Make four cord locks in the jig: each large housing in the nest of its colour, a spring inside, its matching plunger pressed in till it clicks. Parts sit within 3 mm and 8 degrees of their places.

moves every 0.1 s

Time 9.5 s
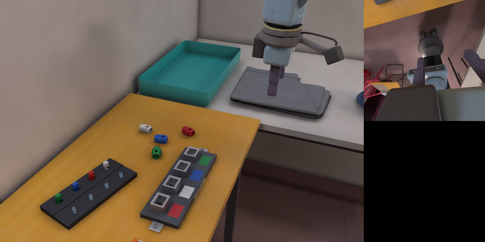C532 R542577398501600500539500592072e606483371

hold
B505500500
B516500500
B526500500
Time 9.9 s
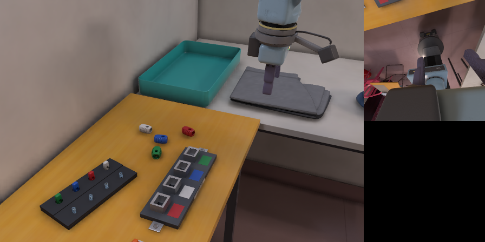C532 R538577400501600500539500592072e603483372

B526500500
hold
hold
hold
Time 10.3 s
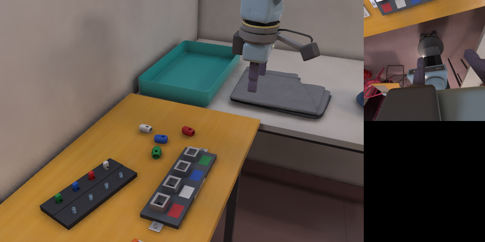C532 R534577402501600500539500592072e597483375

hold
hold
hold
R497500502501497500461
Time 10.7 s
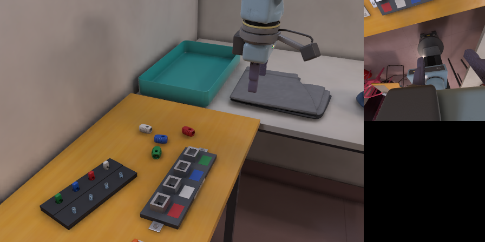C532 R533577402501600500539500592072e597483375

R493500504504491499500
R484502509508481496500
R474505514512470493500
R467515518515462490500
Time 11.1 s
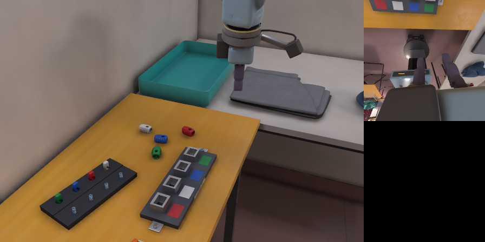C532 R525579407506599514505485599033e591485376

R464524520516458488500
R462531522516458486500
R462536523516458483500
R462538522515458481500
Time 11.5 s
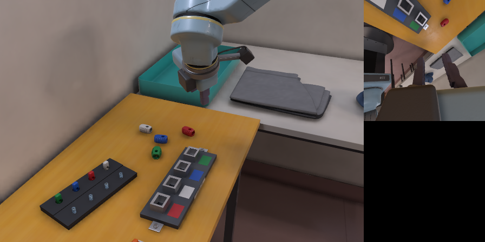C532 R509592416511591541442472577033e571497378

R463537522515459480500
R462538524515459478500
R462538523515461477500
R468537520513467480500
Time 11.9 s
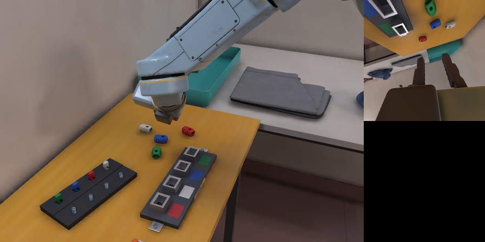C532 R494608426508577564404488526033e553514378

R474537516510474484500
R484537510506484490500
R493537504503493496500
R498533501
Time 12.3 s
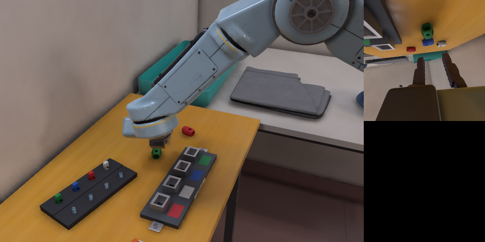C532 R488624430504571571400500505033e543529377

R500526500
R500516500
R500508500
R500502500
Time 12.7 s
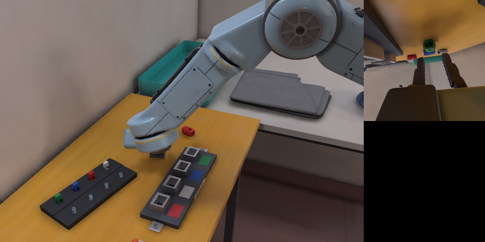C532 R488630430504571571400500505033e540534377

hold
hold
R500500498
R500502497500501500500
R499507498
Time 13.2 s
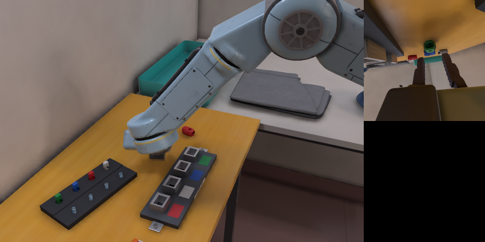C532 R488631429504571571400500506033e540535376

R499513500
R500516502
R500515502
R499510502
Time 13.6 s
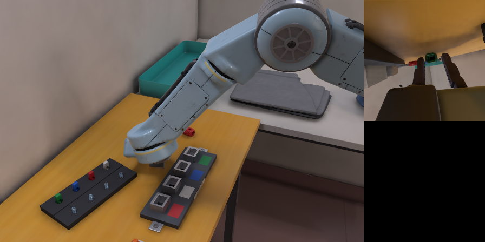C532 R488637429504571571400500506033e538539377

hold
hold
R500500500500500499490
hold
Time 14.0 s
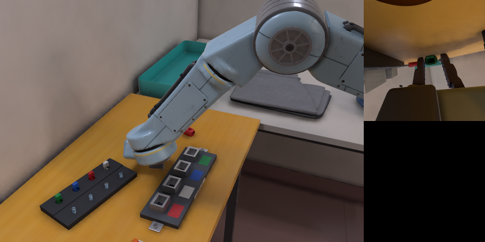C532 R488637430505571571400501506025e538540377

R500500500500500500500
hold
hold
hold
R500493500
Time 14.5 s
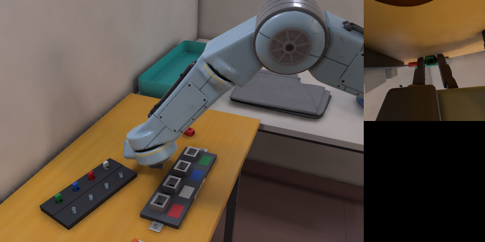C532 R488637430505571571400500506024e538540377

R500484500
R501471500498502503500
R503463499495504507500
R506470498489510515500
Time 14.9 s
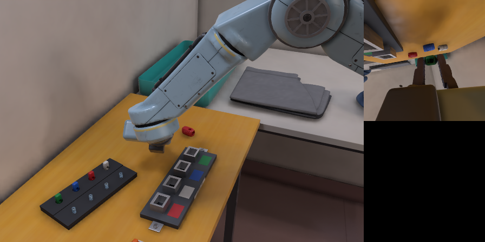C532 R488624429502575567401493511024e542531378

R509485497482516523500
R511495497478521529500
R512499496476524531500
R512501495476526531500
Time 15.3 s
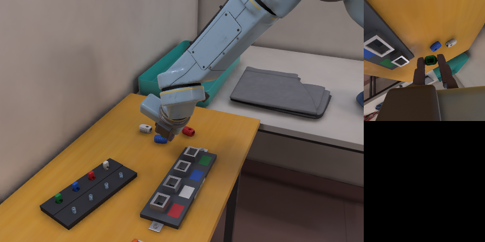C532 R493622427484589542421462548024e554518388

R512501496477527530500
R512501495478528528500
R511501495479527526500
R511501495478528526500
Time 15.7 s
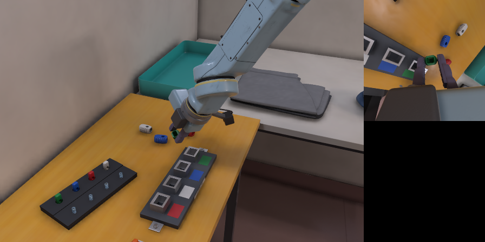C532 R498623425460588526467460585024e560511389

R511500495478529526500
R511499496478531525500
R511499496478532525500
R509501498482528521500
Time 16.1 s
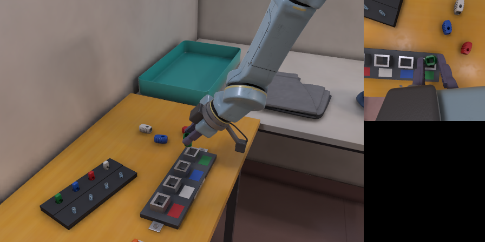C532 R503622424440576524521487597024e560510385

R507503499486523517500
R504503499492514510500
R502502500497506504500
hold
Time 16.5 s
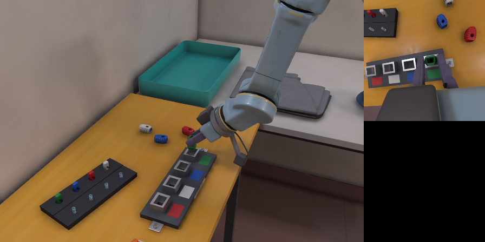C532 R505623423435570528540500592024e559511387

hold
hold
R500503500499500500500
R500506501498500500500
R500511501
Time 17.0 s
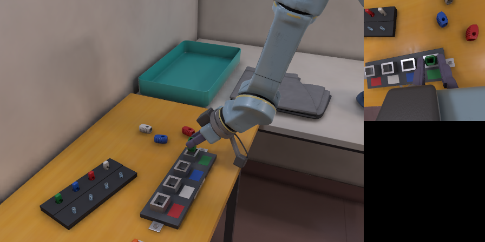C532 R505625424435571527540502592024e558512388

R500515500
R500513499
R500508500500500500509
R500503500
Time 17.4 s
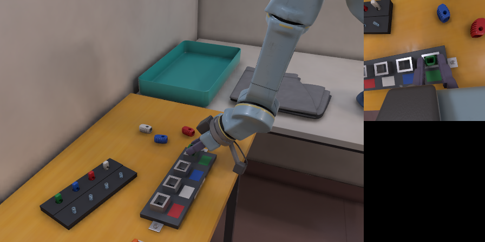C532 R505630423435571527539502592026e556516389

hold
hold
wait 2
R499498499
R499494498
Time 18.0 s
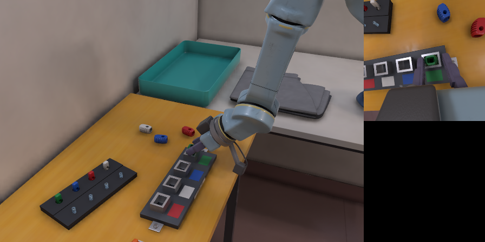C532 R505630423435571527539502592033e556516389

R500480499
R500469501501499499500
R501476504507493497500
R501491507514486494500
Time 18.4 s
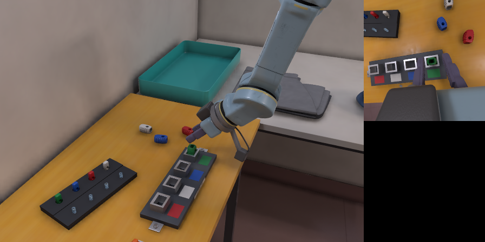C532 R505620424435571527535497593033e561508387

R502499512522478489500
R503501516529472486500e488507482
R504502518531468485500e485510481
R504502518531467484500
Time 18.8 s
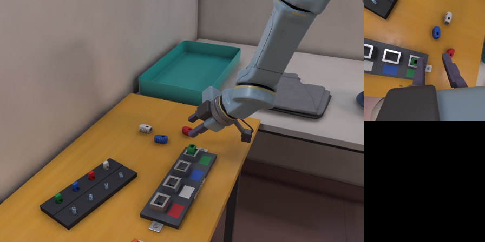C532 R506620430438573529493458590033e557511380

R504501519530468484500
R503502519531467484500
R503502519531467483500
R503501520530467483500
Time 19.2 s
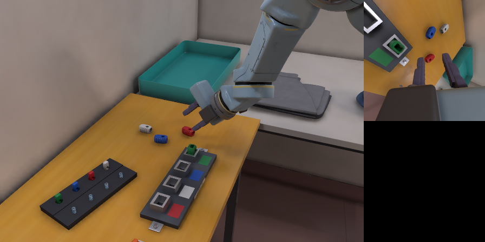C532 R508621438442574533443434548033e550517374

R503500520529466483500
R503500520528467483500e482525485
R502500519529467482500
R501501519529466481500
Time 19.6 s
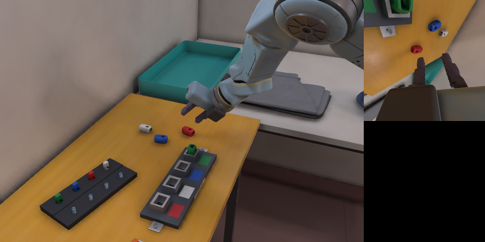C532 R509620447445575535417447483033e543527368

R502507520527466481500
R501515519526468482500
R500522516523471484500
R500525513519476486500
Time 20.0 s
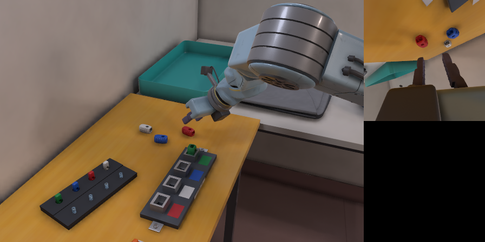C532 R509626454448576538429486431033e535544365

R501519509512486491500
R500510503505494496500
R501502501
hold
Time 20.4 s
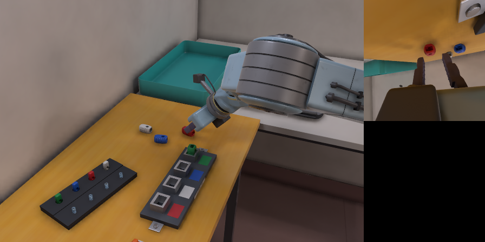C532 R510631457449577539438500421033e532552365

R500500500500500500500
hold
hold
R500502500e499505499
R499505500
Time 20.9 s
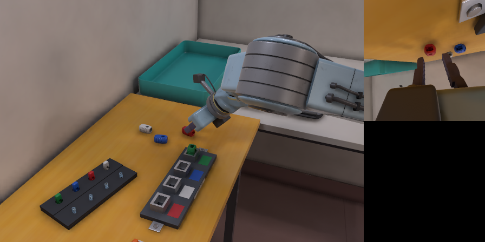C532 R510631457449577539438500421033e532553365

R498510501
R497513501
R497512501
R498507500500501500500
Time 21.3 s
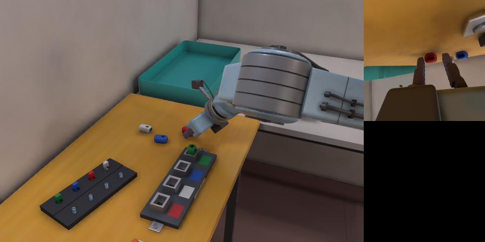C532 R509636457449577539438500421033e531557366

hold
R500501499
R500500499500500500490
R500500500
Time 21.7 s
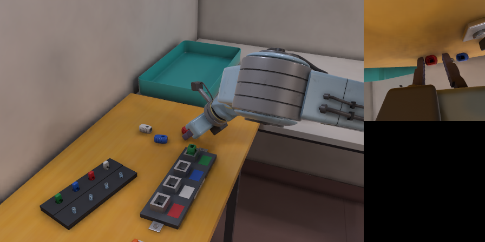C532 R509637457450577540438500422032e531557365

hold
hold
R500500500500500500497
hold
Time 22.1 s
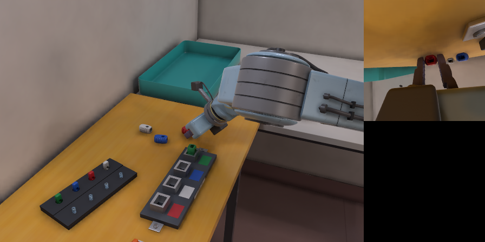C532 R509637457450577540438500422024e531557366

R500500500500500500496
R500500500500500500508
hold
hold
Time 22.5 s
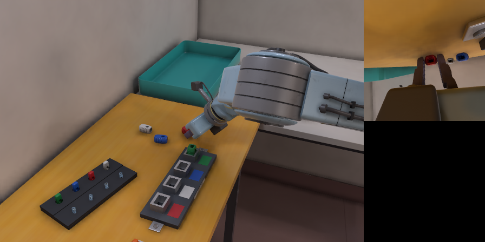C532 R509637457450577540438500422024e531557366

hold
hold
R500493500
R500484499499500500500
R500471497498502502500
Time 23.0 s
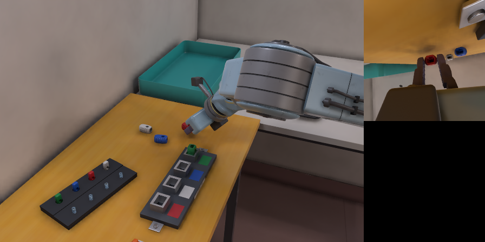C532 R509632457450577539438499422024e532554365

R499464492495507504500
R495470481489515509500e511463487
R493484470482524515500e512466484
R491495462477530519500e513468485
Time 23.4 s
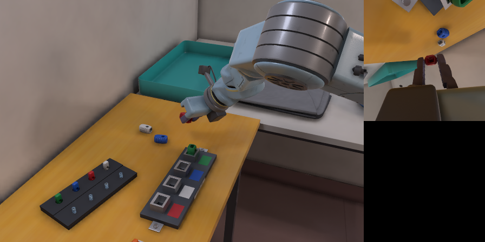C532 R506622447447575539421473444024e536539361

R490500458474532520500e515469488
R489502457473533520500e515471490
R489502456472533520500e515474492
R489501457472532520500
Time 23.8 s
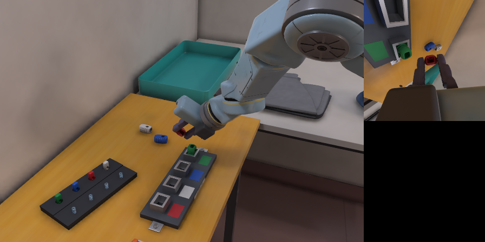C532 R501623429442573536423437504024e543527356

R489501457471532520500
R488500457470532520500
R488499458470531519500
R488499458470530518500
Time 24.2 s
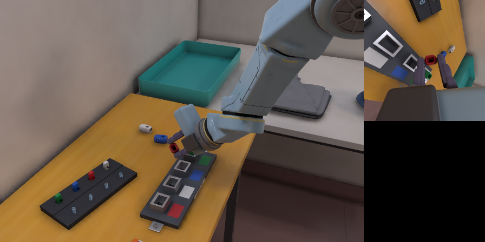C532 R496623411437570534460434563024e548519354

R487499457469531518500
R487499457468531518500
R488499458468530518500
R489499460469529517500
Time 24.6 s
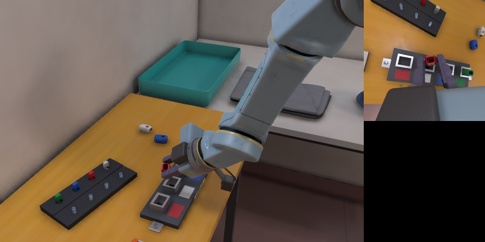C532 R490622392433567532512468594024e551515351

R489500463471526516500
R492502473478519512500
R495503483486512507500
R497502492493505503500
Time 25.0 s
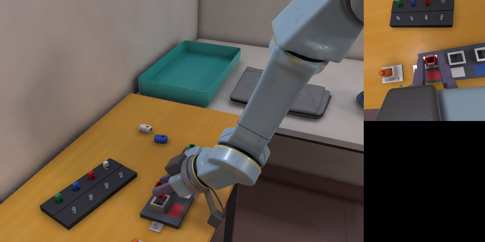C532 R487623382431565531539498592024e552514350

R499501498498501501500
hold
hold
R500502502501500501500
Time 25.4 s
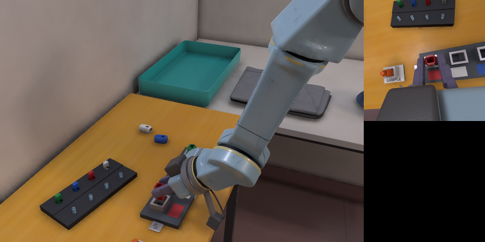C532 R487623382430565530540499592024e552515350

R501505503501501501500
R501511502
R500515500
R500514500
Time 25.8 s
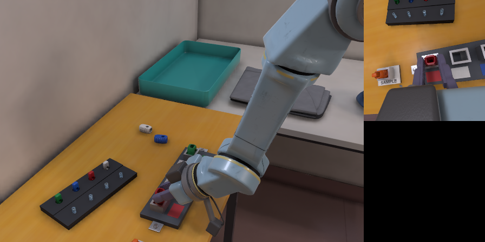C532 R487628383430564532540499591024e549518350

R500508500500500500510
R500504500500500500509
hold
hold
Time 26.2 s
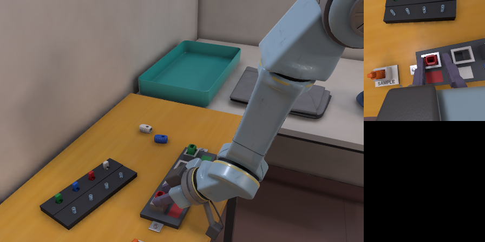C532 R487630383430564531540499592033e548520350

hold
hold
R500498499
R500493499
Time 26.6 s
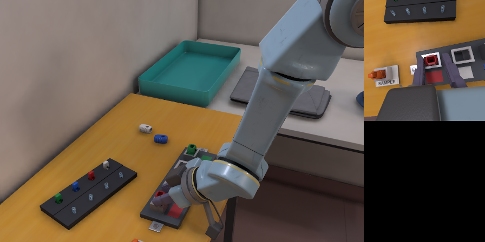C532 R487629382430564531540499592033e548520350

R500480499
R500470501501498499500
R501477507506492497500
R501490514513485494500
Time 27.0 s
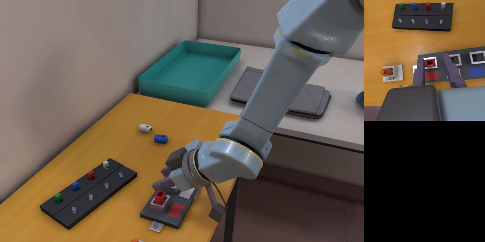C532 R488620384430565530533492594033e553513351

R501498524521476490500
R502500529526469488500e497501515
R502501533529466487500
R502501533530464488500
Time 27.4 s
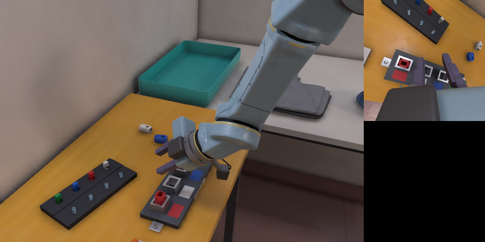C532 R488620397430568523484454588033e552513357

R503501534530464489500
R503502535531464490500
R501501533531465491500
R501501534531465491500
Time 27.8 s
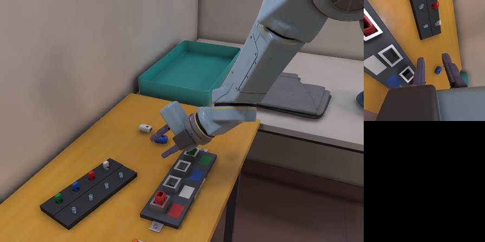C532 R489620411430570516439431538033e550516363

R502500535531465491500e489515506
R501500535531464491500e488518505
R500500534531464492500e487520505
R501500535531464493500e487521507
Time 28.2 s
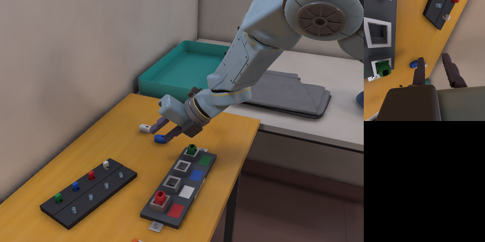C532 R490620426433573512428438470033e545523366

R501499535531464493500e488522509
R500500535531464493500e488524510
R499507535530464493500e486530513
R499516533529466494500
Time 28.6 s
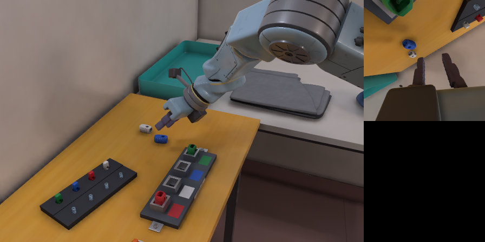C532 R490622441435576509455472415033e540534370

R499524529526469495500
R499525523521475496500
R499519514514484497500
R500509507507493499500
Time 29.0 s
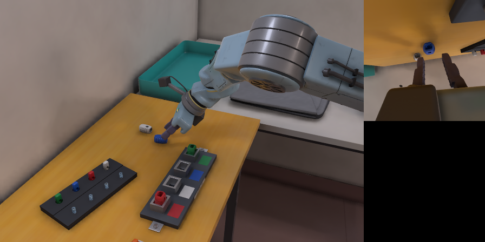C532 R490631449437577509484499401033e535548376

R500502501502498500500
hold
hold
hold
R500502500
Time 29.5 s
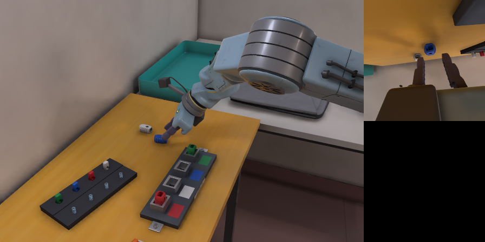C532 R490631450437577509485500401033e535549376

R499505500
R498511500
R497514500
R498512499499501500500
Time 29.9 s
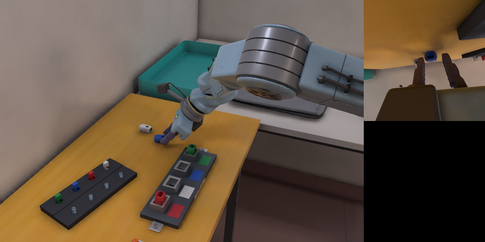C532 R489636450437577509485499401033e534552377

R499507499
R499503499
hold
R500500500
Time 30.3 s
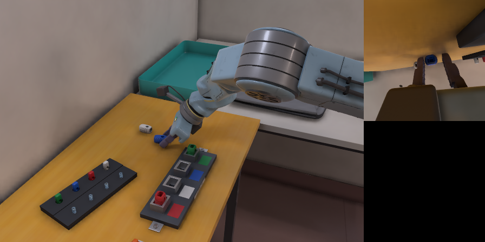C532 R489637449437577509484499401033e534553377

R500500500500500499490
hold
R500500500
hold
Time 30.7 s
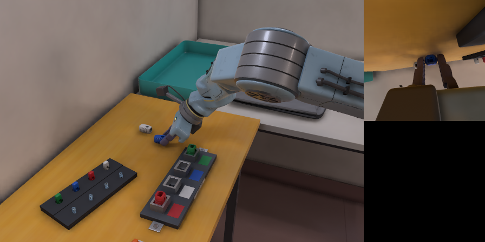C532 R489637449438578509484499401024e534553377

hold
hold
R500494500
R500485500
R501471499498503501500e504482494
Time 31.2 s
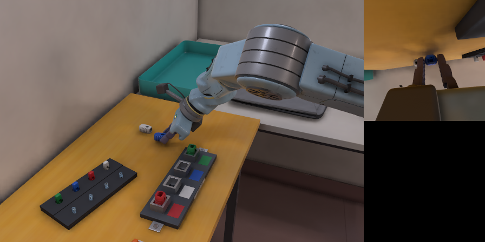C532 R489634449438578509484499401024e534551376

R502462496495507503500
R503468490488516505500
R505483487480526508500
R506494483474532510500
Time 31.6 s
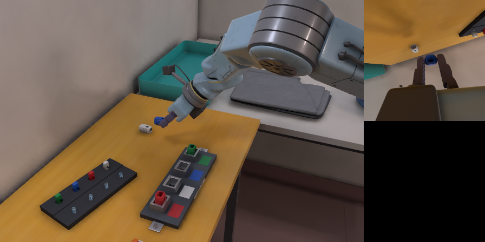C532 R490622446434574511462480409024e538539373

R507499481471535511500
R506501480470535511500
R506501479470535511500
R506501479469534511500e511481500
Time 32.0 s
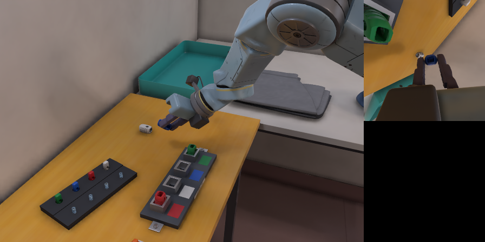C532 R493622437429568517432440457024e543528373

R506501480469534511500e511482502
R505501480468533511500e511482504
R505500480468532512500
R505500480468532512500
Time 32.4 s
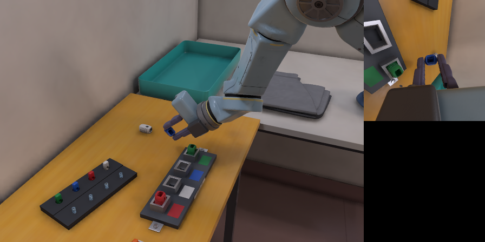C532 R495622428427564522440424524024e548521375

R504499480467532511500
R504499479467532511500
R504499480467532511500
R504499481467531512500
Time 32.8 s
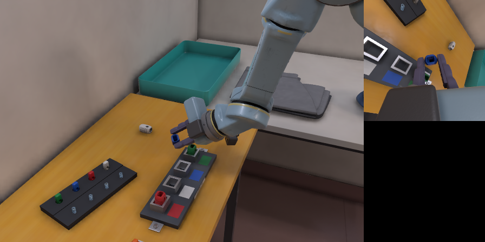C532 R497622419427563527480443580024e553515378

R504499482467531512500
R504500482468531511500
R503502483471528510500
R502505488478521508500
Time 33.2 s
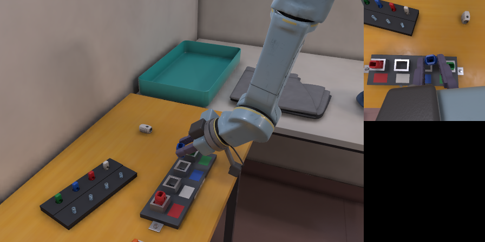C532 R499622412429564531528486595024e556511381

R502507493486513505500
R501506497494506502500
R500502499
hold
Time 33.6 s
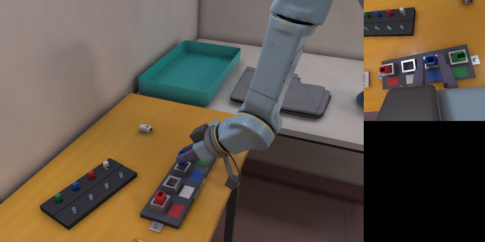C532 R499624410430564532541499591024e556513382

hold
R500502500500499500500
R500505500
R500510501
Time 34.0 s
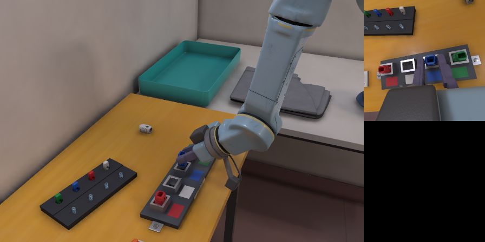C532 R499625410430564531540500592024e555513383

R500513500
R500512500
R500507500500500500508
R500503500
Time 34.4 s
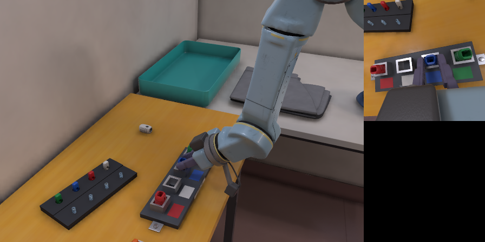C532 R499630410430564531540499592027e553517384

hold
hold
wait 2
R500498499
R499494499
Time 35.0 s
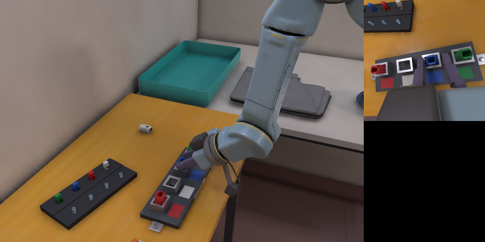C532 R499629409430564531540499592032e553517384

R499481499
R500470501501498499500
R499476505507493497500
R496489512515487494500
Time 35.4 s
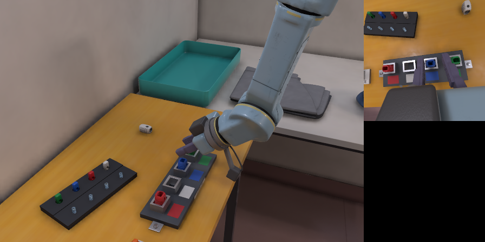C532 R498620411430564531533492594032e558510382

R492499518523478490500
R491501523529472488500
R491501526532470487500
R491502527534469486500e487513490
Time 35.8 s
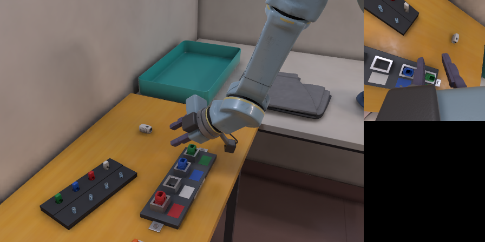C532 R495620421430565529489450586032e555512380

R491501527533470486500
R490501528534469486500
R490501528533469486500
R490501527533469485500
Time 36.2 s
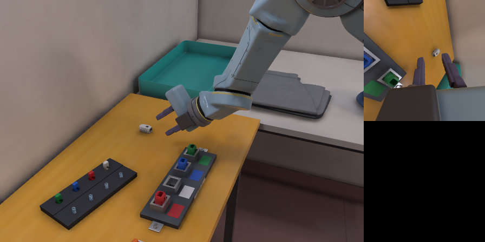C532 R491621433431567528443426536032e550519377

R491500527532470486500
R490499528532469486500
R489499529533468485500
R489500529533468485500e484527496
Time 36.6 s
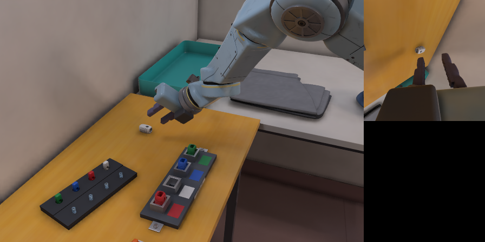C532 R486620445433569528426440470032e544527376

R489503528532468485500e483532497
R488507528532468485500
R488517527530470485500
R489525523527473487500
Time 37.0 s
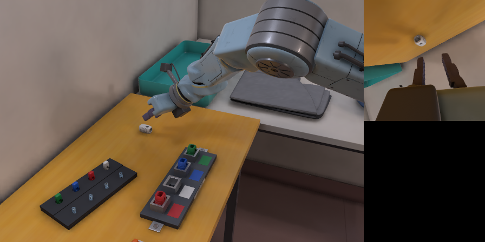C532 R482625457436571529443482420032e537542376

R492524517520480490500
R496516510512488494500
R499507505505495498500
hold
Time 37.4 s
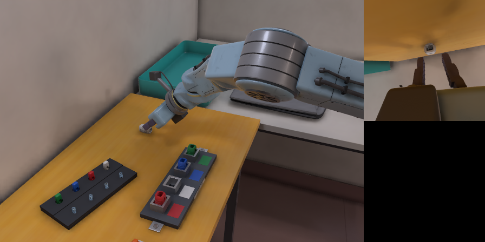C532 R480631461437572530456499410032e534554378

R500500500500500500500
hold
hold
R500502500
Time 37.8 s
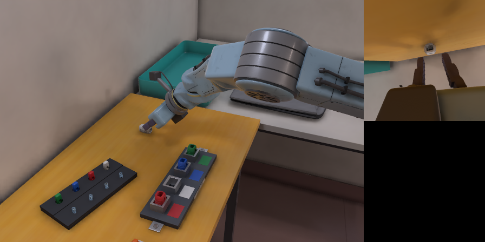C532 R480631461437572530457500410032e534554378

R499505500
R498510501500501501500
R497513501
R497512500
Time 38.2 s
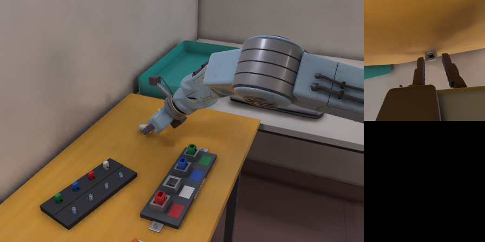C532 R479636461437571531456499410032e533557379

R498507499
R499503499
hold
hold
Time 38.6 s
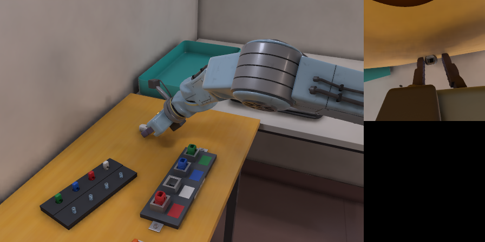C532 R479637461437571531456499410032e533558379

R500500500500501500490
hold
hold
hold
hold
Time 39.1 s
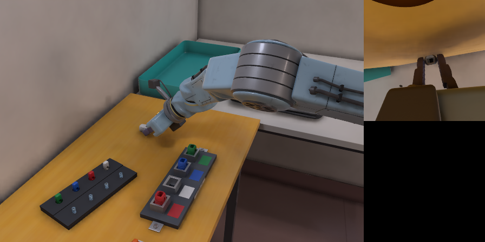C532 R479637461437571531455499411024e533558379

hold
R500493500
R500484499
R500471497498502501500
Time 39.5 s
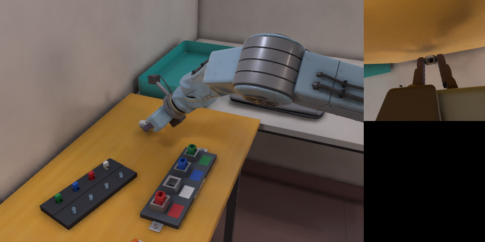C532 R479633461437571531455499411024e533556378

R502463493494506503500
R505469485486515506500e509465489
R508482475478523510500e510466487
R508494469473529512500e511468488
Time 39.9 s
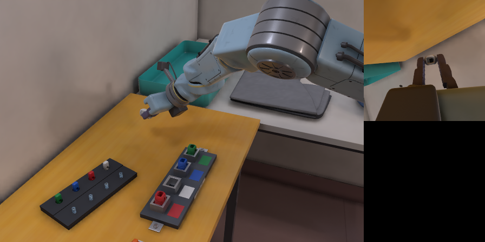C532 R481622453436571530435473429024e537541374

R509499467470532513500e512470491
R509501464468534514500
R509501464469533514500
R509501464469533514500
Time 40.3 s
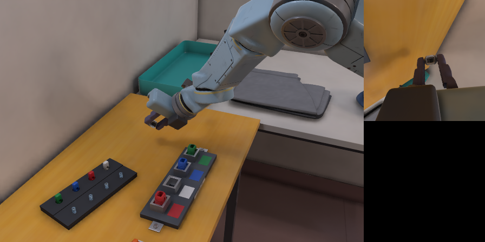C532 R485622438436571530424436488024e542529371

R509501465469533514500
R509500464468534514500
R508500465469533514500
R507500465469533513500
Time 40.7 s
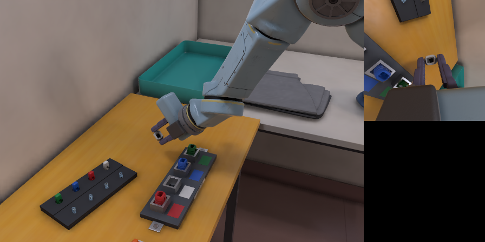C532 R488622422436570530450432553024e548519369

R507499465469532513500
R507498465468533514500
R507499465468533514500
R507499466468533513500
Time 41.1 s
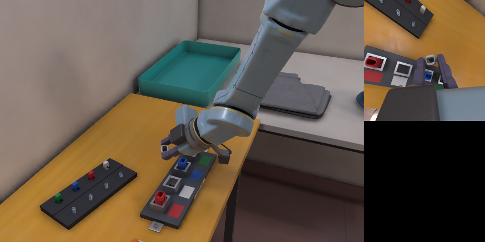C532 R491621407435570529500462592024e553513368

R507500468469532512500
R506503473474526510500
R504508480481520508500
R502507489489512505500
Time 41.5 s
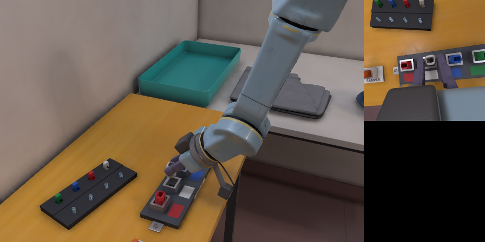C532 R493623397435570529538498592024e554511367

R501504495495504502500
hold
hold
hold
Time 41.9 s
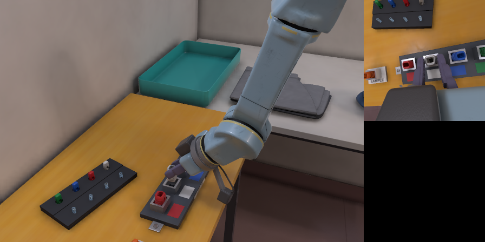C532 R493624396435570528540500592024e554511368

hold
R500503500
R500506500501500500500
R500510500
R499513499
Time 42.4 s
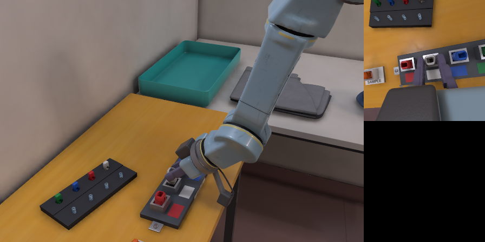C532 R493626396435570529540499592024e552513368

R499512500
R500508500500501500509
hold
hold
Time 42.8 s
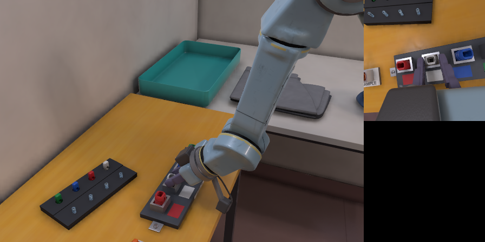C532 R493630396435570529540499592031e550516368

hold
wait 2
R500499499
R499497499
R500491499
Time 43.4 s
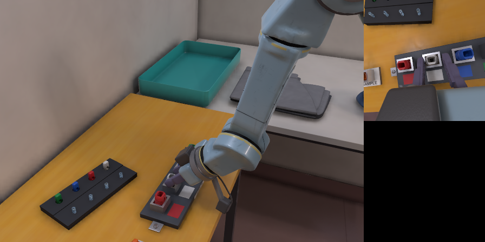C532 R493629396435570529540499592033e551516367

R499486499
R497488498499500499500
R491494497498501498500
R480498494497502495500
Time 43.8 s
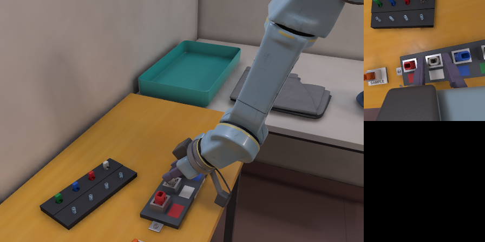C532 R491625395436572528541500591033e553513366

R468500489495504492482
R460500486493505490500
R456500485493505489500
R457500484493506488500
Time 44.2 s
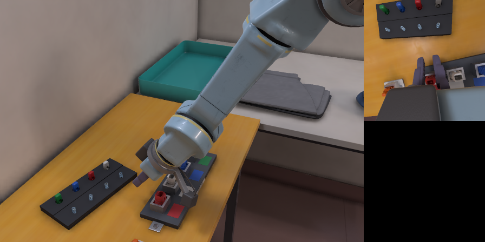C532 R475625390448582525547502588015e548518358

R458500484493506488500
R460500485494506489500
R463500487495506489500
R466502487495505490500
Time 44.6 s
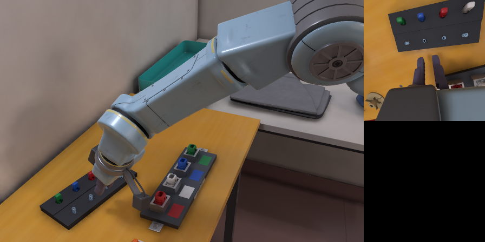C532 R457625384465591522555501583015e540534349

R469507490496505493500
R473511491497504494500
R481511493498502496500
R490508496
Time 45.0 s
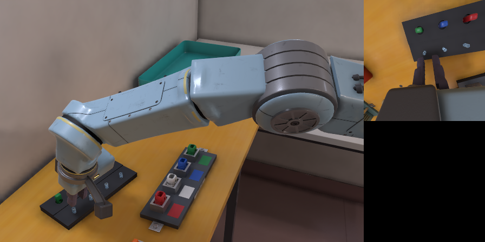C532 R446629380476595519560499580015e533551352

R496504498499500500500
hold
hold
hold
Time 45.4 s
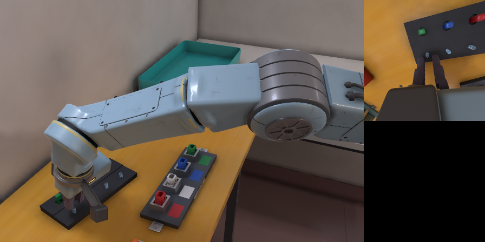C532 R445630380476595518560500580015e532554353

R500501501
R500504501
R499508501500501500500
R498511502
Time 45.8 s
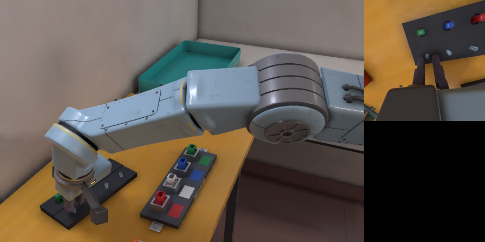C532 R445632380476595518561500580015e532555353

R499509502501500500500
R500506502
hold
hold
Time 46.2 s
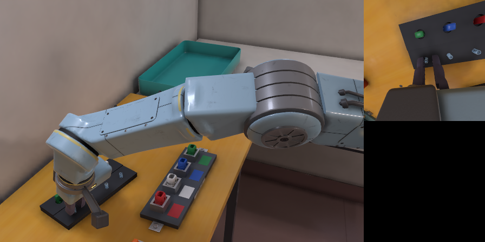C532 R445635381476595519560499580015e531557353

R500499500500500500493
hold
R500500500
hold
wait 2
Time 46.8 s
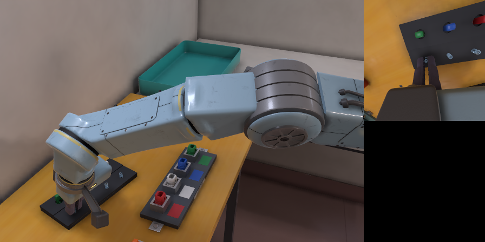C532 R445634381476595519560499580007e531557353

R500490500
R501480500
R505474500
R510478501500499500500
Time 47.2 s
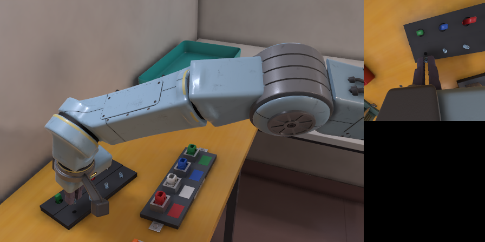C532 R446626381476595519560499580007e533551353

R521486503500497500500
R532495503500495500500
R540500503500493499500
R546500504500492499500
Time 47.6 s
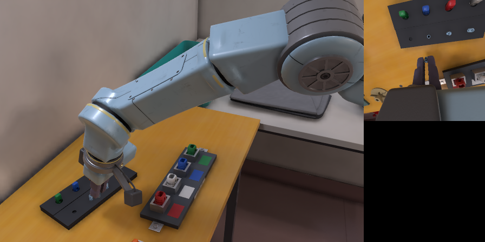C532 R460624382475595517553499585007e539535351

R551500505499492500500
R555500505499492500500
R551500505500492500500
R543500504500493500500
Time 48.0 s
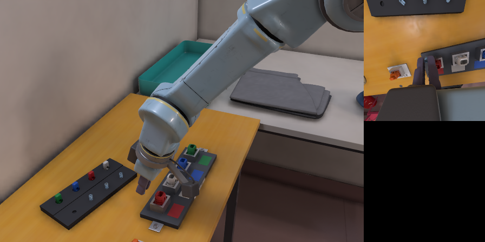C532 R482624384472595513543500590007e549517356

R530500503500495500500
R516500502
hold
R501501500500500499500
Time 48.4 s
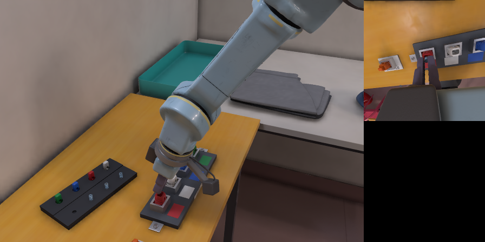C532 R488624384471595512540500592007e553512359

hold
R500500500
hold
R500501500
R501504501501500500500
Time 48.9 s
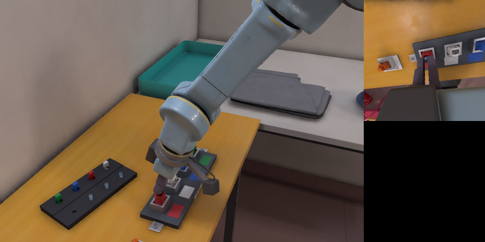C532 R489624384472595512540500592007e553513359

R501506501
R500507501
R500506501500501499508
R500503500
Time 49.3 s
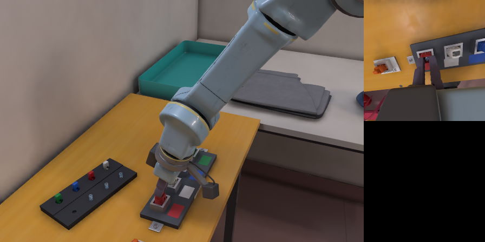C532 R489627385473595513540499592014e551514359

R500501499500500500500
hold
hold
hold
R496498501500501500500
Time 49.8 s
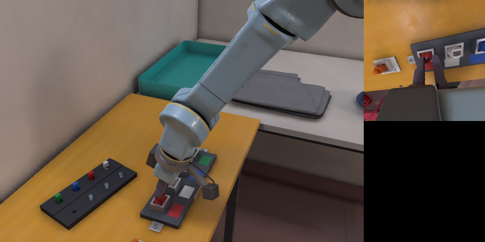C532 R489627385473595513540499592015e551514359

R489497501499502499500
R475496502498504497500
R462497504497507496500
R455499505497508495500
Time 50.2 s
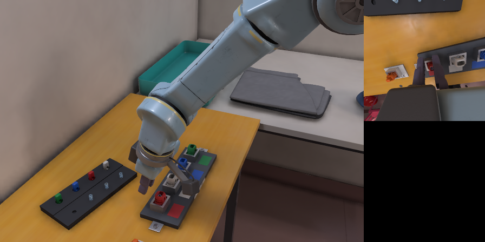C532 R478625386477597512546500589015e547520358

R455500505497508495500
R457502504498508496500
R463507504498507497500
R467509504498506497500
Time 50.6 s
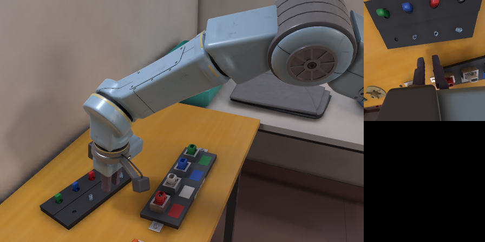C532 R461627388485598511556500583015e537538359

R472511504498505498500
R479512502499503498500
R488509501500502499500
R495505501
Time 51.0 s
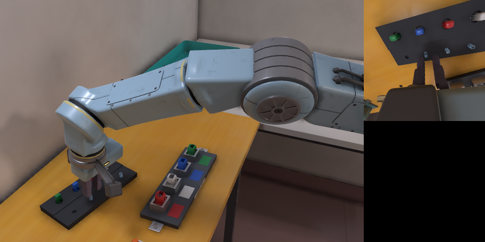C532 R452631389489599510560499580015e532554363

hold
hold
hold
R499502500
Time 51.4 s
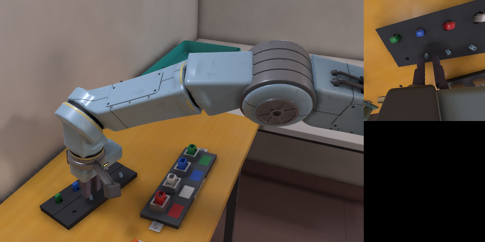C532 R451632389488599510560499580015e532554363

R499505500
R500507501
R500506502
R500505501
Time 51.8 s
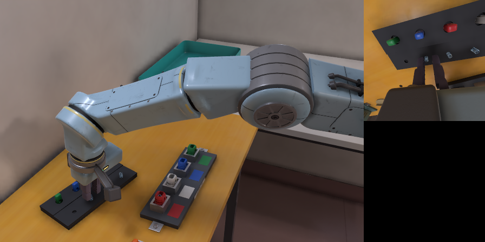C532 R451634390488599510560499580015e532556364

R500502500
hold
R501500500500500500493
hold
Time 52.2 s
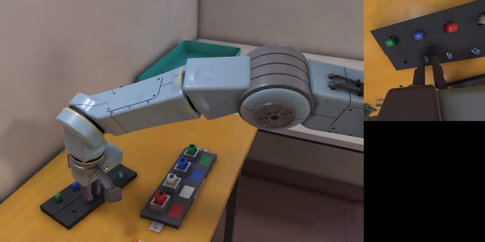C532 R451635390488599510560499580009e531556364

R500500500
hold
hold
hold
R500490500
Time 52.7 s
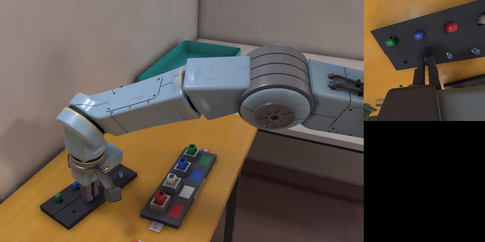C532 R451634390488599510560499580007e531556364

R501479500
R504474501
R510478502500499500500
R521487505500496500500
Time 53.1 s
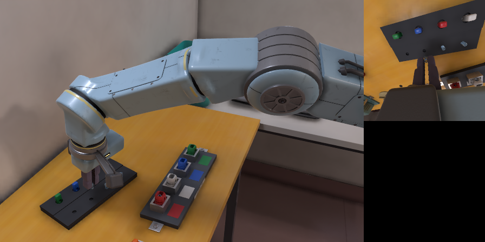C532 R453625390488599510560499580007e534548363

R533495506500494500500
R542499509500493500500
R548500510500493500500
R553500512500492500500
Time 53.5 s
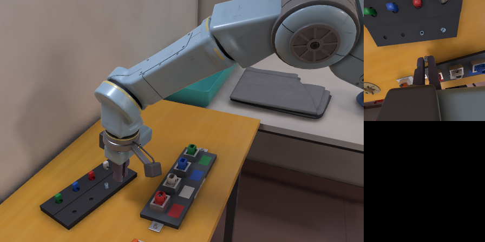C532 R470624394487599509552499586007e541529363

R554500511500491499500
R550500511500492499500
R540500508500494500500
R526501505500496500500
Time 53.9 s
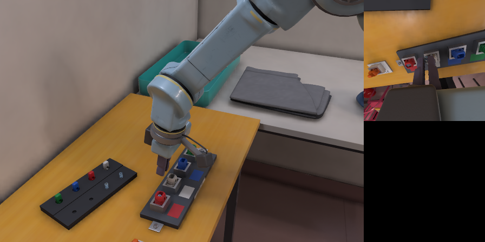C532 R491624397486599507542500591007e551515369

R512500503
R504501501
R501500500500500499500
R500500500
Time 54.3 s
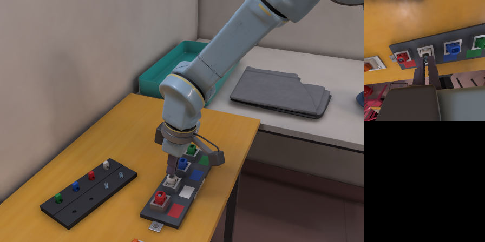C532 R495624398486599507540500592007e553513370

hold
hold
hold
R500503500
R499506500
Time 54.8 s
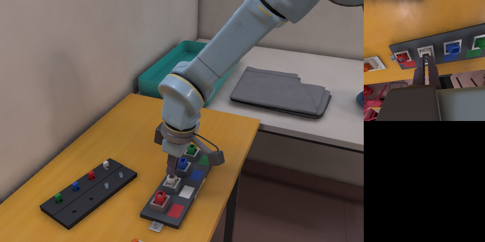C532 R495624398486599507540499592007e552514370

R499508499
R500507499500500500508
R500504500
hold
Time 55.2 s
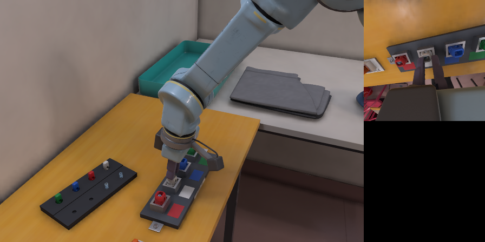C532 R494627398486599507540499592015e551515370

hold
hold
hold
R496498500500501499500
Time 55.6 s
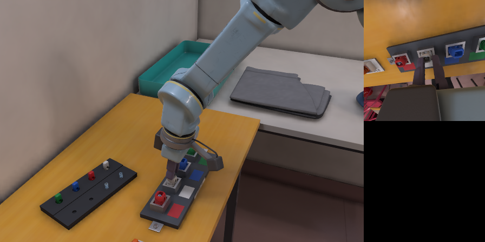C532 R494627398487599507540499592015e551516370

R489497500500502499500
R475497499498505497500
R462497500497507496500
R456498500497508496500
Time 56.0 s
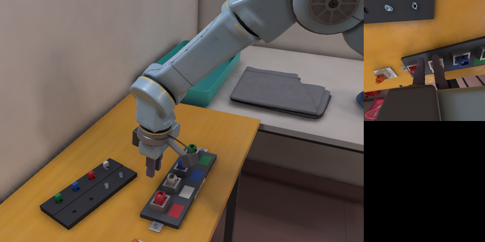C532 R482625398491600505547500588015e546522369

R457500500497508495500
R459503500497507495500
R464507500498506497500
R469509500499506498500
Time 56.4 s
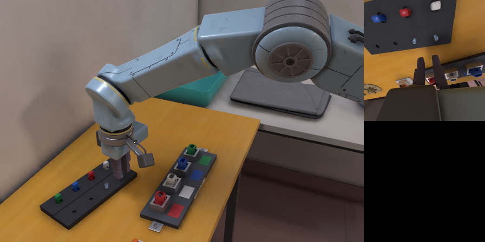C532 R465627398498600502556499583015e537540370

R474511500499505498500
R480512500499504498500
R488509500499502499500
R494504500499501500500
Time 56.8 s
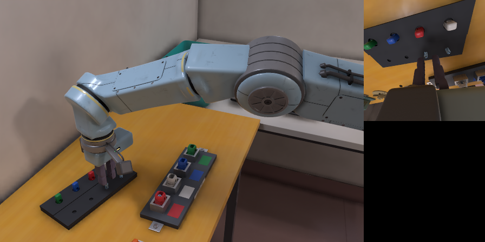C532 R458632398501600501560499580015e532556373

R498501500
hold
hold
hold
R500503500
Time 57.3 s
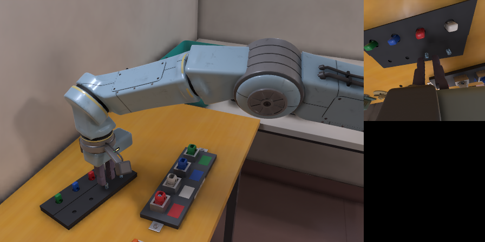C532 R458632398501600500560499580015e532557374

R500505500
R500507500
R500506501
hold
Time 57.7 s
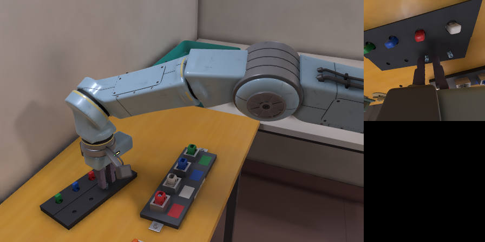C532 R458634398501600500560499580015e532559374

hold
R500500500500500500493
hold
hold
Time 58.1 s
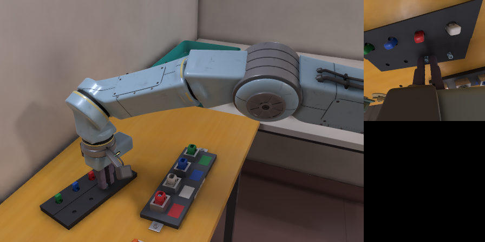C532 R458635398501600500560499580007e532559374

hold
hold
hold
R500490500
R501480500
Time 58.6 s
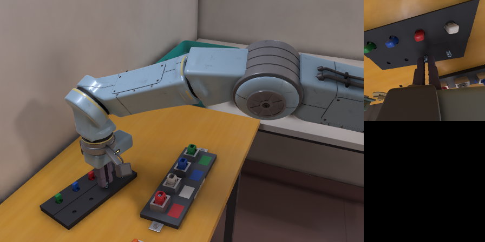C532 R458632399501600500560499580007e532558374

R505475501500499500500
R510477503
R521485507500497500500
R532495511500494500500
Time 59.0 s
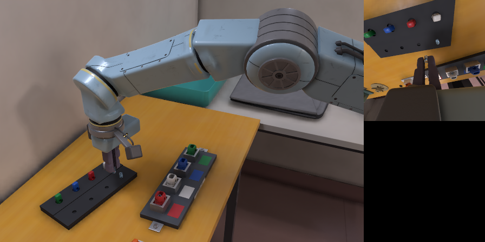C532 R464624400501600500558499582007e535546373

R542500514500493500500e516457499
R549500517500492500500e520456502
R553499518500491500500
R553500518499492500500
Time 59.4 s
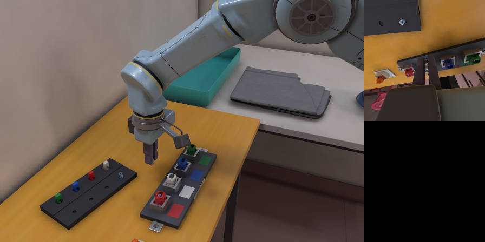C532 R486624407500600500547500588007e544527374

R546500515499493500500
R539500513500494500500
R525500508500496499500
R511500503500498499500
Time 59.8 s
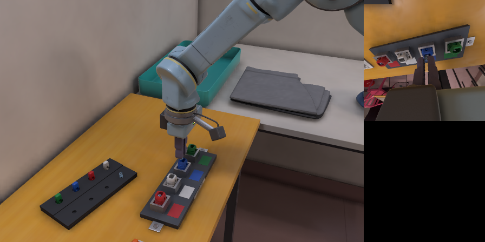C532 R500624412500600499540501591007e551518379

hold
hold
R500504501
R501507501499500500500
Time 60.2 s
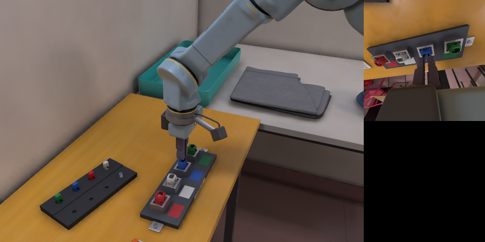C532 R500625412500600499540501592007e551518380

R501508500
R501507500500500500508
R500505500
hold
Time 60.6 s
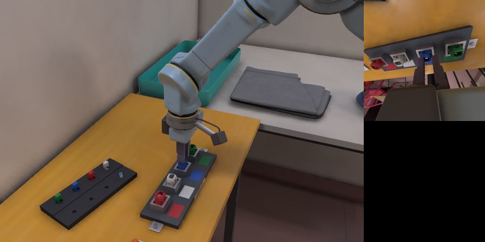C532 R500627412500600499540501592015e550519380

hold
hold
hold
R496497499
R489494498500502499500
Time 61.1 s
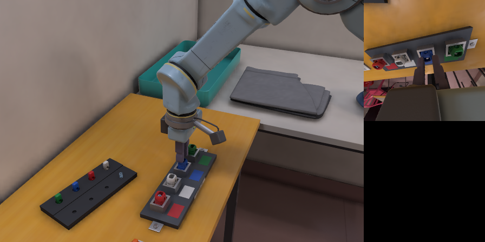C532 R499626412500600499540501591015e550519380

R475493496500505499500
R461494494500508500500
R451497493501509500500
R448502492501510500500
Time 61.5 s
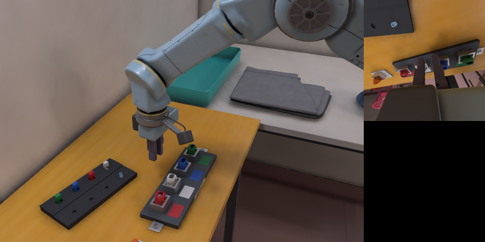C532 R482624410501600500551500586015e544527377

R450510492501510500500
R457517493501508500500
R468518495500506500500
R482514497
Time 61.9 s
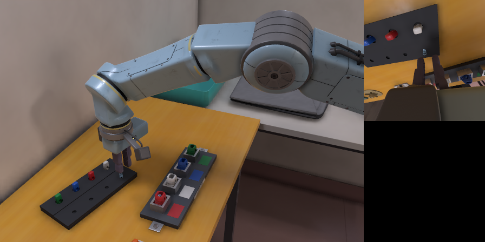C532 R465631407502600500560499580015e535548377

R493506500500502501500
R498502500
hold
hold
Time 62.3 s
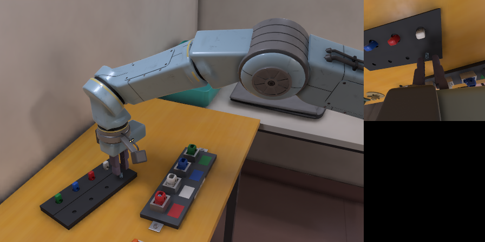C532 R465632407501600500561499579015e534551377

R500502500
R500505501
R501507502
R501506502
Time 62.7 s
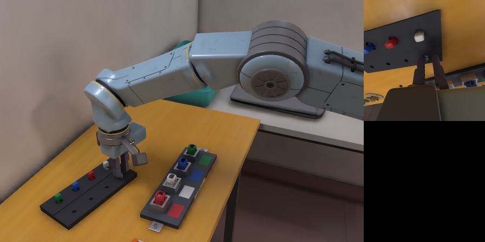C532 R465634408501600500561499579015e534552377

hold
R500501500
R500501500500500500493
hold
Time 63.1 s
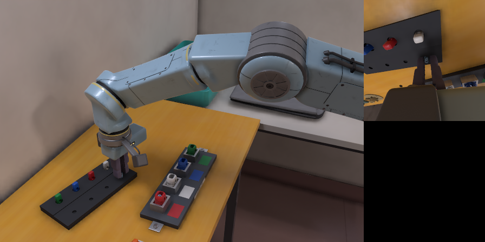C532 R465635408501600500561499579007e534552378

R500500500
hold
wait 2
R500490500
R501480500
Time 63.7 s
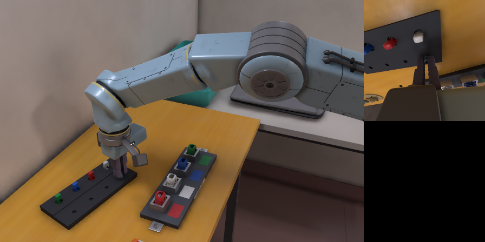C532 R465633408501600500561499579007e534551378

R504474501500499500500
R510478504500498500500
R522486510500496500500
R535495517500494500500
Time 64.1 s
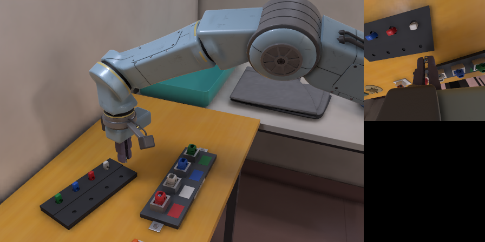C532 R470624410501600501558499581007e538541377

R545500521500493500500
R549500523500492500500e520465509
R551499523500491500500
R550499523500491499500
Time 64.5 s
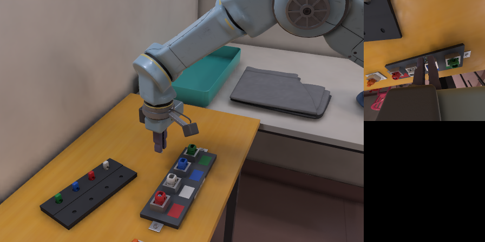C532 R491624419500600500548500588007e546525382

R543500520500493499500
R534501516500494500500
R522500510
R510500505
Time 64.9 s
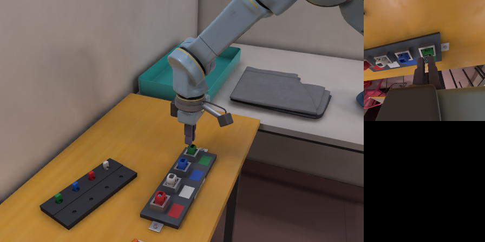C532 R506624426500600500540500591007e553518387

hold
R500500500
hold
hold
hold
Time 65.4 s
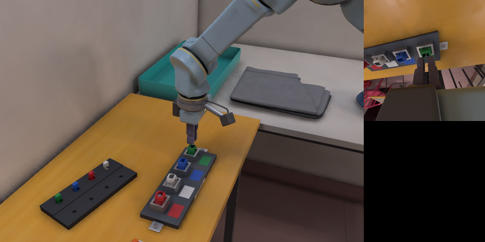C532 R506624426501600500540500591007e554518387

R500503500
R499506499499500500500
R499508499
R500507500499500500508
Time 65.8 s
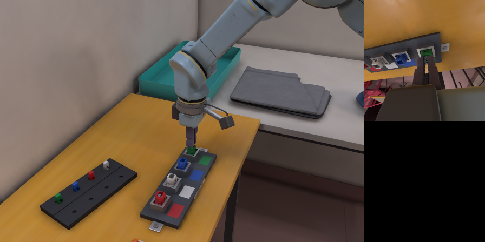C532 R506626425501600499540501592007e553519388

hold
R500501501
hold
hold
hold
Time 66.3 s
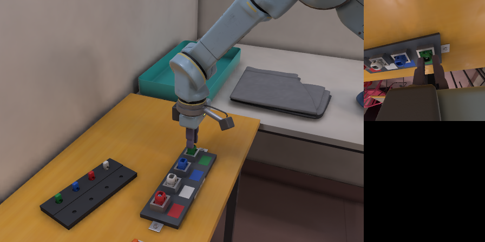C532 R506627426501600499540501592015e553520389

R499496496501500502518
R497492490503500506500
R492490477506500512500
R486491465508500519500
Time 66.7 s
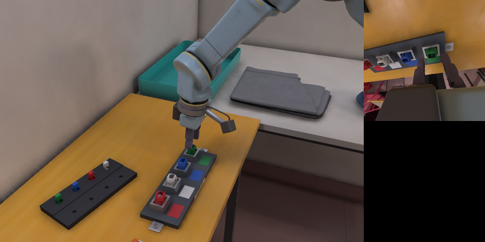C532 R504624421491600503540500592033e555515385

R484494458509500521500
R484498459509500521500
R484500458509500520500
R484500457509500520500
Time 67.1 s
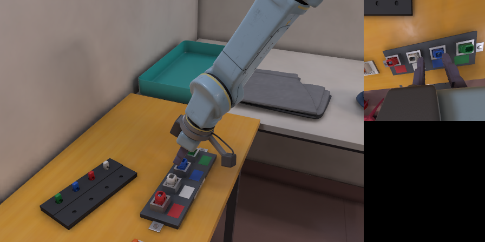C532 R497623403462591516540500592033e559508377

R483499455508500520500
R483501457508500519500
R485503463507500516500
R490504474505499511500
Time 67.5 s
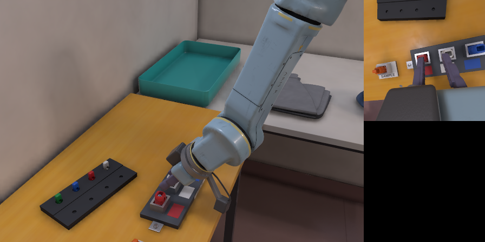C532 R490624385440575527540500592033e555510368

R495502488502500506500
R498501496
R499501498500500501500
hold
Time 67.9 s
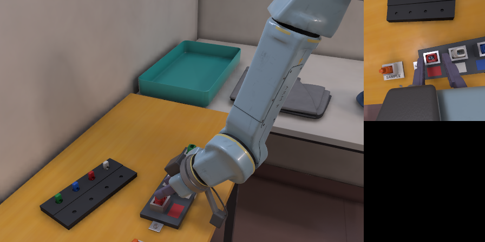C532 R489624382435571528540500592033e553512366

hold
R500502501
R499505501
R497510501500499500500
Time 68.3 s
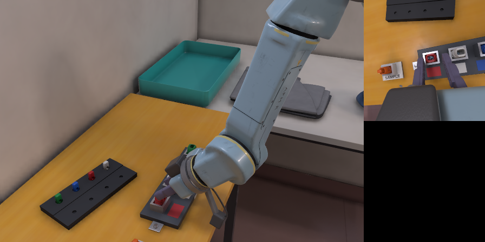C532 R489625382435571528540500592033e553513367

R497512501
R498511502
R499507501
hold
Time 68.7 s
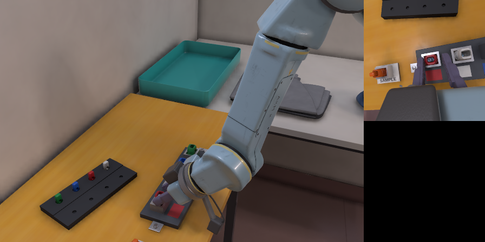C532 R488630382435571527539500592033e550516368

hold
R500500500500500500490
hold
hold
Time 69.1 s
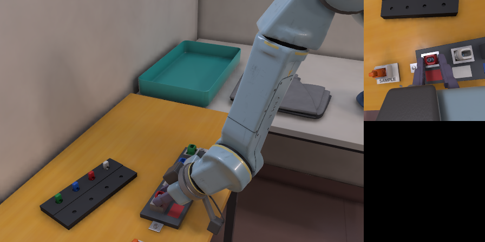C532 R488630382435571527539500592024e550517368

hold
hold
hold
R500497500
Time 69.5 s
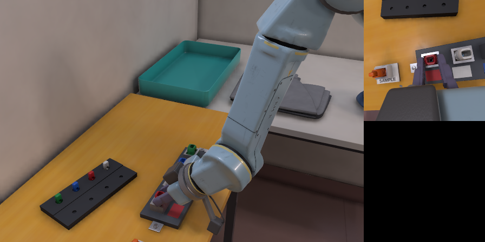C532 R488630382435571527539500592024e550517368

R500491500
R500482500
R500475500
R501473500501499500500
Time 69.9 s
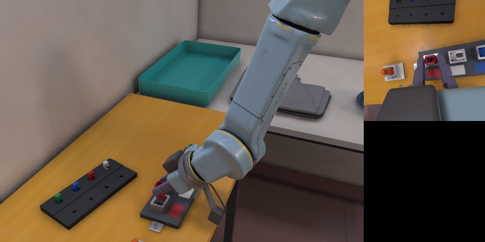C532 R488621382435571527539500592024e554511367

R501475500504498500500
R500484500512495501500
R500493499521491502500
R501500499529489502500
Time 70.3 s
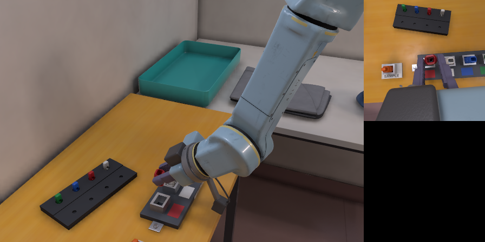C532 R488616382431563535530480593024e557508359

R501502500535487501500
R501503500538488500500e485525456
R501503501539490499500
R501503501539492498500
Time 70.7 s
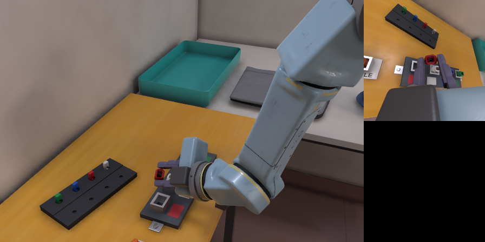C532 R488616383424540552514432572024e551517341

R501503501540494497500
R501502501539496496500e490544456
R501502501539498496500
R501502502538500495500
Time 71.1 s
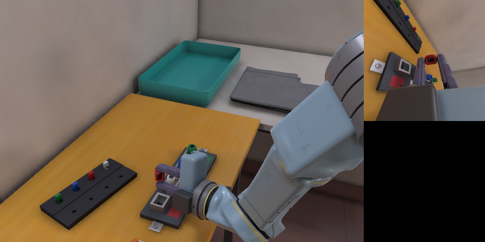C532 R489617383422511562504403523024e547535322

R501502501534501495500
R501501501524502497500
R501501501514502499500
hold
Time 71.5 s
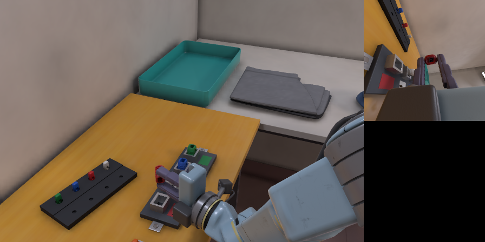C532 R489617383424495565500400492024e546549311

R500500500501500500500
hold
hold
R500501500497500500500
R500500500492499501500
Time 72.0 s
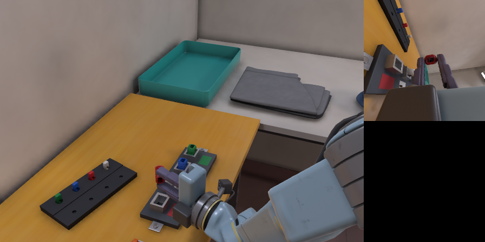C532 R489617383424496565500400493024e546549311

R499500500481499503500e499473520
R499500499471498505500
R499498499463500505500
R499498498459501505500
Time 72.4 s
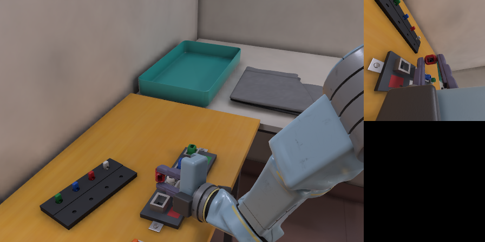C532 R489617383423516562506406532024e547534322

R499499499459504505500
R498501499459506504500
R498504499458508503500
R499508500459510502500
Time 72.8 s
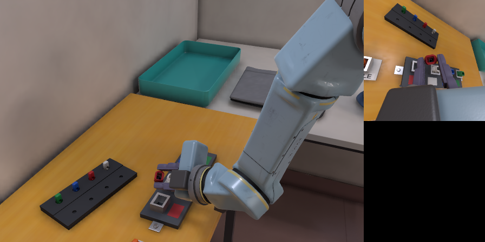C532 R488618383425545549518442580024e550518342

R498512500460512500500
R498512500463513499500
R499510501469512498500
R499508500478509498500
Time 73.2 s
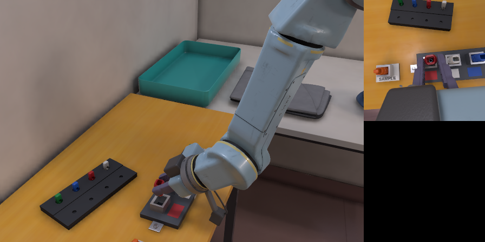C532 R487623383433567532536491593024e553513361

R499505500488505499500
R500502500496502499500
hold
hold
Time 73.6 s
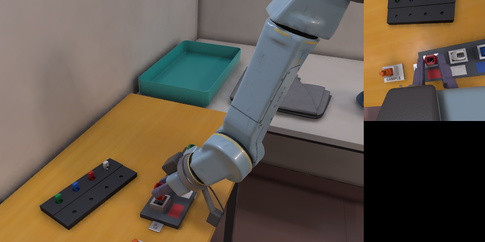C532 R487624382435571528540500591024e553512365

hold
R500502500
R500505500
R500510500499500500500
R500514500
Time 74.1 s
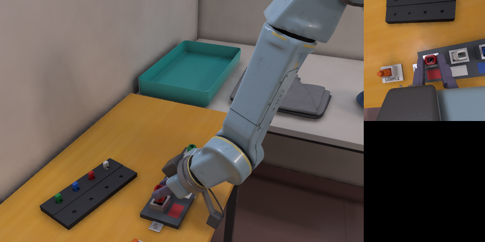C532 R487626382435571528540501592024e552514366

R500512501500500500500
R500507500500500500509
R501503500500500500500
hold
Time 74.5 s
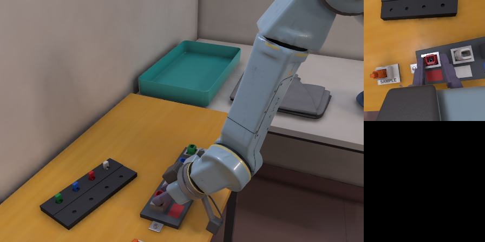C532 R487630383435571528540501592033e550516367

hold
R500500500
hold
hold
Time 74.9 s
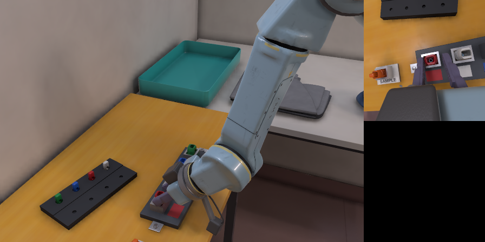C532 R488630382435571528540501592033e550517367

R499500499
R499498498
R499494499
R498491500499500500500
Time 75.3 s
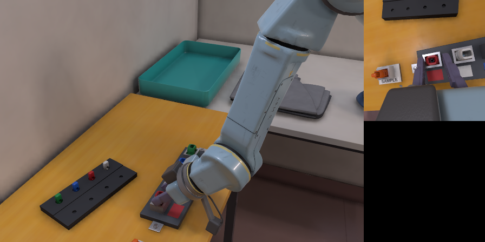C532 R487629382435571528540501592033e550516366

R490493503494500499500
R479496506490500498500
R467497510487501495500
R460499511486501493500
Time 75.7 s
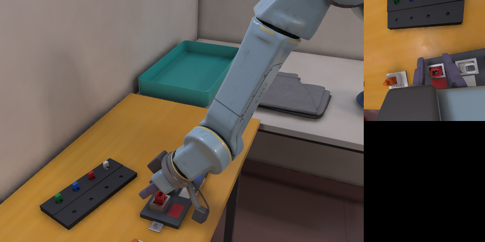C532 R479627385438576519541511590033e551516372

R458500512490501491500
R458501513494502489487
R460500508497503489500
R463501509500504489500
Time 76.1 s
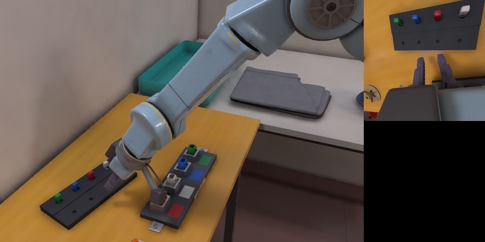C532 R461627390450586512546515587020e543526367

R465501509502506489500e478542474
R468501508504507491500
R470502509505508493500
R475503506504507495500
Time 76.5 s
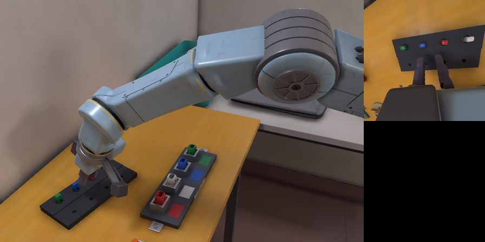C532 R447627394464591520556503583020e534545359

R483503504503506497500
R491503503
R496502501501501500500
hold
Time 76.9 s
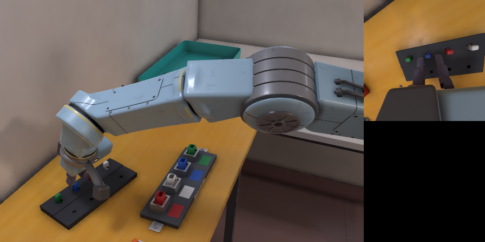C532 R442629396468592525560499580020e532555359

hold
hold
R499503500
R499506500
R499508501
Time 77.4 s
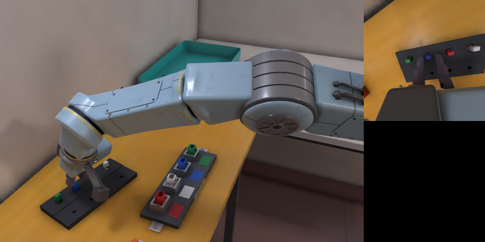C532 R441630395468591525560499580020e531556359

R500507502
R500504502
hold
hold
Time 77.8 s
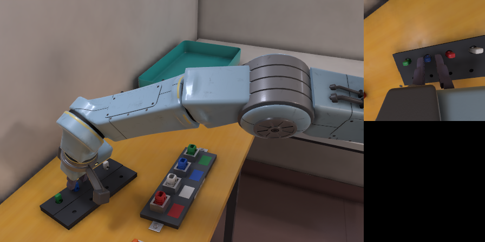C532 R441632396468591525560499580020e531558360

R500500500500500501490
hold
R500500499500500500500
hold
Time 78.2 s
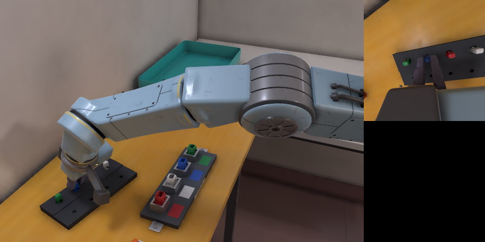C532 R441632396468591525560499580012e531557360

R500500500
hold
hold
R500490500
R501480500
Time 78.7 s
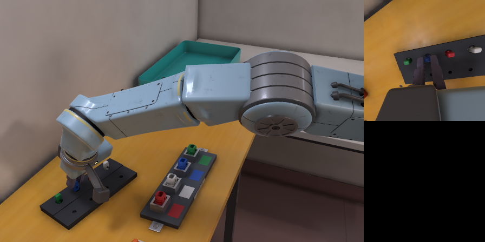C532 R441629396468591525560499580012e531557360

R504472501500499500500
R510473503
R521481506500498500500
R532493509500496500500
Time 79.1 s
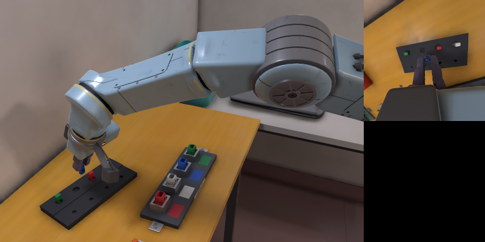C532 R448620398467591524558499581012e535544358

R542500511500495499500
R548500513500494499500
R551500514500494500500
R553500515500494500500
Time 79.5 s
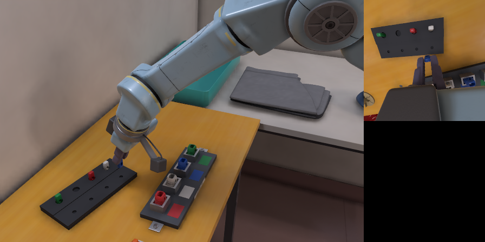C532 R469620403465591521551499586012e543525362

R555501515500493499500
R554500515500493499500
R551501515500494500500
R547502514500495500500
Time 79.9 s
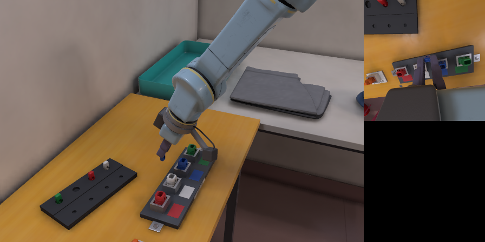C532 R492620409463591518542499591012e556511375

R537504511500496500500
R522504506500497500500
R510503502
hold
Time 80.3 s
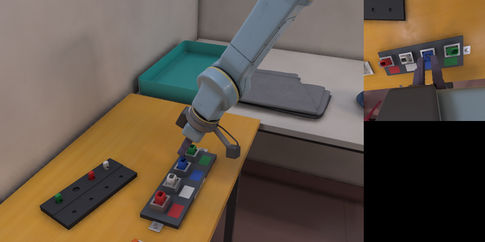C532 R500621411463591516539499592012e562507383

hold
R500501500500500499494
R501502500
R501503500
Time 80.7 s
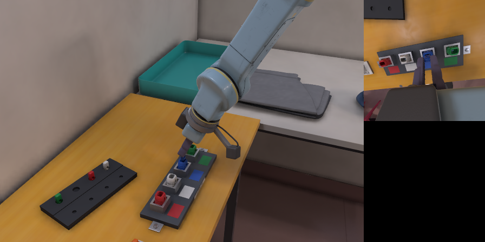C532 R501622411463592516539499592011e561507383

R500507500
R500512500
R500514500501500500500
R500512500
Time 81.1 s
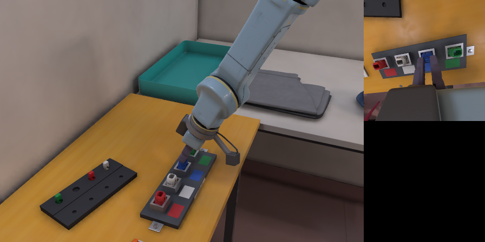C532 R501626411463591517539498592011e559509384

R500509500
R501507500
hold
hold
R500502500
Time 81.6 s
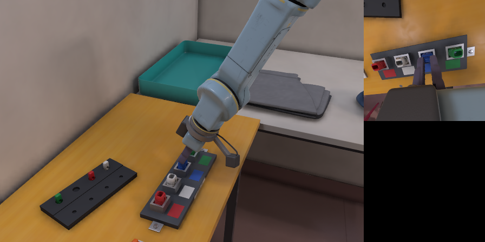C532 R500626411463591518539498592011e559510384

R500497500
R501496499
hold
hold
R501500500
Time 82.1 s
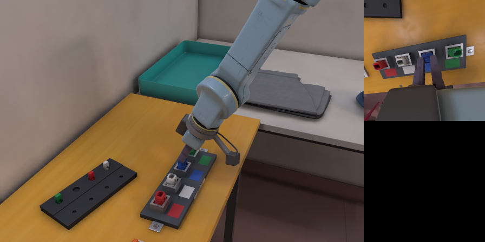C532 R500625411463591517539498592011e559509384

hold
R501502500
R500503500500500499510
R500503500499500499509
hold
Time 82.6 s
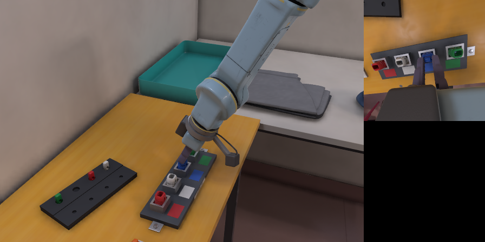C532 R500626411464592517539498592019e559510384

hold
hold
hold
R500499499
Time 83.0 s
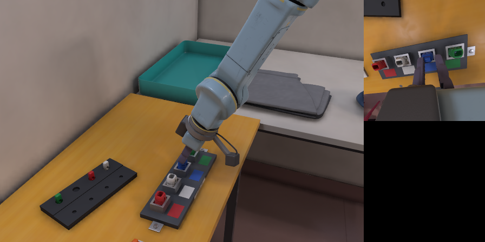C532 R501626411464592516539499592020e559510385

R500498498
R499494499
R497491500500501500500
R488493500499502498500
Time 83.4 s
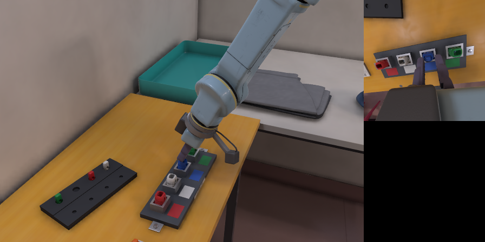C532 R500624411464592517539499592020e560509383

R476497501498504496500
R462500502496506494500
R453500502495508493500
R451500501495508492500
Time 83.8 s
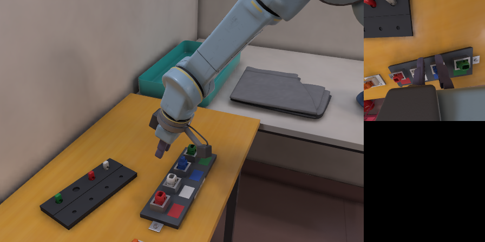C532 R485623412473595514547500588020e550517376

R455501501496508493500e472540488
R458501502496508494500e474543494
R462503502497506495500
R466505502498505496500
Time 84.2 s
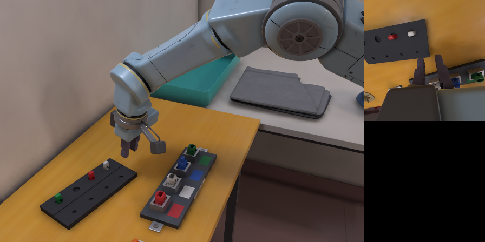C532 R467624413484598512556500583020e539535373

R469507502498504497500
R474510502498503498500
R480513501499502498500
R489508501
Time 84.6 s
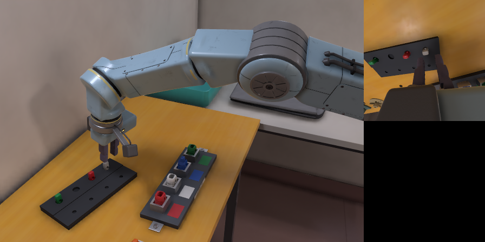C532 R456628414489599510560499580020e534554378

hold
hold
hold
R500504500
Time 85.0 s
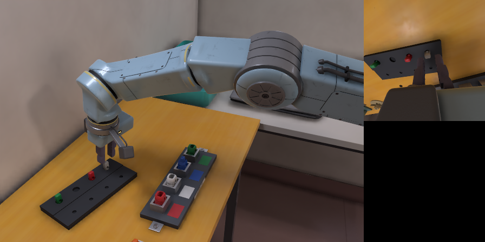C532 R455629414489599510560499580020e533556378

R500507500
R500508501
R500507501
R500504501
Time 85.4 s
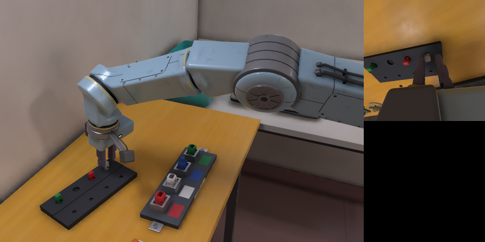C532 R455632414489599510560499580020e533558379

hold
hold
R500500500500499500490
hold
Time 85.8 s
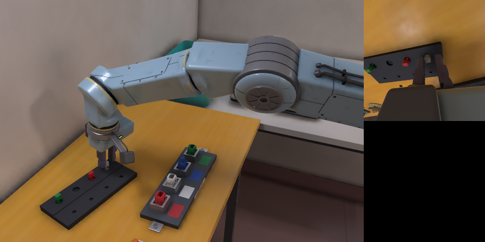C532 R455633414488599510560499580018e533558379

hold
hold
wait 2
R500490500
R501480500
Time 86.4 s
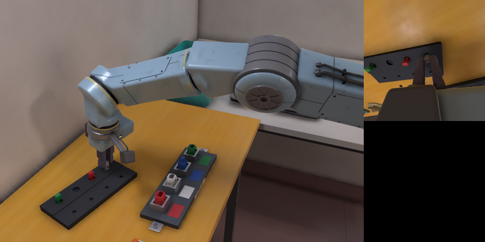C532 R455631414488599510560499580012e533557379

R505475498
R509478496500499500500
R518485492500497500500
R528495489500495500500
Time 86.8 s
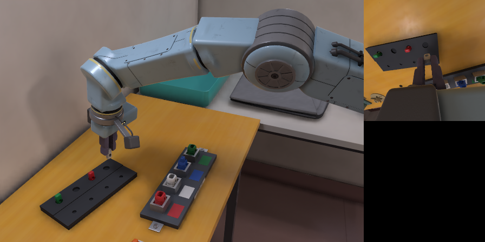C532 R459622412488599510558499581012e536545376

R535500485500494500500
R540500483500493500500
R544500482500493499500
R548500480500492499500
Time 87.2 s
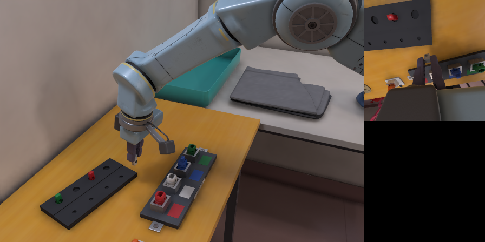C532 R476622405487599508550499587012e544526370

R549500480500492499500
R541500484500493499500
R528501489500495499500
R515501494
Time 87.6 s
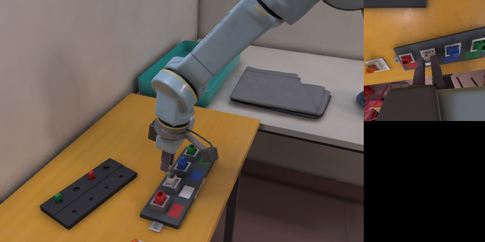C532 R493622398487599507540499591012e552514368

hold
R501501500500500500500
hold
R500500500
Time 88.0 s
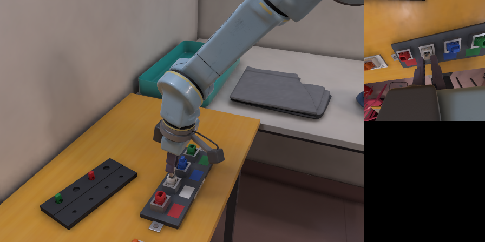C532 R494622397487599507540499592012e553513368

hold
R500500500500500500494
R500501500502500499500
R500504500503500499500
R499508499
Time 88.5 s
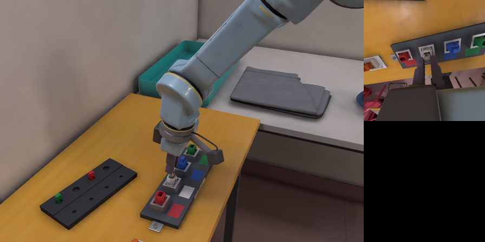C532 R494622397487599509540496592011e552514366

R500512501
R500514500
R500512500
R500508500
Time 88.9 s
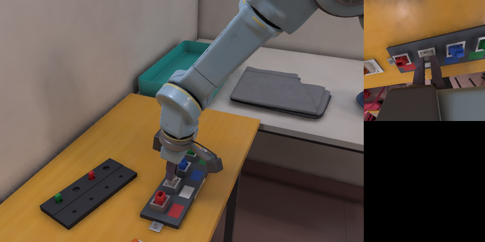C532 R494627398487599510540496592011e550516367

R500507500
hold
R500506500
R500501500
R501497500
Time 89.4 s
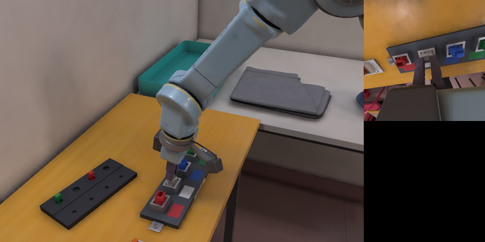C532 R494627398487599510540496592011e550516366

R501496500
hold
hold
hold
R500501500
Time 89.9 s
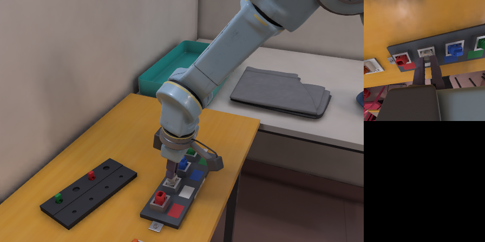C532 R494626398487599510540496592011e551515367

R499503500500500500510
R499502500500500500509
hold
hold
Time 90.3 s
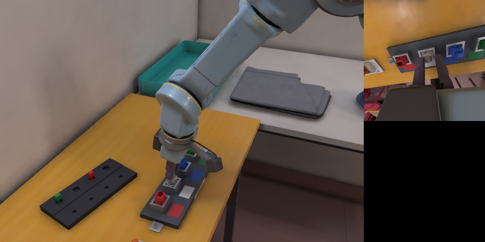C532 R494626398487599510540496592020e550516367

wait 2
R500500499
R500500498
R499498499
R497495500
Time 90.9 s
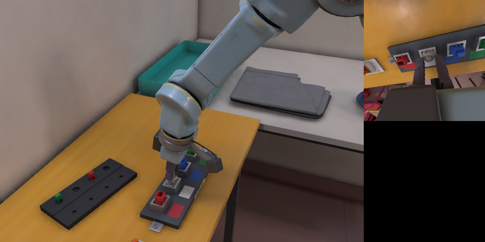C532 R494626397487599510540496592020e550516366

R488496502500502501500
R476498504501504502500e490512493
R462501506502505503500e484522492
R450500506502507505500e480530494
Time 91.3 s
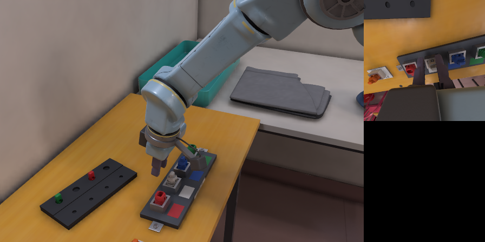C532 R484625399485598512544496590020e546521364

R446501508501508505500e479536497
R446501508501508505500
R446501508502508506500
R450500507502508506500
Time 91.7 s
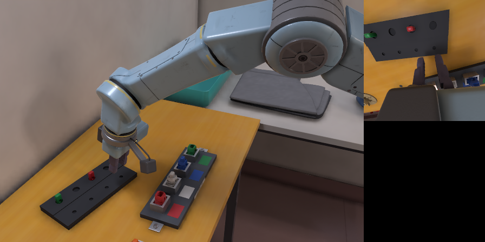C532 R461626402480597516555497584020e537538364

R461502506501506505500
R473505505501504503500
R486507503500502502500
R494508501500501501500
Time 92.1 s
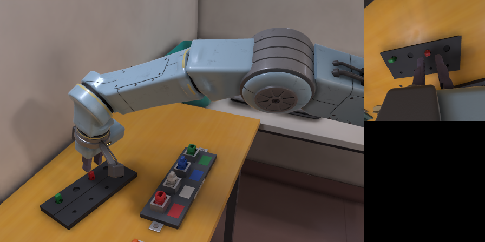C532 R448627404477595519560499580020e533552367

R499505501
hold
hold
R500504500
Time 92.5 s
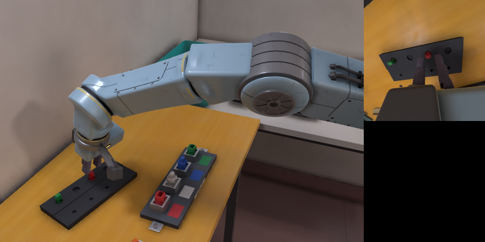C532 R448629405476595519561499580020e532553367

R500508500
R500509501500499500500
R500507502
R500505502
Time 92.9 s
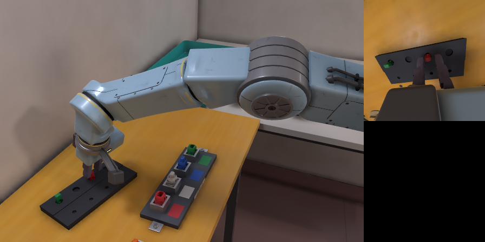C532 R448632405476595519560499580020e532555368

hold
hold
R500499500500500500490
hold
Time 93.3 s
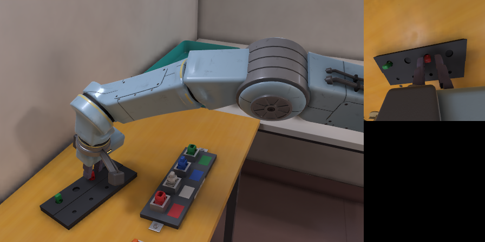C532 R448633405476595519560499580017e532555368

R500500500
hold
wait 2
R500490500
R501480499
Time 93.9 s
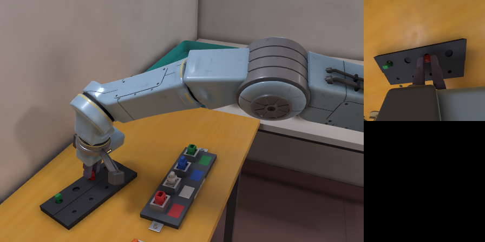C532 R448631405476595519560499580012e532554368

R504474498500499500500
R509478495
R519486490500497500500
R530495483500495500500
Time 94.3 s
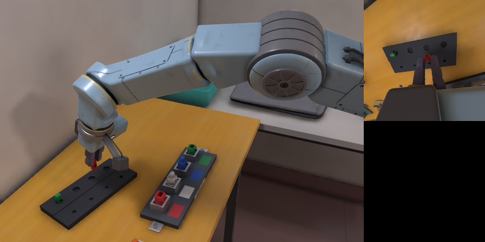C532 R452622403475595518558499582012e535543365

R538500480500494500500
R542500478500493499500
R546499477500492499500
R549500475500492500500
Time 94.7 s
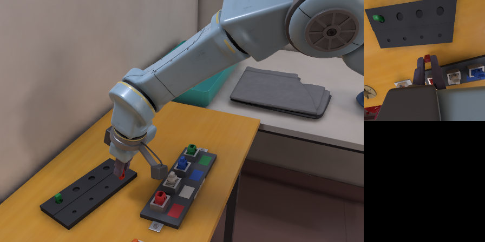C532 R470622393474595516549499587012e544524359

R546500477500493500500
R541501480500494499500
R529501485500495499500
R515500492
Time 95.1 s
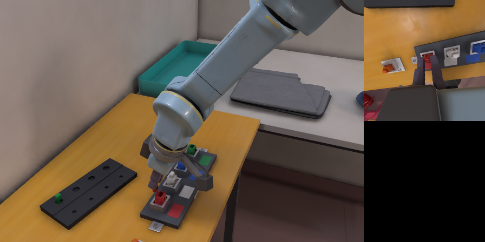C532 R487622384472595513541499591012e553512357

R505500497
hold
hold
hold
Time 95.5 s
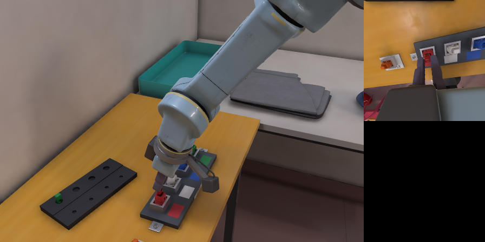C532 R488622384473595513540499592012e553512357

R501502501501500500494
R501504501502499500500
R500508500
R500511500
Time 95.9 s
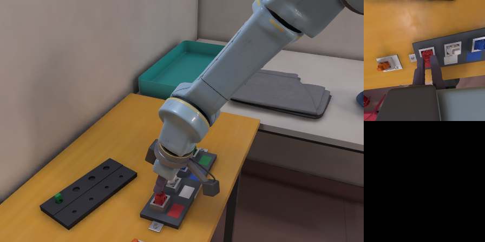C532 R488624384473595515539497592011e552513356

R500513500
R500513500
R500509500
R500508500
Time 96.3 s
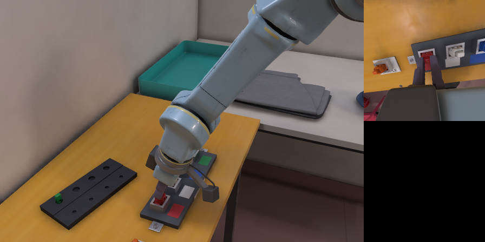C532 R488627384472595515539497592011e551515357

hold
R500507500
R500502500
R500497500
hold
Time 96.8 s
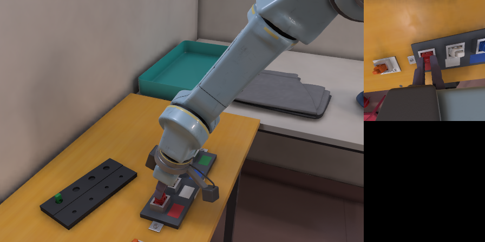C532 R488627384473595515539497592011e551514357

R500497500
hold
hold
hold
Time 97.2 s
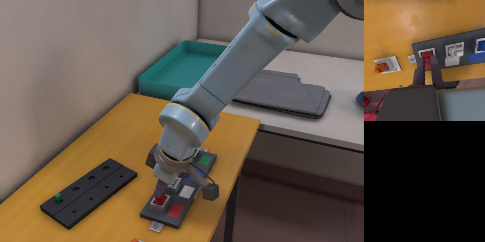C532 R488626384473595514539497592011e551514357

R500502500
R500503500500500500510
R500502500500500500509
hold
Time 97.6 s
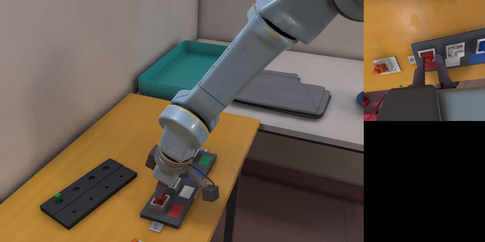C532 R489627384473595514539497592020e551515357

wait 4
R500499499
R499495499
R497491499500501500500
R488492500500502500500
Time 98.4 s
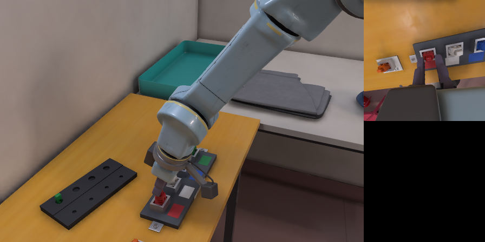C532 R487624384473595515540497591020e552514356

R476497501501503501500
R461500502501505502500
R451500502501506502500
R446501502501507503500
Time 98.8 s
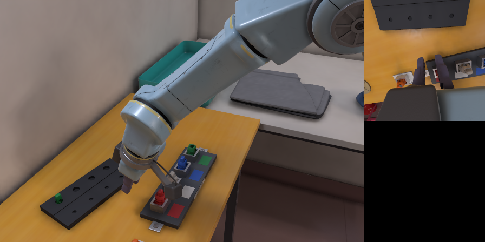C532 R470624385472594518547497588020e546522352

R444501501501507503500e476545490
R448501502501507503500
R452500502501506503500
R459502503500505503500
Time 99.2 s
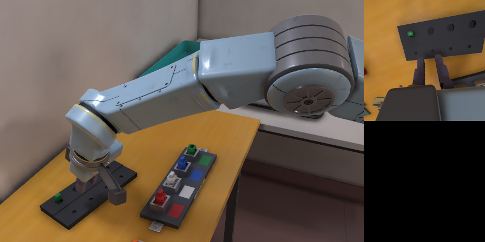C532 R448624385470593523555498583020e536542350

R466505502500505503500
R469508502501504503500
R475508501501503502500
R484508502500502502500
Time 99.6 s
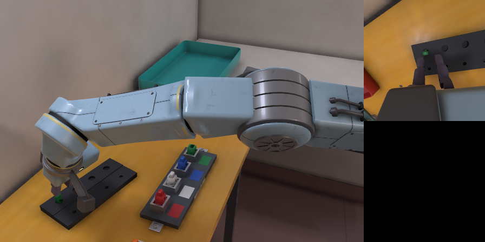C532 R436627386469592525560499580020e531561356

R492506500
R497502500
R499500500500500500500
hold
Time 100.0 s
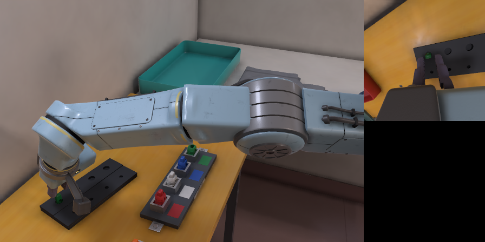C532 R435629386468591525560499580020e530565358

R500500500
R500502500
R499505501
R499508501500501500500
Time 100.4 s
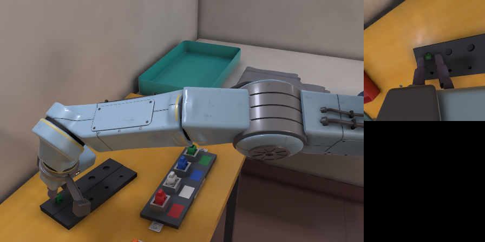C532 R435630387468591525561499580020e530567359

R499508502
R500506502
hold
hold
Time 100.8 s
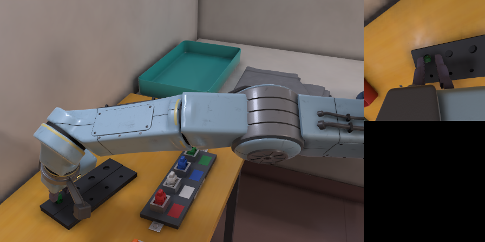C532 R435632387468591525561499579020e529569359

hold
R500500500500500500490
hold
hold
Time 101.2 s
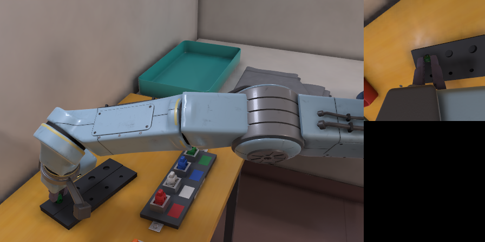C532 R435632387468591525561499579012e529569359

hold
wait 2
R500490500
R500480500
R503475502
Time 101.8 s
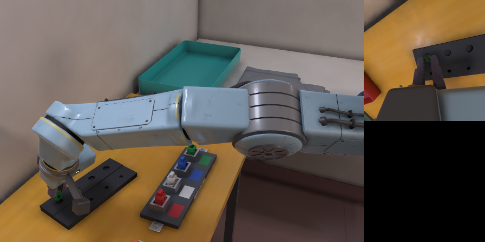C532 R435628387468591525561499579012e530566359

R508477504
R517485509500498500500
R524495512500497500500
R528500516500497500500
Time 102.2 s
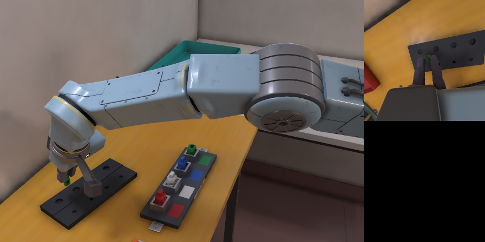C532 R441622391467591524559500581012e533551356

R534500519500497500500
R541500523500496499500
R545500525500496499500
R547501526500495500500
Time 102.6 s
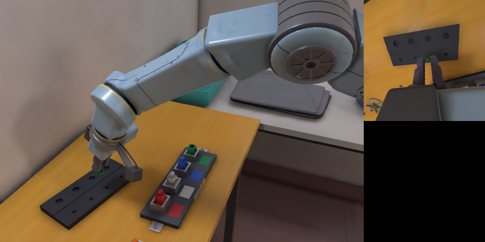C532 R458621400466591522555499584012e540533359

R548500526500495500500
R549500527500495499500
R550500527500495499500
R549500527500495500500
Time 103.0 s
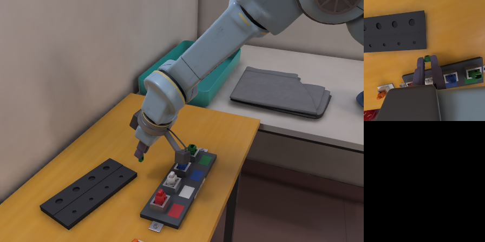C532 R479621411465592520548499588012e549518372

R549500528500495500500
R549500528500495500500
R543500524500496500500
R535500520500497500500
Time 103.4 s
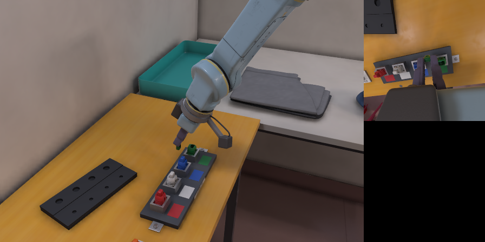C532 R500621422463591517542500591012e562509390

R522500513
R511500507500499499500
hold
hold
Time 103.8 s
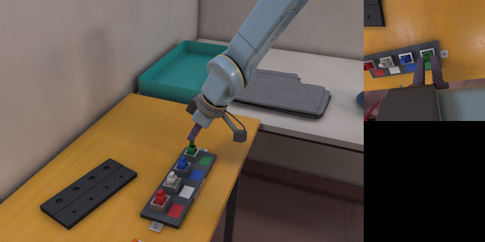C532 R506621425463592516540499592012e566507395

R500500500
hold
R500500500500500500494
R500501500
R500503500
R500507499
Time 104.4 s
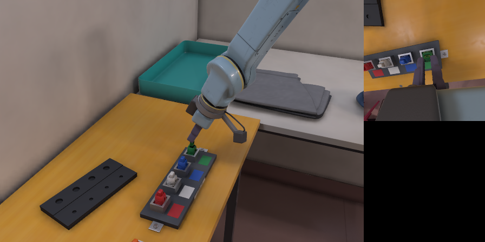C532 R506622425464592516540499592012e566507395

R500511500500501501500
R500513500
R500513500
R500509500
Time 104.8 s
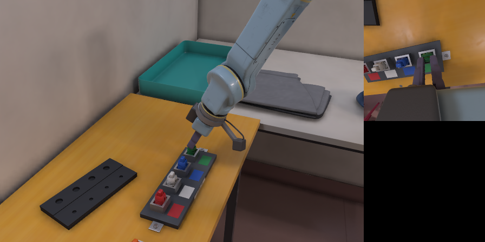C532 R506626425463591517541499591011e564510397

R500507500
hold
hold
R500502500
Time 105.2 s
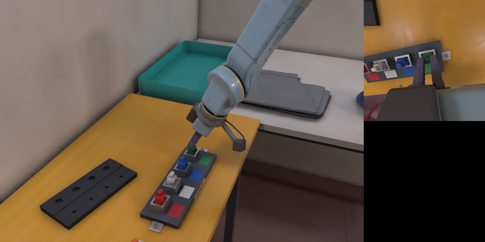C532 R506626425462591517541499591011e564510397

R500497500
R500496500
hold
hold
hold
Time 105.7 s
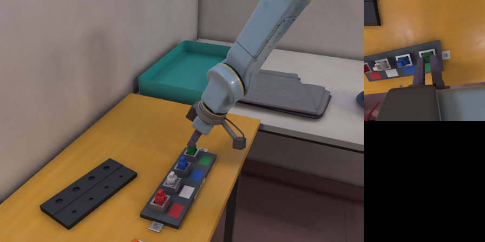C532 R506625425463591517541500591011e565509397

R500501500
R500503500500500500510
R500502500500500500509
hold
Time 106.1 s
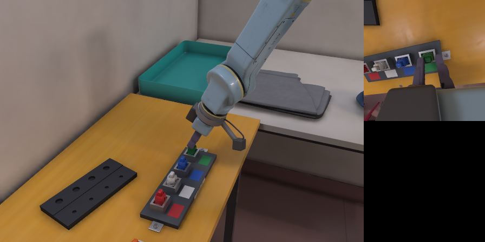C532 R506626425463591517541500591020e564510397

hold
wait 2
R499499500
R499496499500500500530
R500484499
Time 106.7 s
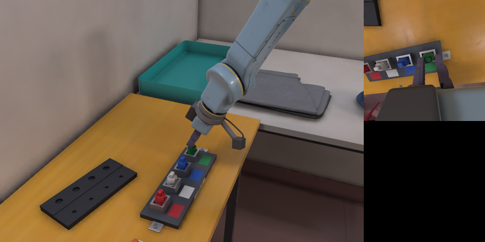C532 R506625425463591517541500591022e565509396

R503470498
R511459495
R519458492
R523469491
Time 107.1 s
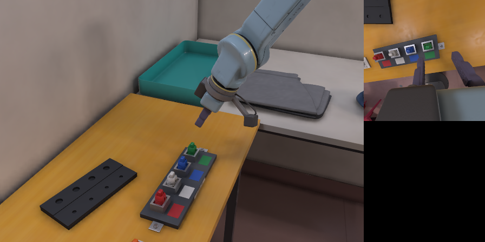C532 R511608422463591517541500591050e574499389

R521483491
R513493494
hold
hold
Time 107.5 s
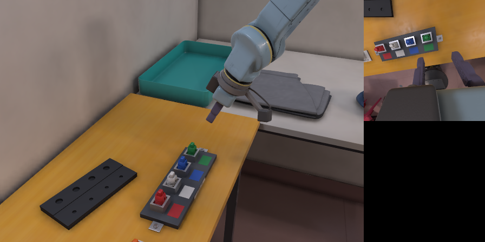C532 R516605420463591517541500591050e580494387

R500501500
hold
hold
hold
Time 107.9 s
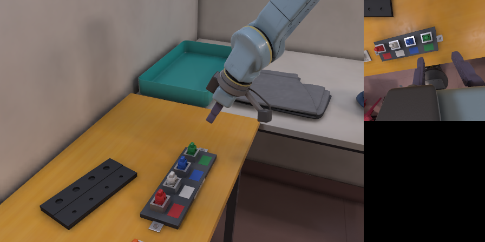C532 R516605420463591517541500591050e580494387

hold
hold
hold
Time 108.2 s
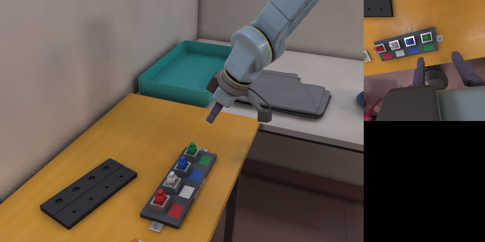C532 R516605420463591517541500591050e580494387

hold
hold
hold
hold
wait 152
done
